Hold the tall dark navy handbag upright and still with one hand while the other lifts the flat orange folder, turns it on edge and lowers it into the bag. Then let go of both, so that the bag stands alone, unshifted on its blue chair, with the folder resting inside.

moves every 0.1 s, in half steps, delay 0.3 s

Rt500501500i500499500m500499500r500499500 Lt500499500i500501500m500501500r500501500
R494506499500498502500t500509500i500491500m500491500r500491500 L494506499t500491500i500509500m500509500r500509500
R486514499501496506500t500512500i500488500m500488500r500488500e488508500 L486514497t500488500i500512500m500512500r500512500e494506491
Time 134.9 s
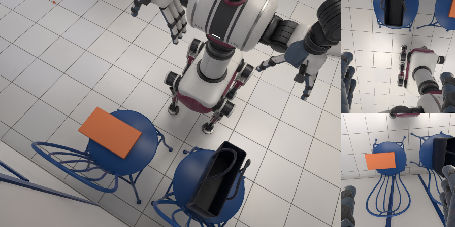C565 R498623375500600500586500449126t500425645i523574647m500574647r477574647e481599445 L593642345500600500414500551126t500576645i523426647m500426647r477426647e663621354

R471528500502494511500t500511499i500489499m500489499r500489499e476516497 L473530494498502502500t500489500i500511500m500511500r500511500e486514477
R458542498503490517500t500508499i500490499m500490499r500490499e469518500 L457546491495502503500t500491500i500511500m500511500r500511500e481518474
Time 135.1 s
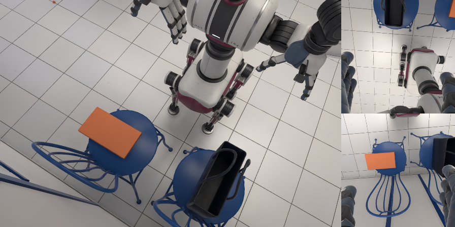C565 R498623375500600500586500449126t500426645i523573647m500573647r477573647e481599445 L593642345500600500414500551126t500575645i523427647m500427647r477427647e663621354

R445552499505486524500t500507500i500489500m500489500r500489500 L441560490495502505500t500493500i500511500m500511500r500511500
R438560502507484528500t500506500i500488500m500488500r500488500 L433570490496504509500t500494500i500511500m500511500r500511500
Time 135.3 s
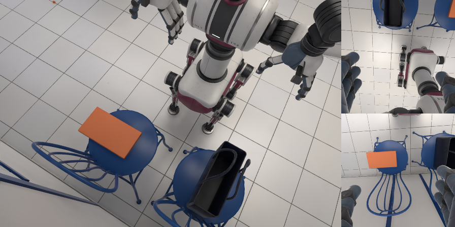C565 R496625375497600500587503451111t500434646i523563647m500563647r477563647e480599445 L591644345500600500414500551112t500566645i523436647m500436647r477436647e662622353

R438564504511482529500t500507500i500488500m500488500r500488500 L429576490498506512500t500494500i500511500m500511500r500511500
R442564505512480529500t500507500i500488500m500488500r500488500 L429578490498506512500t500493499i500511500m500511500r500511500
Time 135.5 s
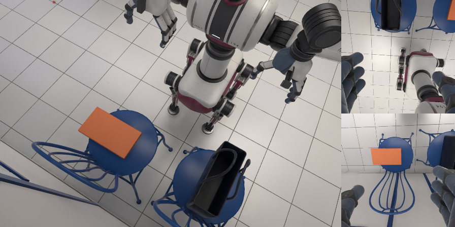C565 R490630375490600501589509455101t500438645i523557646m500557646r477557646e477601445 L586650344498600498415500552102t500562646i523442647m500442647r477442647e660624351

R446562505515480527500t500508499i500489500m500489500r500489500 L428580492499506514500t500492499i500511500m500511500r500511500
R449558508517480526500t500509499i500495500m500495500r500495500 L428580494499506516500t500491500i500511500m500511500r500511500
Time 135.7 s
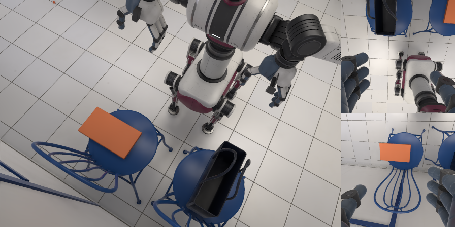C565 R483637376480598503590520461090t500442645i523550647m500550647r477550647e474603446 L578658343495600497415498553092t500558646i523449647m500449647r477449647e657625348

R454556507519480526500t500510500i500496500m500496500r500496500 L430580494500506518500t500490500i500505500m500505500r500505500
R456556507520480524500t500511500 L429580496502504521500t500490500i500504500m500504500r500504500
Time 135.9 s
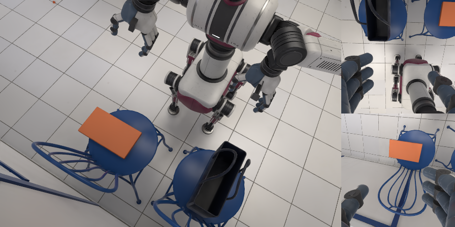C565 R477643376469595506590531469080t500445645i523543647m500543647r477543647e472604447 L571666341492600496417495555081t500555645i523456647m500456647r477456647e654626345

R459554510522480523500t500502500i500497500m500497500r500497500 L431580496504504521500t500490500
R461554512522478521500t500512499i500492499m500492499r500492499 L431580498505504524500t500501500
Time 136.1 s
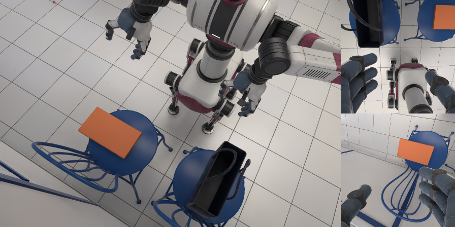C565 R471649377460591510588541478071t500450645i523539647m500539647r477539647e470605446 L563675341486599496419491557071t500550645i523462647m500462647r477462647e650628343

R463554511522478521500t500501500i500499500m500499500r500499500 L433578501507502526500t500493499i500506499m500506499r500506499e476534479
R465552511525480519500t500511499i500496500m500496500r500496500e498508487 L433578501509500526500t500496500i500501500m500501500r500501500
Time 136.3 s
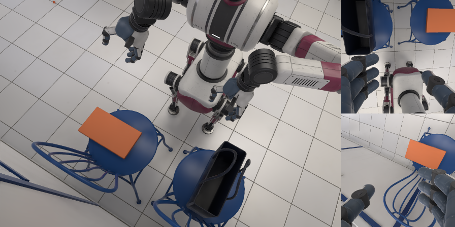C565 R466655378451586513585550488064t500456645i523538647m500538647r477538647e469607446 L555683340479598498420484558064t500544645i523463647m500463647r477463647e647631340

R467552512525480519500t500501500i500504500m500504500r500504500 L434578501509498526500
R467552512525480517500i500503500m500503500r500503500 L436578501509496526500t500497500i500498500m500498500r500498500
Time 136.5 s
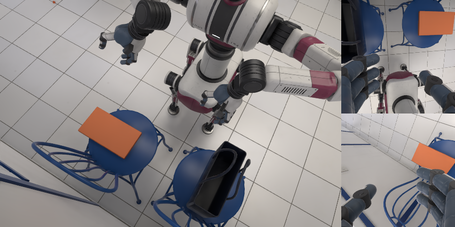C565 R462661379443581516582557499057t500459645i523534646m500534646r477534646e468608445 L548692340471596500423477559061t500543645i523464647m500464647r477464647e644635337

R469552512527480518500t500497500 L436576501511496527500
R471552512527480518500 L434578501512494529500
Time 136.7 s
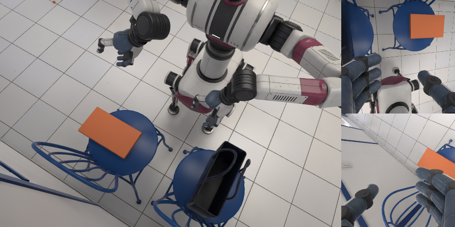C565 R458667381436575519577563511054t500462645i523534646m500534646r477534646e468609443 L540700341463593504425468558055t500539645i523466647m500466647r477466647e642639335

R473552511527480516500t500499500 L434582501512490529500
R473552513528480514500 L434582503512486529500
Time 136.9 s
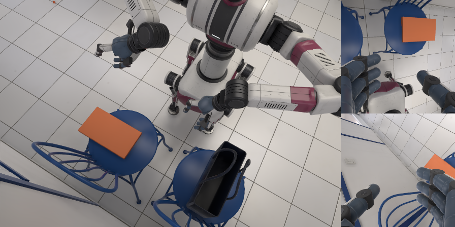C565 R454672382430569520572566523056t500462645i523537646m500537646r477537646e467610442 L533708341455589506428459556055t500538645i523465647m500465647r477465647e639644332

R473552513528480514500 L438578502512484529500
R475552513530482514500 L447572499513484527500
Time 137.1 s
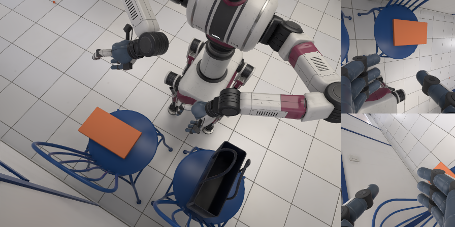C565 R451678383424562522565568535058t500461645i523537646m500537646r477537646e467612439 L526717341446584509431450552055t500537645i523465647m500465647r477465647e636649330

R477552512530482514500 L459556500510486520500
R479552512530480514500 L474538499505490513500
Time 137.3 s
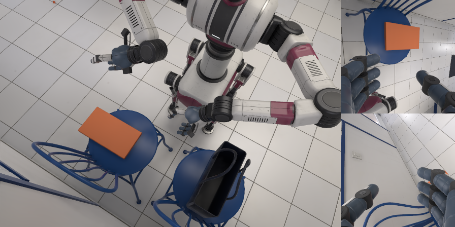C565 R448683385420555522559567546058t500461645i523537646m500537646r477537646e467614437 L519725342438577510434441546055t500537645i523465647m500465647r477465647e632656328

R479550512528480512500 L486520499503494507500
R481552512528482512500 L494508499
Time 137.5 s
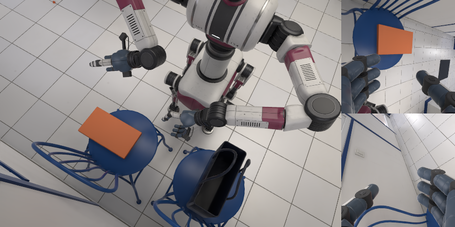C565 R445689386415548522552564557058t500461645i523537646m500537646r477537646e467616434 L513732342431571510437433540055t500537645i523465647m500465647r477465647e628662327

R479552512530482512500e512524462
R481552512530482512500e514524462
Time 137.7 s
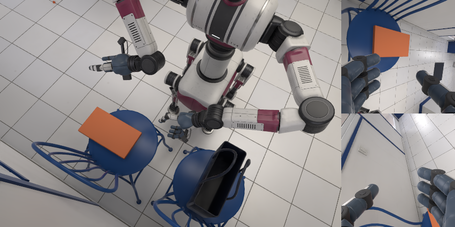C565 R443694387411542521544559568058t500461645i523537646m500537646r477537646e467618431 L511735342428568509439430537055t500537645i523465647m500465647r477465647e627666327

R483552511531482510500e516526460
R483552513531480510500e525524456
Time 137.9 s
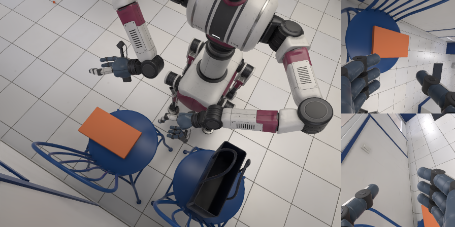C565 R441699389408535519536553576058t500461645i523537646m500537646r477537646e467621427 L510736342427568509439430536055t500537645i523465647m500465647r477465647e626667327

R483556513531480510500e528530453
R483554511531482510500
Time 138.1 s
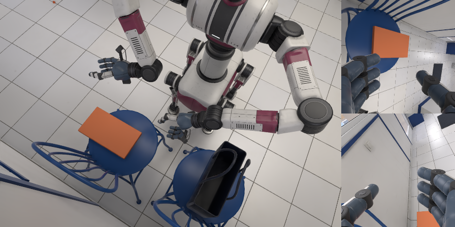C565 R438705390406529516529546584058t500461645i523537646m500537646r477537646e468624423 L510736342427568509439430536055t500537645i523465647m500465647r477465647e626667327

R485552511531482510500
R485552513531482510500
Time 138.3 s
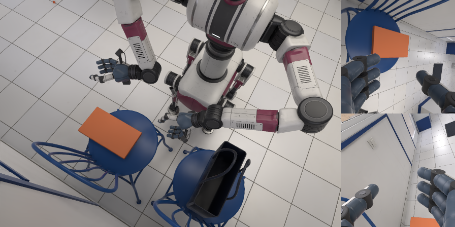C565 R436710391404524512520536591058t500461645i523537646m500537646r477537646e471627418 L510736342427568509439430536055t500537645i523465647m500465647r477465647e626667327

R485554511533482511500
R485556511533482511500
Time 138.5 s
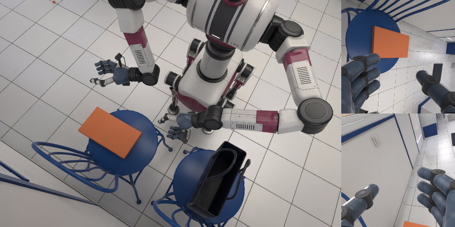C565 R435716392402518508513526596058t500461645i523537646m500537646r477537646e473631413 L510736342427568509439430536055t500537645i523465647m500465647r477465647e626667327

R487556512531482510500
R489556512531482510500
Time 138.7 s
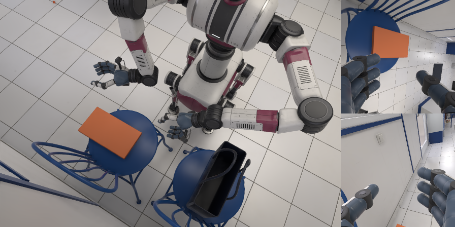C565 R433722393401514504506515599058t500461645i523537646m500537646r477537646e474636409 L510736342427568509439430536055t500537645i523465647m500465647r477465647e626667327

R489556512531482510500
R489556512531482510500
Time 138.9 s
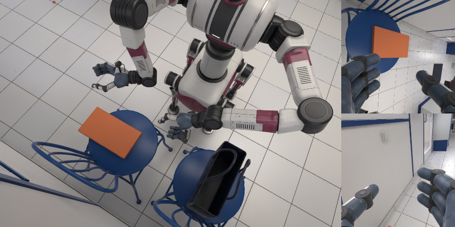C565 R431727394400509498499503600058t500461645i523537646m500537646r477537646e475643406 L510736342427568509439430536055t500537645i523465647m500465647r477465647e626667327

R489556512531482510500
R489556512533482511500
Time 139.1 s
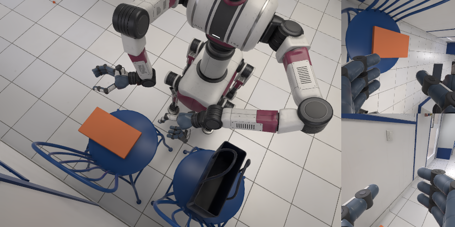C565 R430733396400506493492492599058t500461645i523537646m500537646r477537646e476649403 L510736342427568509439430536055t500537645i523465647m500465647r477465647e626667327

R489556512533482511500
R491558513531482510500
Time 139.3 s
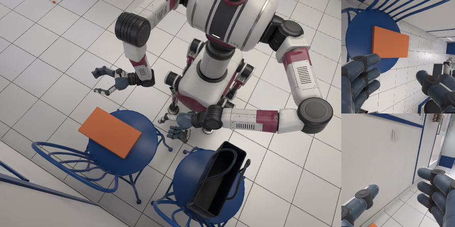C565 R429739397401503487486480597058t500461645i523537646m500537646r477537646e477657400 L510736342427568509439430536055t500537645i523465647m500465647r477465647e626667327

R493558515531482510500
R493558515531480510500
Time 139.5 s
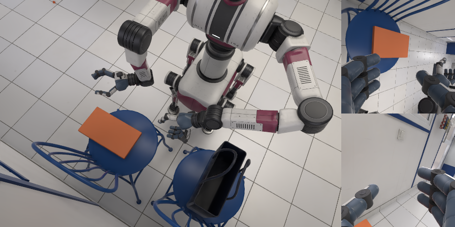C565 R428745398402501480481468593058t500461645i523537646m500537646r477537646e478664399 L510736342427568509439430536055t500537645i523465647m500465647r477465647e626667327

R493558513531480510500
R493560513531480510500
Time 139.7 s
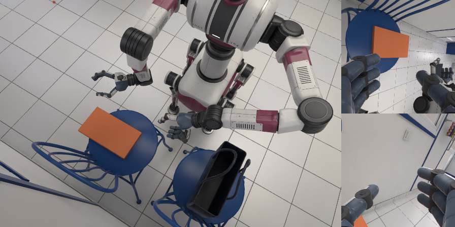C565 R427751399404499474477457587058t500461645i523537646m500537646r477537646e480672398 L510736342427568509439430536055t500537645i523465647m500465647r477465647e626667327

R493560515531480510500
R495560515531480510500
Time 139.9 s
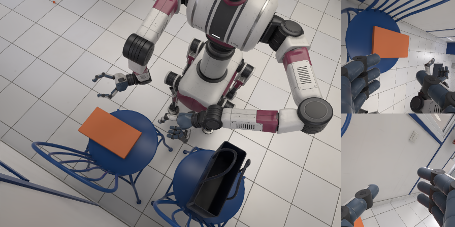C565 R426758400406499466472446579058t500461645i523537646m500537646r477537646e481680398 L510736342427568509439430536055t500537645i523465647m500465647r477465647e626667327

R495560513531480510500
R495560513531480510500
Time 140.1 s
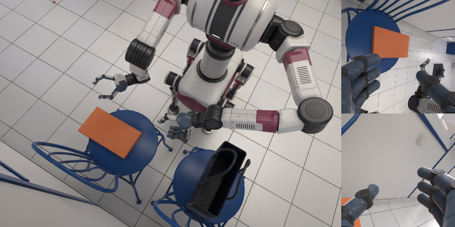C565 R425764402409499460469436571058t500461645i523537646m500537646r477537646e482688398 L510736342427568509439430536055t500537645i523465647m500465647r477465647e626667327

R495562515531480510500e516566522
R496562518528480512500e517566526
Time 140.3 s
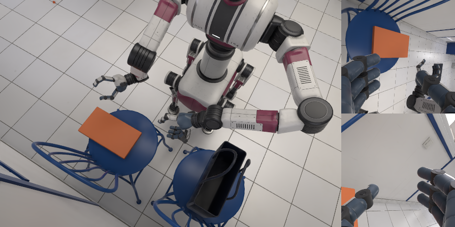C565 R425771403412500453467427560058t500461645i523537646m500537646r477537646e483695400 L510736342427568509439430536055t500537645i523465647m500465647r477465647e626667327

R497560516528478512500
R496560518528478512500
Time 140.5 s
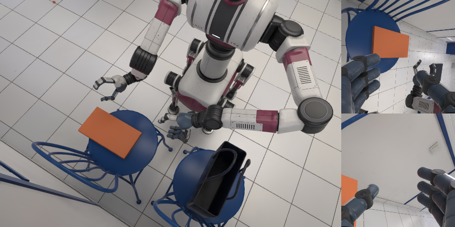C565 R424777404416503447466420549058t500461645i523537646m500537646r477537646e484702402 L510736342427568509439430536055t500537645i523465647m500465647r477465647e626667327

R496562518529478510500
R498562518529478510500
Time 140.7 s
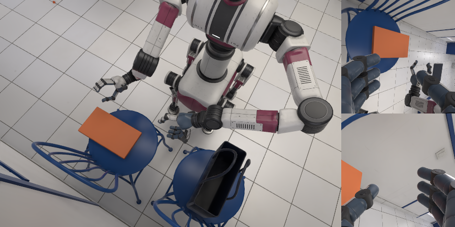C565 R424784406420504440467414538058t500461645i523537646m500537646r477537646e486710405 L510736342427568509439430536055t500537645i523465647m500465647r477465647e626667327

R498562518528476512500
R498562520528476512500
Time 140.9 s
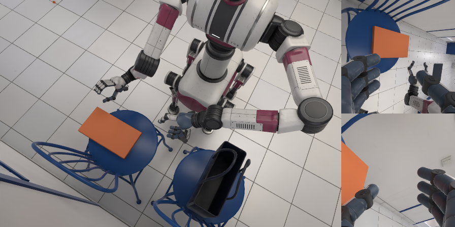C565 R424790407425508435468409526058t500461645i523537646m500537646r477537646e487716409 L510736342427568509439430536055t500537645i523465647m500465647r477465647e626667327

R498562520526476511500
R500562518526474511500
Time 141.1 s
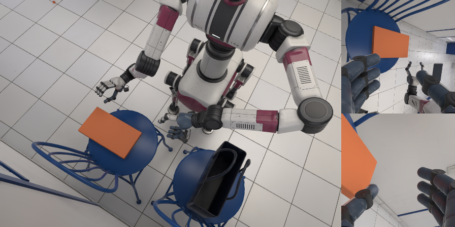C565 R423797409430512429471405514058t500461645i523537646m500537646r477537646e487722413 L510736342427568509439430536055t500537645i523465647m500465647r477465647e626667327

R500558518525476509500
R499550516523478509500
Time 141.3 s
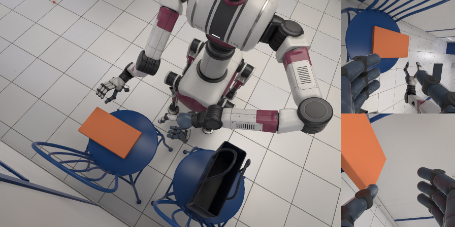C565 R423804411436516425475403501058t500461645i523537646m500537646r477537646e488728418 L510736342427568509439430536055t500537645i523465647m500465647r477465647e626667327

R499540514519482508500
R500528510513488505500
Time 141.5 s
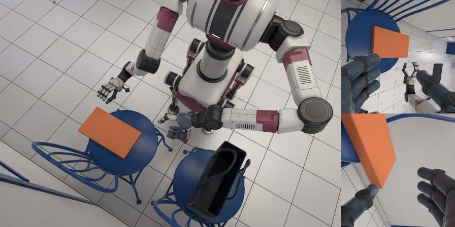C565 R423811413443520421479403490058t500461645i523537646m500537646r477537646e488733424 L510736342427568509439430536055t500537645i523465647m500465647r477465647e626667327

R499514504
hold
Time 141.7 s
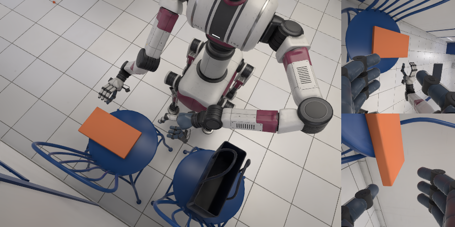C565 R423816414448525418484403481058t500461645i523537646m500537646r477537646e487736429 L510736342427568509439430536055t500537645i523465647m500465647r477465647e626667327

hold
R500500500
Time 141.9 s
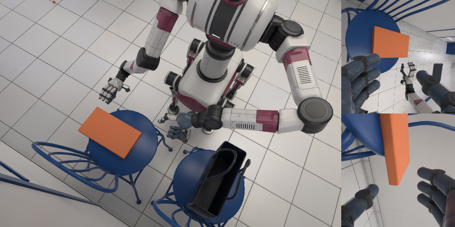C565 R423818415451527417486404477058t500461645i523537646m500537646r477537646e487738432 L510736342427568509439430536055t500537645i523465647m500465647r477465647e626667327

R501510504502500500500e482500498 L500510500502500500500e495498497
R505528507502500498500e456506493 L500530500e484494489
R503540507502500498500e443516488 L500544500502500498500e477498481
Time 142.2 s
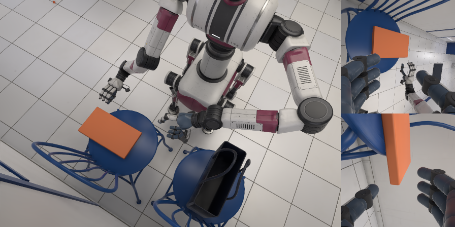C565 R423819415451527417486404477058t500461645i523537646m500537646r477537646e487738432 L510736342427568509439430536055t500537645i523465647m500465647r477465647e626667327

R500536500e442520484 L500538500e480500480
R496516491498498502500e445506489 L500512498498500502500e484488487
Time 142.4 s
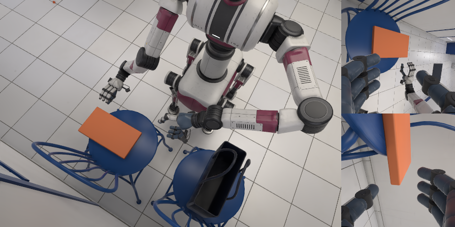C565 R424819416451528417486404476058t500461645i523537646m500537646r477537646e486738432 L510736342427568509439429536055t500537645i523465647m500465647r477465647e626667327

R494496489e460490498 L500492500e488476498
Re481488502 Le493480503
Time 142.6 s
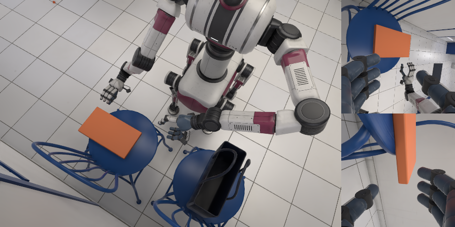C565 R424824417451529418485404475058t500461645i523537646m500537646r477537646e480740432 L510742342427568510439429535055t500537645i523465647m500465647r477465647e623667325

R498496500
hold
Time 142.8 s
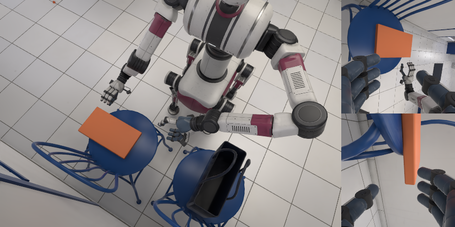C565 R424827416451529418486404475058t500461645i523537646m500537646r477537646e474741430 L510744342427568510439429535055t500537645i523465647m500465647r477465647e622667323

hold
R495500493t500502500i500498500m500498500r500498500
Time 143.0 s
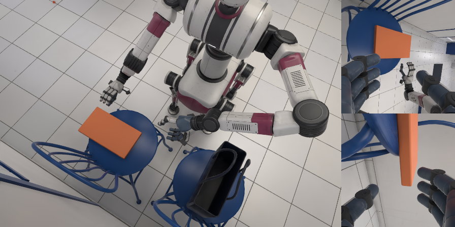C565 R423825415451527417486404476058t500461645i523537646m500537646r477537646e472740430 L510742342427567509439429536055t500537645i523465647m500465647r477465647e621664323

R489500482498500500500t500505500i500495500m500495500r500495500
R480500469
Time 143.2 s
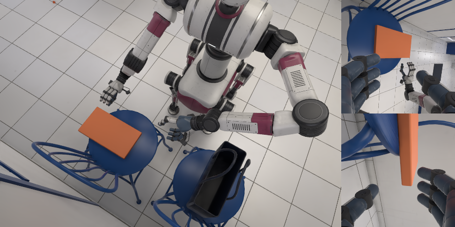C565 R423826415451528417486404476058t500461645i523537646m500537646r477537646e472740430 L510743342427568509439429535055t500537645i523465647m500465647r477465647e621664323

R473500460t500505500i500495500m500495500r500495500
R471500453t500505500i500495500m500495500r500495500
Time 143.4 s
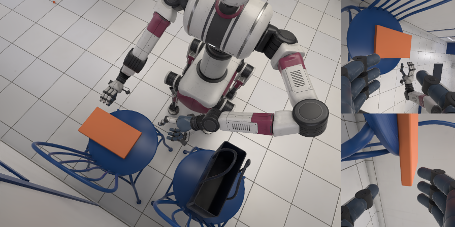C565 R423826415451528417486404476058t500461645i523537646m500537646r477537646e471740430 L510743342427568509439429536055t500537645i523465647m500465647r477465647e621664323

R471500451t500505500i500495500m500495500r500495500
R471500453t500505500i500495500m500495500r500495500
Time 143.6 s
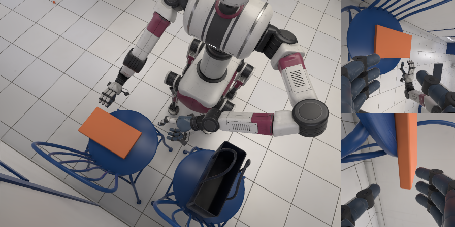C565 R421826412451527417486404477052t500464645i523534646m500534646r477534646e471739430 L510743342427568509439429536055t500537645i523465647m500465647r477465647e621664323

R472500456t500505500i500495500m500495500r500495500
R476500458t500505500i500495500m500495500r500495500
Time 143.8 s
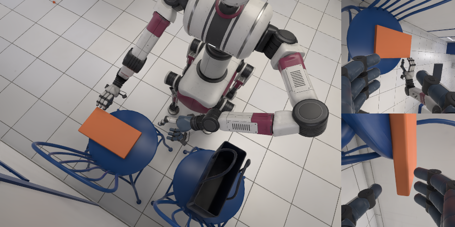C565 R418826407451527417486404477047t500466645i523531646m500531646r477531646e471739429 L510743342427568509439429536055t500537645i523465647m500465647r477465647e621664323

R479498463t500505500i500495500m500495500r500495500
R485500474t500504500i500496500m500496500r500496500
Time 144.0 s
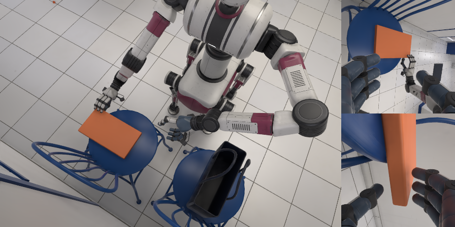C565 R415826401451527417486404477042t500469645i523528646m500528646r477528646e470738429 L510743342427568509439429536055t500537645i523465647m500465647r477465647e621664323

R491500486t500504500i500496500m500496500r500496500
R495500495t500504500i500496500m500496500r500496500
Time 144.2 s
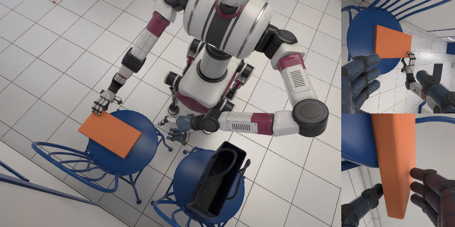C565 R412826397451527417486404477036t500472645i523525646m500525646r477525646e470738429 L510743342427568509439429536055t500537645i523465647m500465647r477465647e621664323

R498500498t500504500i500501500m500501500r500501500
Rt500504500i500501500m500501500r500501500
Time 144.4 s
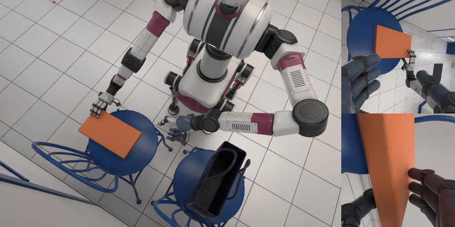C565 R410825394451527417486404477031t500474645i523523646m500523646r477523646e470738429 L510743342427568509439429536055t500537645i523465647m500465647r477465647e621664323

Rt500504500
Rt500504500
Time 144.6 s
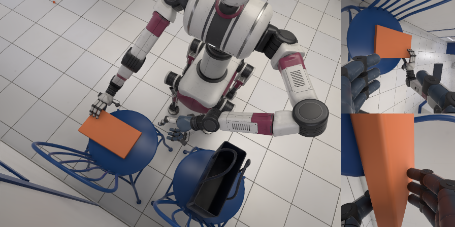C565 R410825393451527417486404477027t500476645i523521646m500521646r477521646e469737429 L510743342427568509439429536055t500537645i523465647m500465647r477465647e621664323

Rt500504500
R500496500t500504498i500497499m500497499r500497499
R502492500t500514494i500492498m500491498r500491498
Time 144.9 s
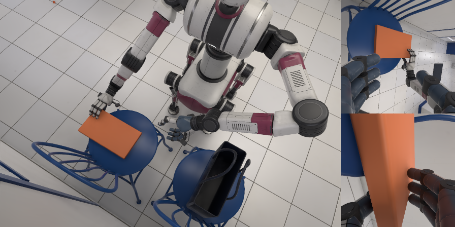C565 R410825393451527417486404477025t500480645i523522647m500522647r477523647e469737429 L510743342427568509439429536055t500537645i523465647m500465647r477465647e621664323

R502478500t500524488i500486496m500486496r500486496
R504466501t500526486i500486495m500485495r500485495
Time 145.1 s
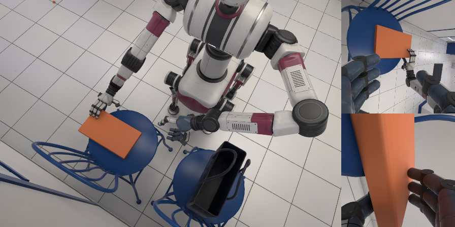C565 R410825393451527417486404477024t500481645i523522647m500522647r477523647e469737429 L510743342427568509439429536055t500537645i523465647m500465647r477465647e621664323

R506454501t500526487i500486495m500485495r500485495
R508454502
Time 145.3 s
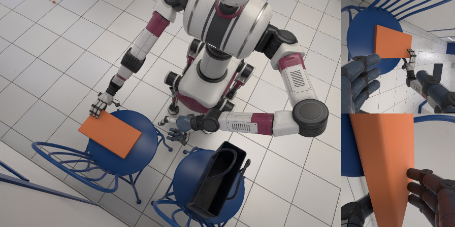C565 R410824393451527417486404477021t500482644i523521646m500521646r477521646e469737428 L510743342427568509439429536055t500537645i523465647m500465647r477465647e621664323

R504462499
R502476500r500483494
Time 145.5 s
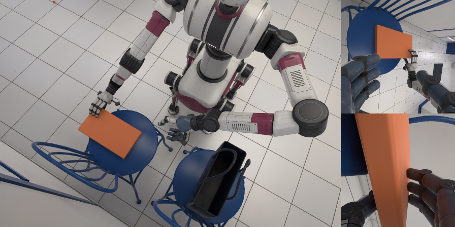C565 R410820393451527417486404477019t500483643i523520646m500520646r477521646e468733425 L510743342427568509439429536055t500537645i523465647m500465647r477465647e621664323

R500488500
hold
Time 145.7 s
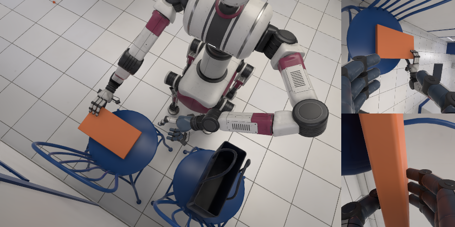C565 R411815394451528417486404476018t500484643i523519646m500520646r477521647e468729420 L510743342427568509439429536055t500537645i523465647m500465647r477465647e621664323

hold
hold
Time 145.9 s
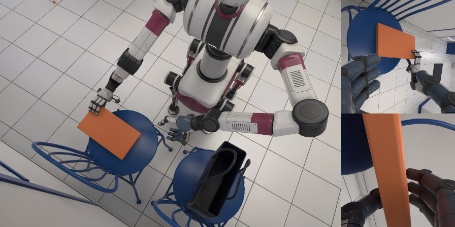C565 R411813394451528417486404476018t500484643i523519646m500520646r477521647e467726418 L510743342427568509439429536055t500537645i523465647m500465647r477465647e621664323

R509498496495500497500
R518496489491500492500t500523489
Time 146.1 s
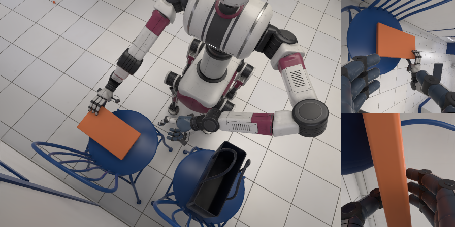C565 R411813393451528417486404476018t500484643i523519646m500520646r477521647e467726418 L510743342427568509439429536055t500537645i523465647m500465647r477465647e621664323

R533492480484500487500
R543488470479498482500
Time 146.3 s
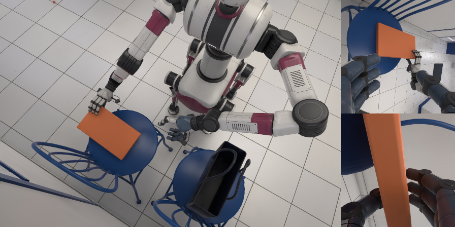C565 R411813393451527417486404476018t500484643i523519646m500520646r477521647e467726418 L510743342427568509439429536055t500537645i523465647m500465647r477465647e621664323

R554486464474498478500
R563486460470500476500e520500482
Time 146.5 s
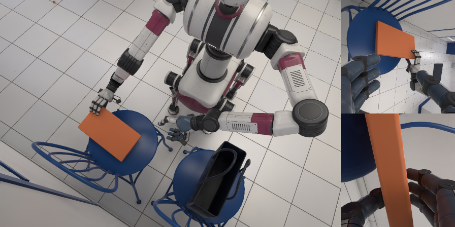C565 R414812392452526416483404480018t500484643i523518646m500520646r477522647e467726418 L510743342427568509439429536055t500537645i523465647m500465647r477465647e621664323

R566486458470500476500e524502482
R566484456470500476500
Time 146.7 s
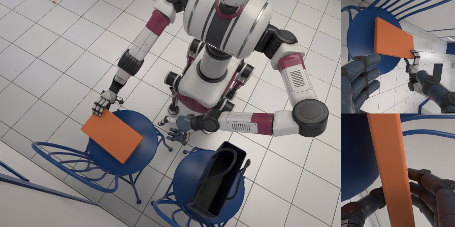C565 R419811388454523414476404487018t500484643i523518646m500520646r477522647e468725416 L510743342427568509439429536055t500537645i523465647m500465647r477465647e621664323

R566482456468498475500
R566484458471498474500
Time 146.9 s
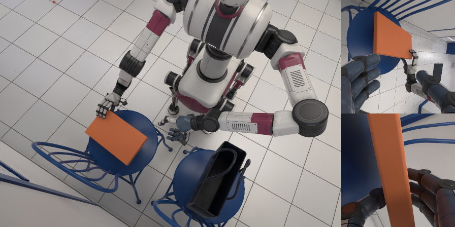C565 R426810384455518412468405497018t500484643i523518646m500520646r477522647e470725414 L510743342427568510439429536055t500537645i523465647m500465647r477465647e621664323

R566486458471498474500
R566486456470500476500i500488496m500485494r500482493
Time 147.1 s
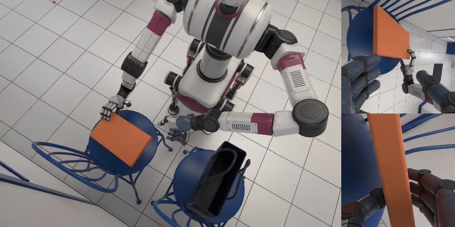C565 R433808379457512411460409507018t500484643i523518646m500520646r477522647e473725412 L510743342427568509439429536055t500537645i523465647m500465647r477465647e621664323

R561488463472500478500
R551488468475500481500
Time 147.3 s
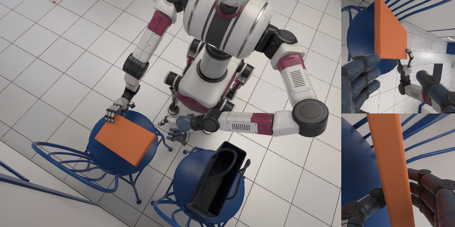C565 R440806375458507410451414516018t500484643i523518646m500520646r477522647e474725411 L510743342427568509439429536055t500537645i523465647m500465647r477465647e621664323

R538490475482498486500
R524494484489498492500
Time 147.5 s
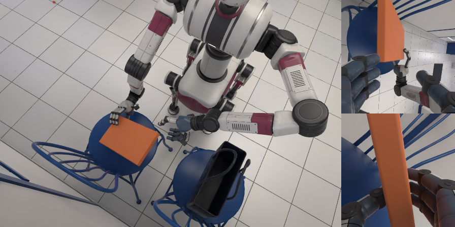C565 R447804370458501409444421525018t500484643i523518646m500520646r477521647e477725410 L510743342427568509439429536055t500537645i523465647m500465647r477465647e621664323

R511498494495500495500
R504498499496500497500
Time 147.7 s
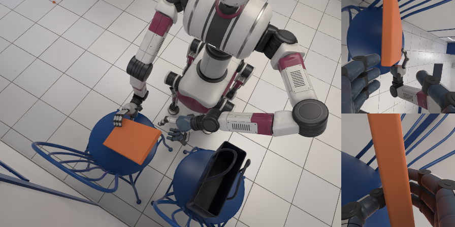C565 R452803367458496409439427531018t500484643i523518646m500520646r477521647e479726409 L510743342427568509439429536055t500537645i523465647m500465647r477465647e621664323

R500498500
hold
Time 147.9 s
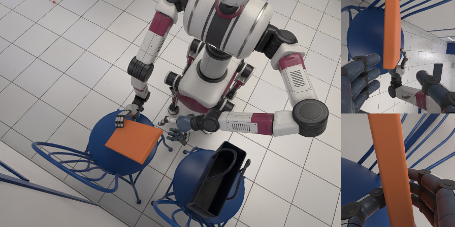C565 R454803366458495409438429533018t500484643i523518646m500520646r477521647e480727409 L510743342427568509439429536055t500537645i523465647m500465647r477465647e621664323

hold
L497508495502500500500t500495500i500505500m500505500r500505500
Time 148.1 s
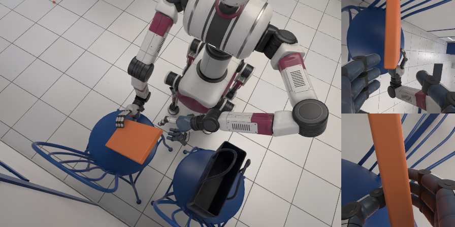C565 R454802365458495409437430533018t500484643i523518646m500520646r477521647e480727409 L510743342427568509439429536055t500537645i523465647m500465647r477465647e621664323

R500500500 L492518490505502503500
Rt500522490m500484494 L484530489507502504500t500495500i500505500m500505500r500505500
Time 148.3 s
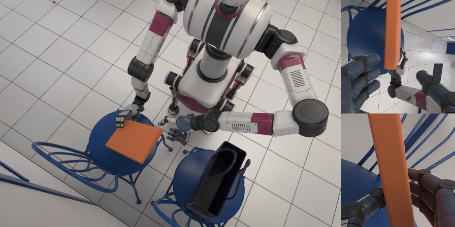C565 R454803366458495409437430533018t500484643i523518646m500520646r477521647e480727409 L510743342427568509439429536055t500537645i523465647m500465647r477465647e621664323

L476538487509502504500t500495500i500505500m500505500r500505500
L469542492510502502500t500495500i500505500m500505500r500505500
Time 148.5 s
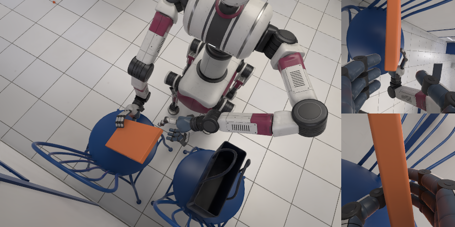C565 R454802366458495409437430533018t500484643i523518646m500520646r477521647e480727409 L510744341427567510439429535051t500535645i523467647m500467647r477467647e620664323

L464540495506500501500t500495500i500505500m500505500r500505500
L465536501t500494500i500505500m500505500r500505500
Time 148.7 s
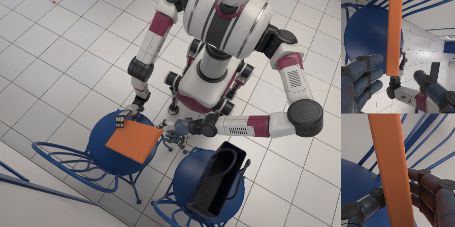C565 R454803366458495409437429533018t500484643i523518646m500520646r477521647e480727409 L508747340426566513441427533046t500533645i523469647m500469647r477469647e618665323

L469528504t500494500i500505500m500505500r500505500
L477518503t500494500i500505500m500505500r500505500
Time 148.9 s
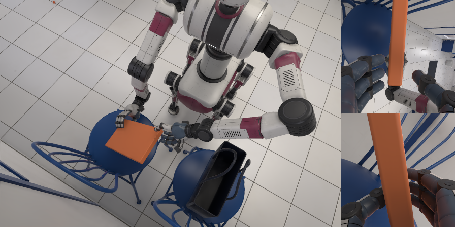C565 R454803366458495409437430533018t500484643i523518646m500520646r477521647e480727409 L504752339425565516442425531040t500530645i523473647m500473647r477473647e611664324

L485512503t500494500i500505500m500505500r500505500
Lt500494500i500505500m500505500r500505500
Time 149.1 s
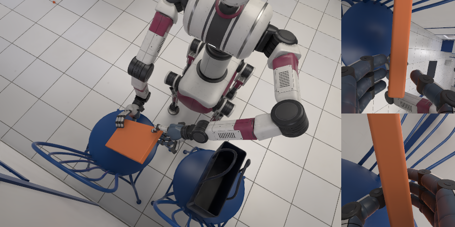C565 R454803365458495409437429533018t500484643i523518646m500520646r477521647e480727409 L501756340425565516442425531034t500527645i523475647m500475647r477475647e606667324

Lt500494500i500505500m500505500r500505500
Lt500494500i500505500m500505500r500505500
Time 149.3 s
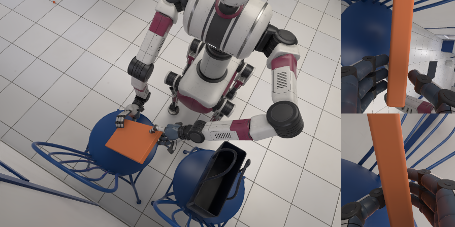C565 R454803366458495409437430533018t500484643i523518646m500520646r477521647e480727409 L498757340425565516442425531028t500524645i523478647m500478647r477478647e604670324

Lt500494498i500502499m500502499r500502499
Lt500483493i500508497m500508497r500508497
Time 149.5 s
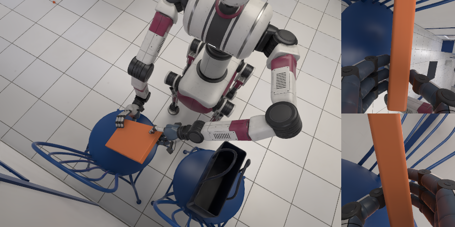C565 R454803366458495409437430533018t500484643i523518646m500520646r477521646e480727409 L498758340425565516442425531022t500521645i523481647m500481647r477481647e603671324

Lt500474487i500513495m500513495r500513495
Lt500472485i500515494m500515494r500515494
Lt500472485i500516494m500516494r500516494
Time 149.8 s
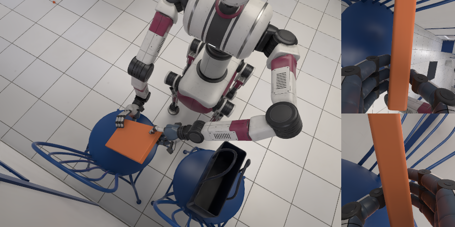C565 R454803366458495409437430533018t500484643i523518646m500520646r477521646e480727409 L498758340425565516442425531020t500520646i523482647m500482647r477482647e604671324

Rt500522491r500481493
hold
Lm500516494
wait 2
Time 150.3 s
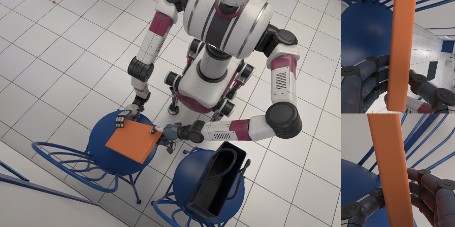C565 R454803365458495409437429533018t500484643i523518646m500520646r477521646e480727409 L498758340425565516441425531018t500518645i523482646m500482646r477482646e604671324

R500500500500500500500t500512496i500494498m500492497r500490497
Rt500500499i500499500m500499500r500499500
Rt500499500i500501500m500502500r500502500
Rt500498500i500503500m500503500r500503500
Rt500497500i500504500m500504500r500504500
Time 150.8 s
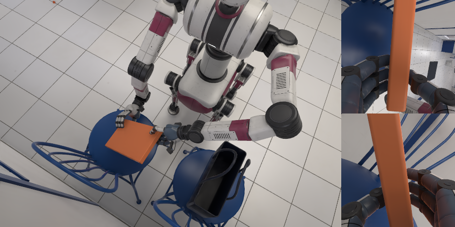C565 R454803365458495409437429533019t500483644i523518646m500520646r477521647e480727409 L498758340425565516441425531018t500518645i523482646m500482646r477482646e603671324

Rt500490500i500508500m500507500r500507500
Rt500487500
Rt500488501i500506500r500503500
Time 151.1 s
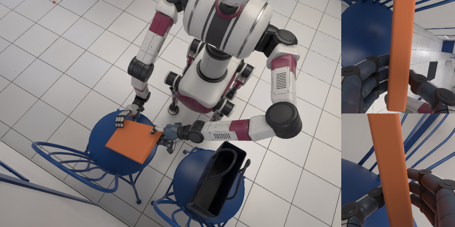C565 R454803365458495409437429533023t500481644i523520646m500522647r477523647e480727409 L498758340425565516441425531018t500518645i523482646m500482646r477482646e604671324

Rt500494501m500502500
Rt500499501
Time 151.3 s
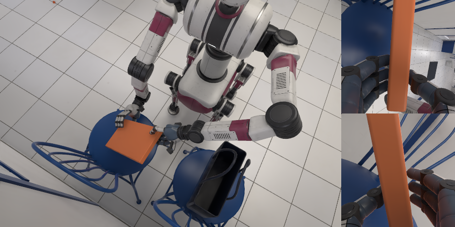C565 R454803365458495409437429533028t500478644i523523646m500525647r477526647e480727409 L498758340425565516441425531018t500518645i523482646m500482646r477482646e604671324

hold
Rt500501500 L500498500502500502500
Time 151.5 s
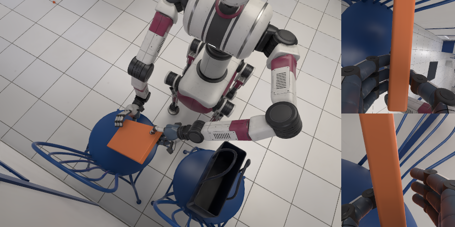C565 R454803365458495409437430533040t500471644i523527646m500528647r477529647e480727409 L498758340426565516441425531018t500518645i523482646m500482646r477483646e603671324

hold
hold
L500500500e513518497
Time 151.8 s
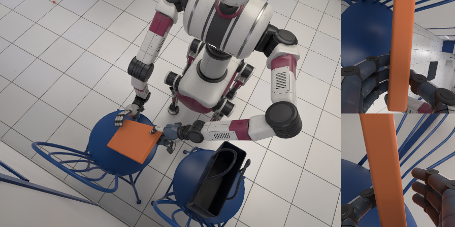C565 R454803365458495409437430533042t500469645i523529646m500529647r477529647e480727409 L498758340426565516441425531018t500518645i523482646m500482646r477483646e603671324

Le524534493
R500500500 Le534548493
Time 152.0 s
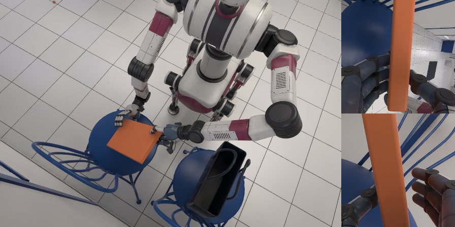C565 R454803365458495409437430533042t500469645i523529646m500529647r477529647e480727409 L498758340425565516441425530018t500518645i523482646m500482646r477483646e603671324

Le540560494
Le541568498
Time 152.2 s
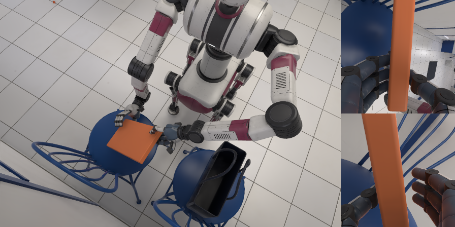C565 R454803365458495409437430533042t500469645i523529646m500529647r477529647e480727409 L498758340425565516441425530018t500518645i523482646m500482646r477483646e604672324

L500500500e538574502
Le534574505
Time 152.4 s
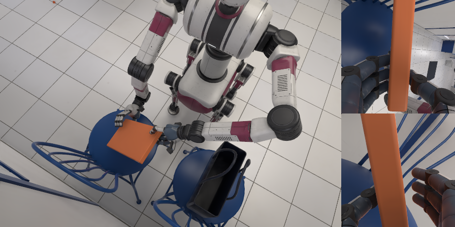C565 R454803365458495409437430533042t500469645i523529646m500529647r477529647e480727409 L498758340426565516441425530018t500518645i523482646m500482646r477483646e607677323

L500498498e527560506
L502496498e518532504
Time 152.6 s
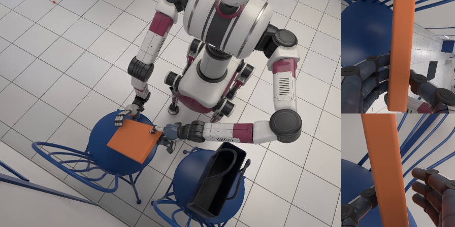C565 R454803366458495409437430533042t500469645i523529646m500529647r477529647e480727409 L498758340426565516441425530018t500518645i523482646m500482646r477483646e611683323

L507490495
L517480487
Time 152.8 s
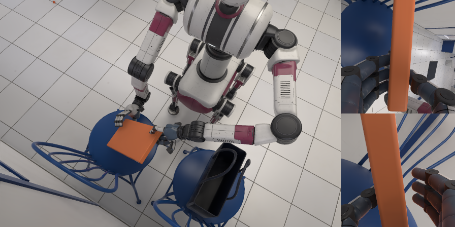C565 R454803366458495409437430533042t500469645i523529646m500529647r477529647e480727409 L498758340426565516441425530018t500518645i523482646m500482646r477483646e615691323

L531466478
L549450469
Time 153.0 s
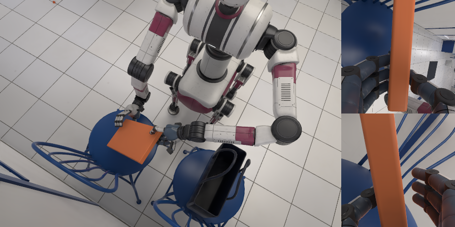C565 R454803365458495409437429533042t500469645i523529646m500529647r477529647e480727409 L498758340426565516441425530018t500518645i523482646m500482646r477483646e616695324

R504498499 L561438472500500500500
R511492498502496498500 L568432477498500498500
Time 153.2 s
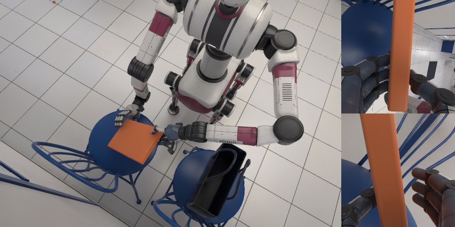C565 R454803365458495409437430533042t500469645i523529646m500529647r477529647e480727409 L500756339425565516441425530018t500518645i523482646m500482646r477483646e618694323

R526484495504490493500 L574432488497502495500
R543472490504484489500 L578432497495502493500
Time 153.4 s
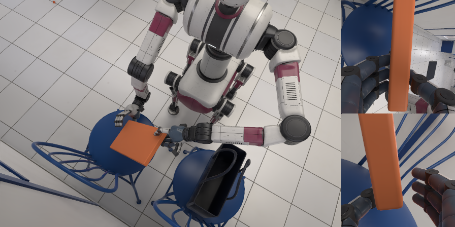C565 R454803365458495409437430533042t500469645i523529646m500529647r477529647e480727409 L505751335425565516441425530018t500518645i523482646m500482646r477483646e624690323

R562462486507478485500 L581430504494500491500
R573454482509472484500 L582430508494500491500
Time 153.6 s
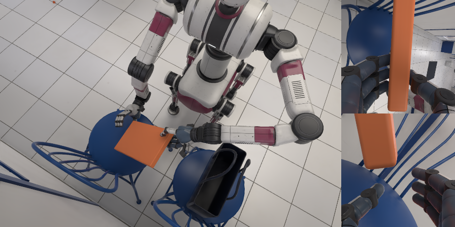C565 R455802365459495409437430532042t500469645i523529646m500529647r477529647e480726408 L512744333426566515440426530018t500518645i523482646m500482646r477483646e632686323

R582448480510470482500 L582430508494502491500
R584446478510470480500 L582432507494502491500
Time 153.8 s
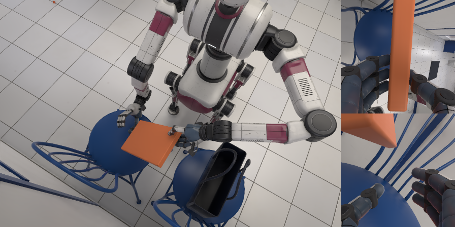C565 R460799364464499407432432527042t500469645i523529646m500529647r477529647e480722405 L520737332428568514439428532018t500518645i523482646m500482646r477483646e640681324

R584448478510468480500e513428468 L582432508494502491500
R584448480510468480500e496428479 L582432510494500491500
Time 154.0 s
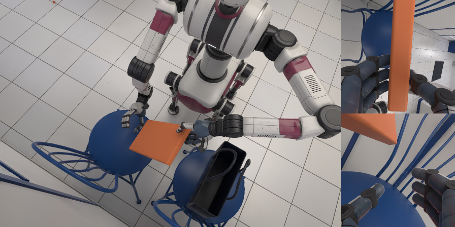C565 R468795363473504404426435518042t500469645i523529646m500529647r477529647e482715400 L529729333430571512436431534018t500518645i523482646m500482646r477483646e648676326

R584448478510468480500e489428485 L581432514492500490500
R584448478508468479500e481430492 L582434517492502490500
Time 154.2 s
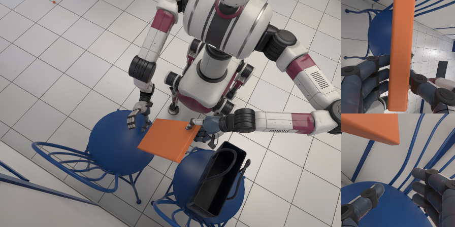C565 R477789360484509402420441507042t500469645i523529646m500529647r477529647e484707395 L538722334433574510434435536018t500518645i523482646m500482646r477483646e656672330

R584446478508466479500e494430491 L583436521494502491500
R584446478510466480500 L583436525494500491500
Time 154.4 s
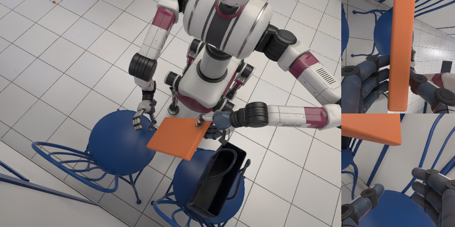C565 R486784358496514401415447496042t500469645i523529646m500529647r477529647e484700393 L547715335436576508431438537018t500518645i523482646m500482646r477483646e663670334

R586448477510468480500 L583438525494500491500
R586448477510468480500e505434495 L582438527494502491500
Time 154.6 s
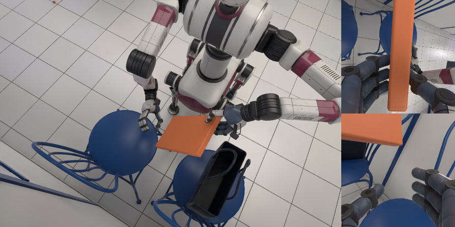C565 R495779356508518402413454485042t500469645i523529646m500529647r477529647e482692392 L555708336438579506429442540018t500518645i523482646m500482646r477483646e670668338

R584448478510468480500e500436500 L582438527494502489500
R582448478510468480500 L582436527492500488500
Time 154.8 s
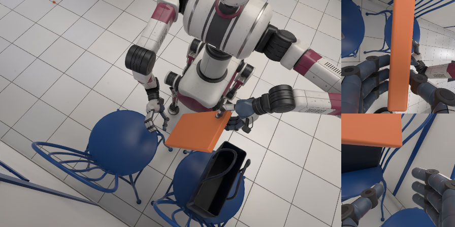C565 R505773354521520404412461473042t500469645i523529646m500529647r477529647e484685390 L564702339441581504427445541018t500518645i523482646m500482646r477483646e677668344

R583450474510468480500e512446500 L581440525492500488500
R584454468510470482500e501456506 L575446521491502486500
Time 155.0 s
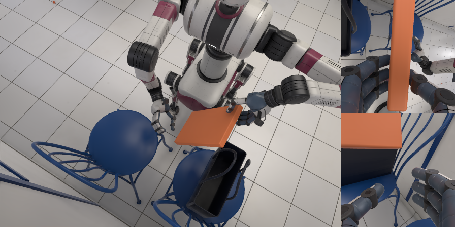C565 R514768351533522408413469462042t500469645i523529646m500529647r477529647e485678389 L573695342444583502426449543018t500518645i523482646m500482646r477483646e682668349

R578460457508472481500 L563456513489502483500
R576466446507474483500e511480498 L552468504486500479500
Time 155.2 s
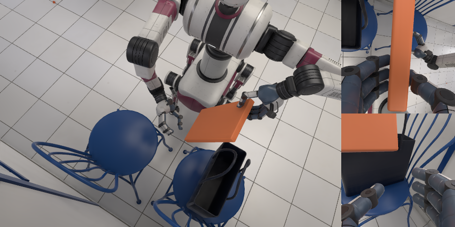C565 R523762349544522413416477451042t500469645i523529646m500529647r477529647e486671389 L582689345447585499423453544018t500518645i523482646m500482646r477483646e686669353

R573472441507476485500e504494499 L541478498482500476500
R563476441507480487500e511500496 L530486492479500471500
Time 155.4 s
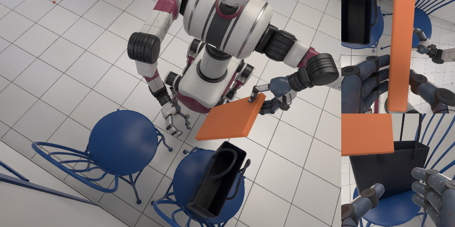C565 R533757346555522419420485442042t500469645i523529646m500529647r477529647e487666390 L590683347451587496422458546018t500518645i523482646m500482646r477483646e688669356

R551480451504486491500e515502495 L524490491477500471500
R537488467503490495500e507506497 L522492490481500474500
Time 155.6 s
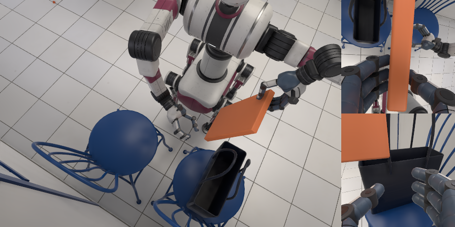C565 R541753341564520426426492434042t500469645i523529646m500529647r477529647e488664390 L597680348458590492419467548018t500518645i523482646m500482646r477483646e689669356

R518494479503494496500e498508500 L518494491484500480500e483486484
R506498491e496504501 L511496496489500485500t500473486i500517493
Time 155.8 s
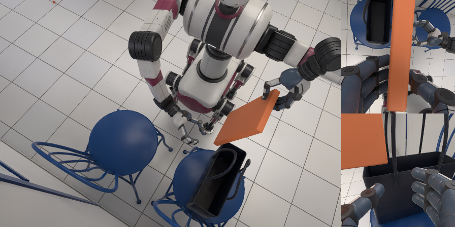C565 R548751335570519431431497428042t500469645i523529646m500529647r477529647e489664389 L600678347467593485416478550018t500518645i523482646m500482646r477483646e687666355

L507498497493500493500
hold
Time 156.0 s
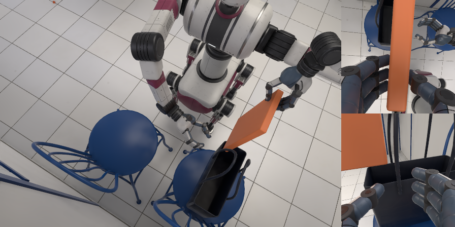C565 R553750331573518435434499425042t500469645i523529646m500529647r477529647e490665389 L603678346476595478415490551018t500518645i523482646m500482646r477483646e685663353

hold
R505500495t500504500i500497500m500497500r500496500
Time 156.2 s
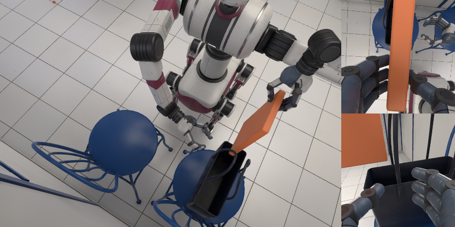C565 R554749330574518435434500425042t500469645i523529646m500529647r477529647e490665389 L604677345481595474414497552018t500518645i523482646m500482646r477483646e683662351

R513502488t500505500i500495500m500495500r500494500
R520504480t500505500m500495500e501518496
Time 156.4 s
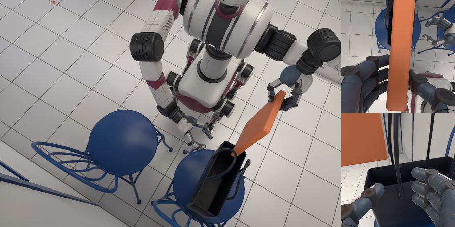C565 R554749330574518435434500425042t500469645i523529646m500529647r477529647e490665389 L605677345483595473414499552018t500518645i523482646m500482646r477483646e683662351

R528506473t500505500i500496500m500495500r500494500e495528497
R533508468498498500500t500505500i500496500m500495500r500494500e505528495
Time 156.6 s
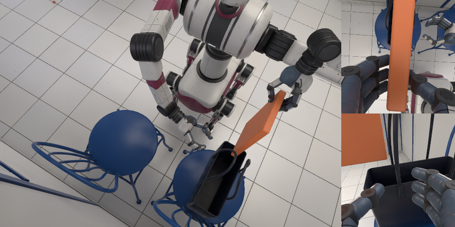C565 R554749330574518435434500425041t500470645i523529646m500528647r477529647e490665389 L605677345483595473414499552018t500518645i523482646m500482646r477483646e683662351

R535508468t500505500i500496500m500495500r500494500e509530496
R532506472500500500500t500505500i500496500m500495500r500494500e502530498
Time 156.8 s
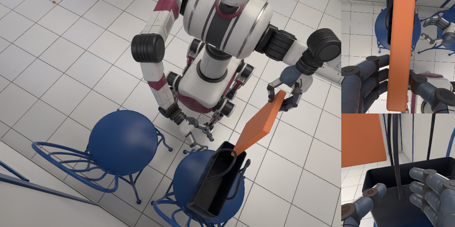C565 R556750328574518435434500425034t500473645i523525646m500525647r477524647e490667388 L605677345482595473414499552018t500518645i523482646m500482646r477483646e683662351

R525506477t500505500i500496500m500495500r500494500e502522498
R517504485t500505500i500496500m500495500r500494500
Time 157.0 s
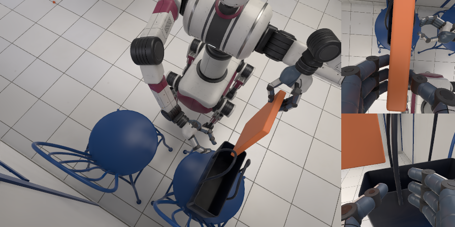C565 R560751324575517436435500424029t500476645i523523646m500522647r477521647e490670388 L605677345483595473414499552018t500518645i523482646m500482646r477483646e683662351

R512502490t500505500i500496500m500495500r500494500
Rt500505500i500496500m500495500r500494500
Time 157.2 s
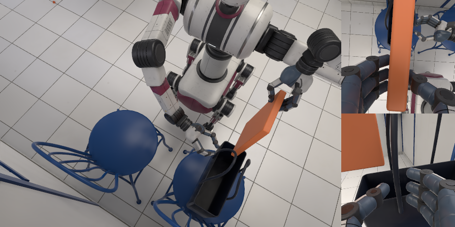C565 R563751321575517436435500424023t500478645i523521646m500519647r477518647e491673388 L605677345482595473414499552018t500518645i523482646m500482646r477483646e683662351

Rt500505500i500496500m500495500r500494500 L500498502498500500500
Rt500499500i500496500m500495500r500494500 L500500500
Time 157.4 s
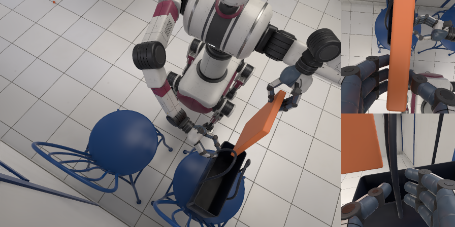C565 R565752319575517436435500424017t500481645i523519646m500516647r477514647e492675387 L605677345483595473414499552018t500518645i523482646m500482646r477483646e683662351

Rt500499500i500496500m500495500r500499499
Ri500496500m500495500
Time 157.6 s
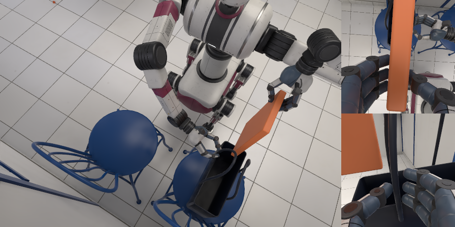C565 R566752319575517436435500424012t500483645i523516646m500514647r477511647e492675387 L605677345482595473414499552018t500518645i523482646m500482646r477483646e683662351

Ri500496500m500495500
Ri500495500m500499499
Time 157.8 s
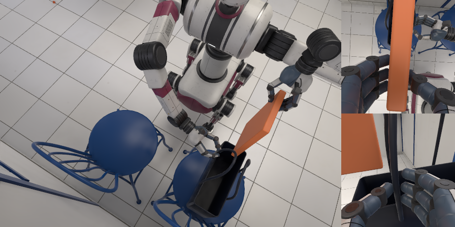C565 R566752319575517436435500424009t500484646i523514646m500511647r477509648e492675387 L605677345483595472414500552018t500518645i523482646m500482646r477483646e683662351

Ri500495500m500500499
Ri500495500
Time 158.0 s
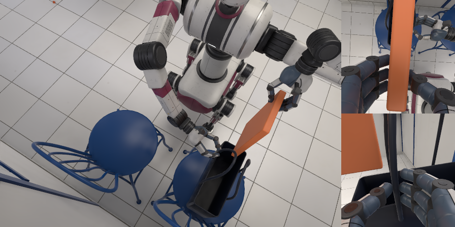C565 R566752319575517436435500424008t500483646i523512646m500508647r477509647e492675387 L605677345483595472414500552018t500518645i523482646m500482646r477483646e683662351

Rt500504499i500500499m500497500r500499500
Rt500508497i500499499m500495498r500497499
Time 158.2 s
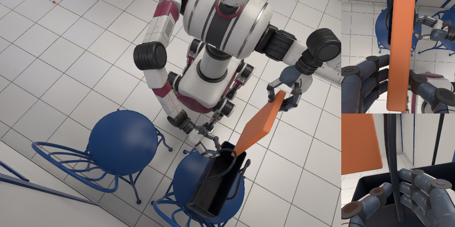C565 R566752319575517436435500424007t500483646i523509646m500508647r477509647e492675387 L605677345483595472414500552018t500518645i523482646m500482646r477483646e683662351

Rt500511496i500497498m500493498r500494498
Rt500511495i500496498m500493497
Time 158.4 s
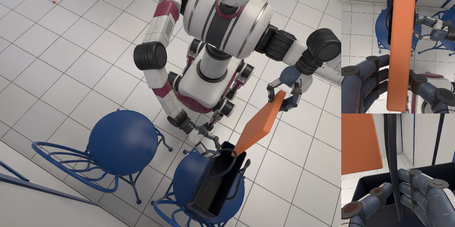C565 R566752319575517436435500424008t500483646i523506647m500509647r477510647e492675387 L605677345483595472414500552018t500518645i523482646m500482646r477483646e683662351

Ri500495498m500492497r500494498
Rt500510496
L498498498
Ri500496499 L493500493
L485502483500498500500
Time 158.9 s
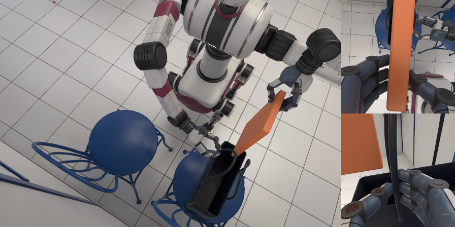C565 R566752319575517436435500424005t500485645i523506646m500508647r477509647e492675387 L605677345483595472414500552018t500518645i523482646m500482646r477483646e683662351

L477504471
L469508461500498500500
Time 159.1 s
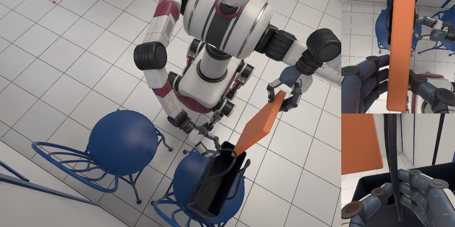C565 R566752319575517436435500424005t500485645i523506646m500508647r477509647e492675387 L604677344483595472414499552018t500518645i523482646m500482646r477483646e683662351

L465510452
L462510445498498500500
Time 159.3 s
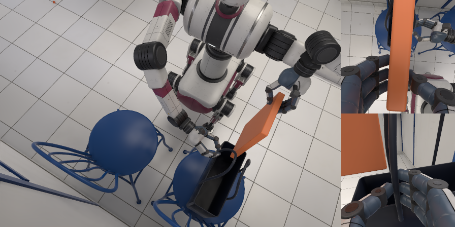C565 R566752319575517436435500424005t500485645i523506646m500508647r477509647e492675387 L603678342483595473414499551018t500518645i523482646m500482646r477483646e682661350

L465512442
L465512442
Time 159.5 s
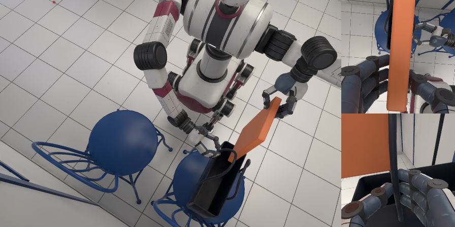C565 R566752319575517436435500424005t500485645i523506646m500508647r477509647e492675387 L599679337484595473414499550018t500518645i523482646m500482646r477483646e680660348

L466512444
L468518449
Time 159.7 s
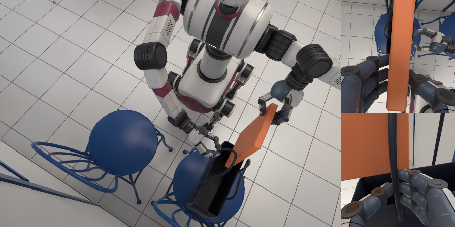C565 R566752319575517436435500424005t500485645i523506646m500508647r477509647e492675387 L595680331484595473413500550018t500518645i523482646m500482646r477483646e677659345

L472528456
L482544470
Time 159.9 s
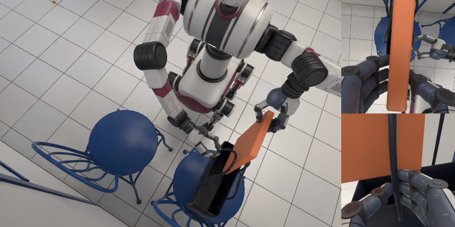C565 R566752319575517436435500424005t500485645i523506646m500508647r477509647e492675387 L592682325485595473413500550018t500518645i523482646m500482646r477483646e674659343

L491560484
L497574495
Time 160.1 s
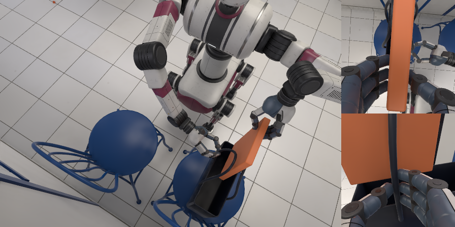C565 R566752319575517436435500424005t500485645i523506646m500507647r477509647e492675387 L588684320485595473413500550018t500518645i523482646m500482646r477483646e671659341

L502582502
L505586507
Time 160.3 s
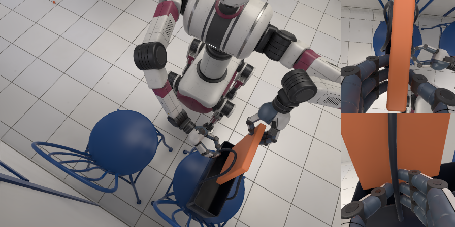C565 R566752319575517436435500424005t500485645i523506646m500507647r477509647e492675387 L587689317485595473413500550018t500518645i523482646m500482646r477483646e670660340

L504588509
Ri500497498r500494497 L503588507e511538504
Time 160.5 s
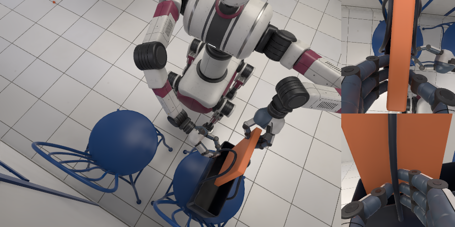C565 R566752319575517436435500424005t500485645i523506646m500507647r477509647e492675387 L586698316485595473413500550018t500518645i523482646m500482646r477483646e671663340

L501588504e511536504
L502588502
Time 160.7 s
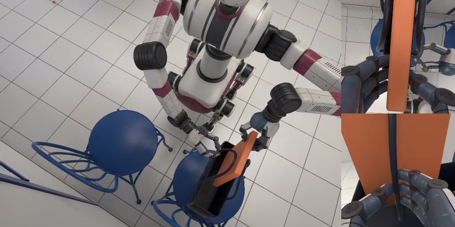C565 R566752319575517436435500424005t500485645i523506646m500507647r477509647e492675387 L587707317484595472413500550018t500518645i523482646m500482646r477483646e673666341

L502586502
L502584502
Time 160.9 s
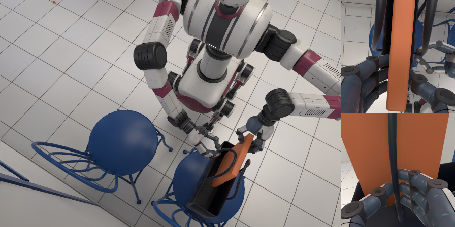C565 R566752319575517436435500424005t500485645i523506646m500507647r477508646e492675387 L587717318485595473413500550018t500518645i523482646m500482646r477483646e674670341

L500582502
L500572500
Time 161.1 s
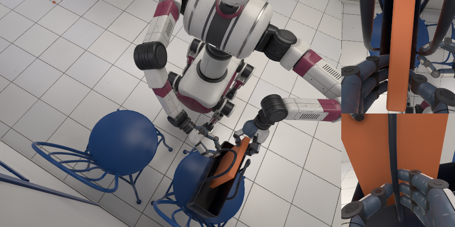C565 R566752319575517436435500424005t500485645i523506646m500507647r477509646e493675387 L587727318484595472413500550018t500518645i523482646m500482646r477483646e675673342

L500562500
L502550500
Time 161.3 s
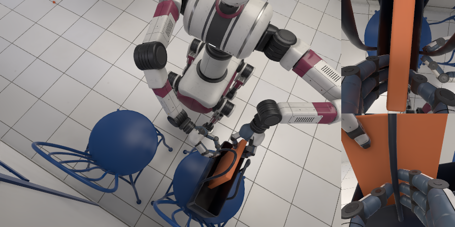C565 R566752319575517436435500424005t500485645i523506646m500507647r477508646e493675387 L587736318485595473413500550018t500518645i523482646m500482646r477483646e675675342

L502540502
L500530502
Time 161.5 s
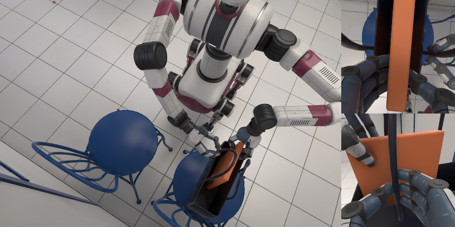C565 R566752319575517436435500424005t500485645i523506646m500507647r477508646e493675387 L587744318485595473413500550018t500518645i523482646m500482646r477483646e675677341

L500520500
L500512500
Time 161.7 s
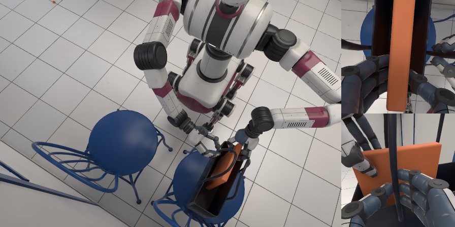C565 R566752319575517436435500424005t500485645i523506646m500507647r477508646e493675387 L587749318484595473413500550018t500518645i523482646m500482646r477483646e674679341

L500508500
hold
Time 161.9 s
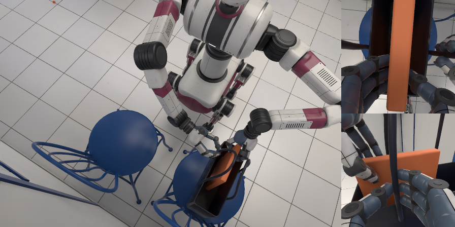C565 R566752319575517436435500424005t500485645i523506646m500507647r477508646e493675387 L587752318484595473413500550018t500518645i523482646m500482646r477483646e674680340

hold
L500498500
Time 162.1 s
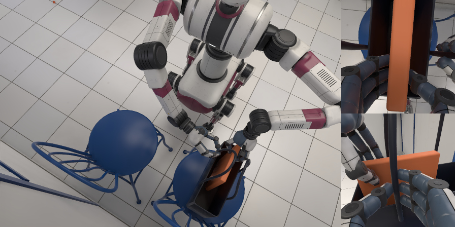C565 R566752319575517436435500424005t500485645i523506646m500507647r477508646e493675387 L587753318484595472413500550018t500518645i523482646m500482646r477483646e674680340

R500500500
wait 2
Rt500506498i500498500m500495498r500496499 L500500500t500483493i500511496m500510496r500509497
Rt500501500i500499500m500499500r500499500 Lt500497499i500502499m500502499r500502499
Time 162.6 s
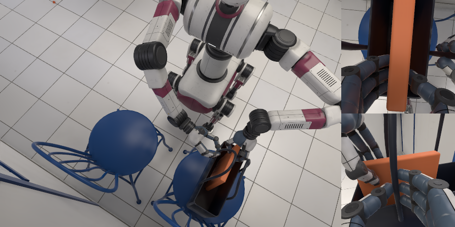C565 R566752319575517436435500424005t500485645i523506646m500507647r477509646e493675387 L587753318484595472413500550018t500518645i523482646m500482646r477482646e673680340

Rt500499500i500501500m500501500r500501500 Lt500501500i500499500m500499500r500499500
Rt500498500i500503500m500503500r500503500 Lt500502500i500497500m500497500r500498500
Rt500497500i500504500m500504500r500504500 Lt500503500i500497500m500496500r500496500
Rt500494500i500509500m500509500r500508500 Lt500506500i500494500m500494500r500494500
Rt500488499i500515500m500515499r500513500 Lt500507500i500494500m500494500r500493500
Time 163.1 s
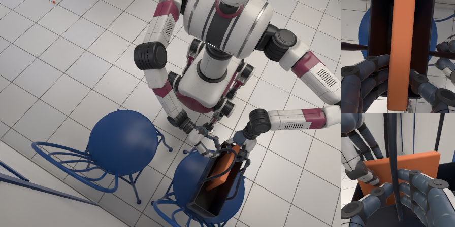C565 R566752319575517436435500424008t500483645i523507646m500509647r477510647e493675387 L587753318484595472413500550021t500520645i523481647m500481646r477481646e673680340

Rt500492499i500514500r500512500 Lr500496500
Rt500495500 Lr500498500
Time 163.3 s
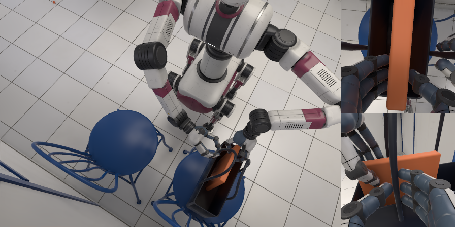C565 R566752319575517436435500424010t500482645i523509646m500510647r477511646e493675387 L587753318484595472413500550024t500521645i523480647m500479646r477480646e673680340

Rm500504500
hold
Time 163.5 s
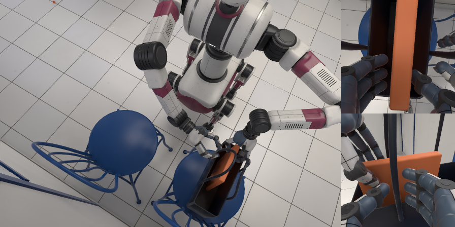C565 R566752319575517436435500424026t500476645i523518646m500519647r477519646e493675387 L587753318484595472413500550033t500526645i523475647m500475646r477475646e673680340

hold
L500502500
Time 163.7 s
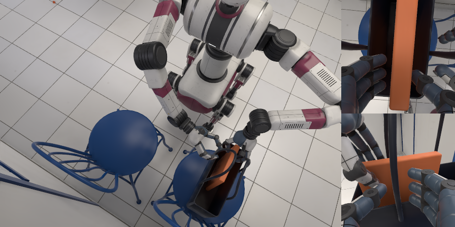C565 R566752319575517436435500424033t500473645i523524646m500524646r477524647e493675387 L587753318484595472413500550036t500528645i523474647m500474646r477474646e673680340

L502504500
L502500502
L503488505502500500500
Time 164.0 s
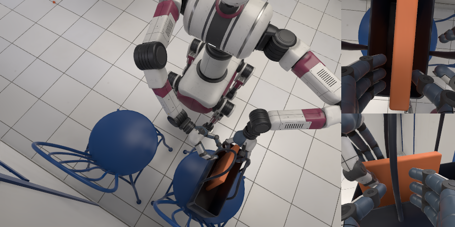C565 R566752319575517436435500424034t500473645i523525646m500525646r477525647e493675387 L587753318484595472413500550037t500528645i523474647m500474646r477474646e673680340

L505474507
R498500502 L508458512
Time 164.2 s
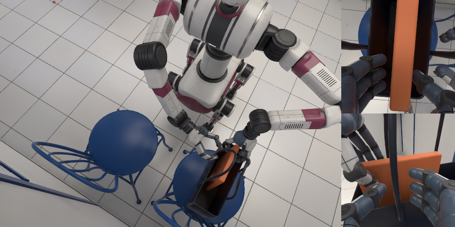C565 R566752319575517436435500424034t500473645i523525646m500525646r477525647e493675387 L587754318484595472413500550037t500528645i523474647m500474646r477474646e674680340

R495500505 L509442516
R487496512 L512428521
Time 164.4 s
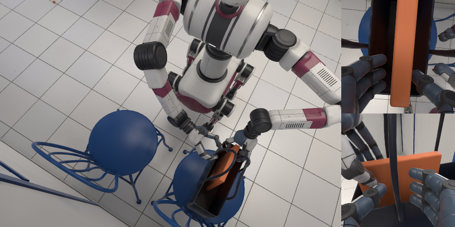C565 R566752319575517436435500424034t500473645i523525646m500525646r477525647e493675387 L588752319484595473413500550037t500528645i523474647m500474646r477474646e674680341

R478494520 L514416523
R465492530 L515408526
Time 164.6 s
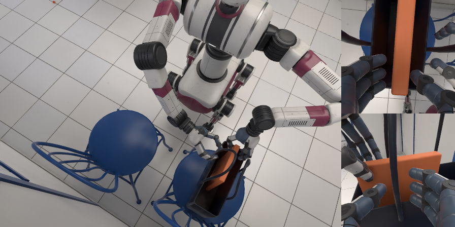C565 R566752319575517436435500424034t500473645i523525646m500525646r477525647e492675387 L588747320484595473413499550037t500528645i523474647m500474646r477474646e675679342

R453490539 L515406527
R443488550 L513412525
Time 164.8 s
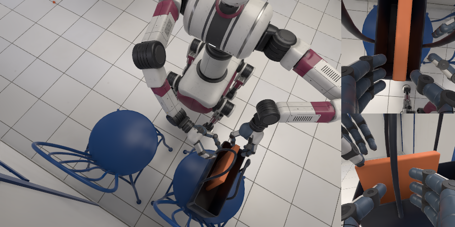C565 R564751320575517436435500424034t500473645i523525646m500525646r477525647e491675387 L590738323484595473413499550037t500528645i523474647m500474646r477474646e678677344

R440486553 L512426521
R441486549 L509448514
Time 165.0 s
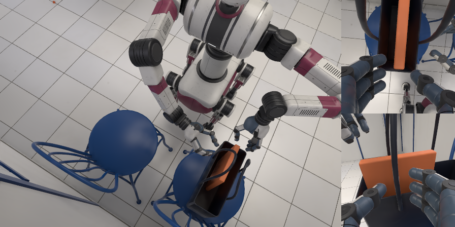C565 R560751324575517436435500424034t500473645i523525646m500525646r477525647e488673389 L592728325484595473413499550037t500528645i523474647m500474646r477474646e680675346

R450488543 L505468507
R465492530 L502486502
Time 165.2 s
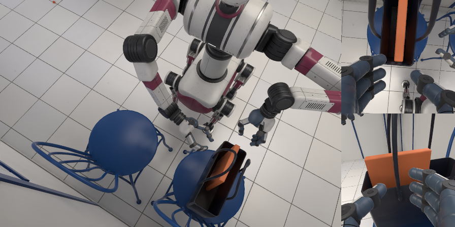C565 R554749330574517436435500424034t500473645i523525646m500525646r477525647e483670391 L593719328484595473413499550037t500528645i523474647m500474646r477474646e681672347

R480496516
R493498507
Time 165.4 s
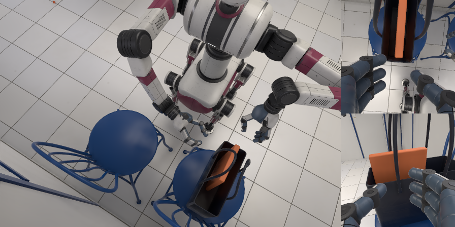C565 R548748335574517435434500424034t500473645i523525646m500525646r477525647e478667393 L594714329484595473413499550037t500528645i523474647m500474646r477474646e682671348

hold
R500500500
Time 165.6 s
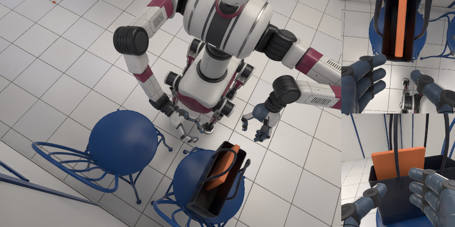C565 R544747337575517436435500424034t500473645i523525646m500525646r477525647e475665395 L594713330484595473413499550037t500528645i523474647m500474646r477474646e682671348

hold
hold
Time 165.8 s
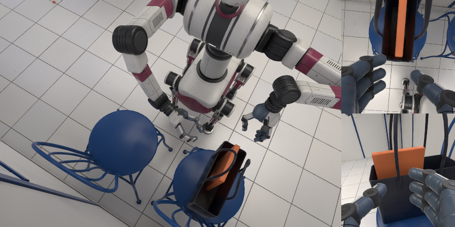C565 R544747338575517436435500424034t500473645i523525646m500525646r477525647e474665396 L594713330484595473413499550037t500528645i523474647m500474646r477474646e682671348

hold
hold
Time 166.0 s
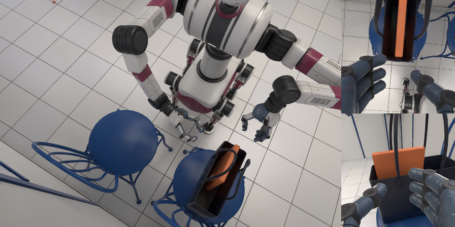C565 R544747338575517436435500424034t500473645i523525646m500525646r477525647e474665396 L594713330484595473413499550037t500528645i523474647m500474646r477474646e682671348

hold
hold
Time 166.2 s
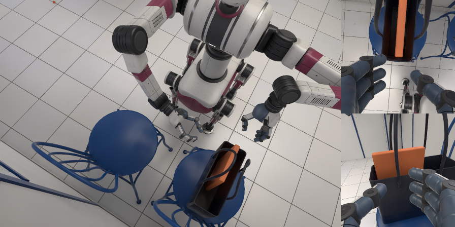C565 R544747338575517436435500424034t500473645i523525646m500525646r477525647e474665396 L594713330484595473413499550037t500528645i523474647m500474646r477474646e682671348

hold
hold
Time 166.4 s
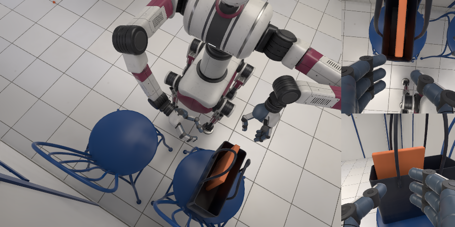C565 R544747338575517436435500424034t500473645i523525646m500525646r477525647e474665396 L594713330484595473413499550037t500528645i523474647m500474646r477474646e682671348

done
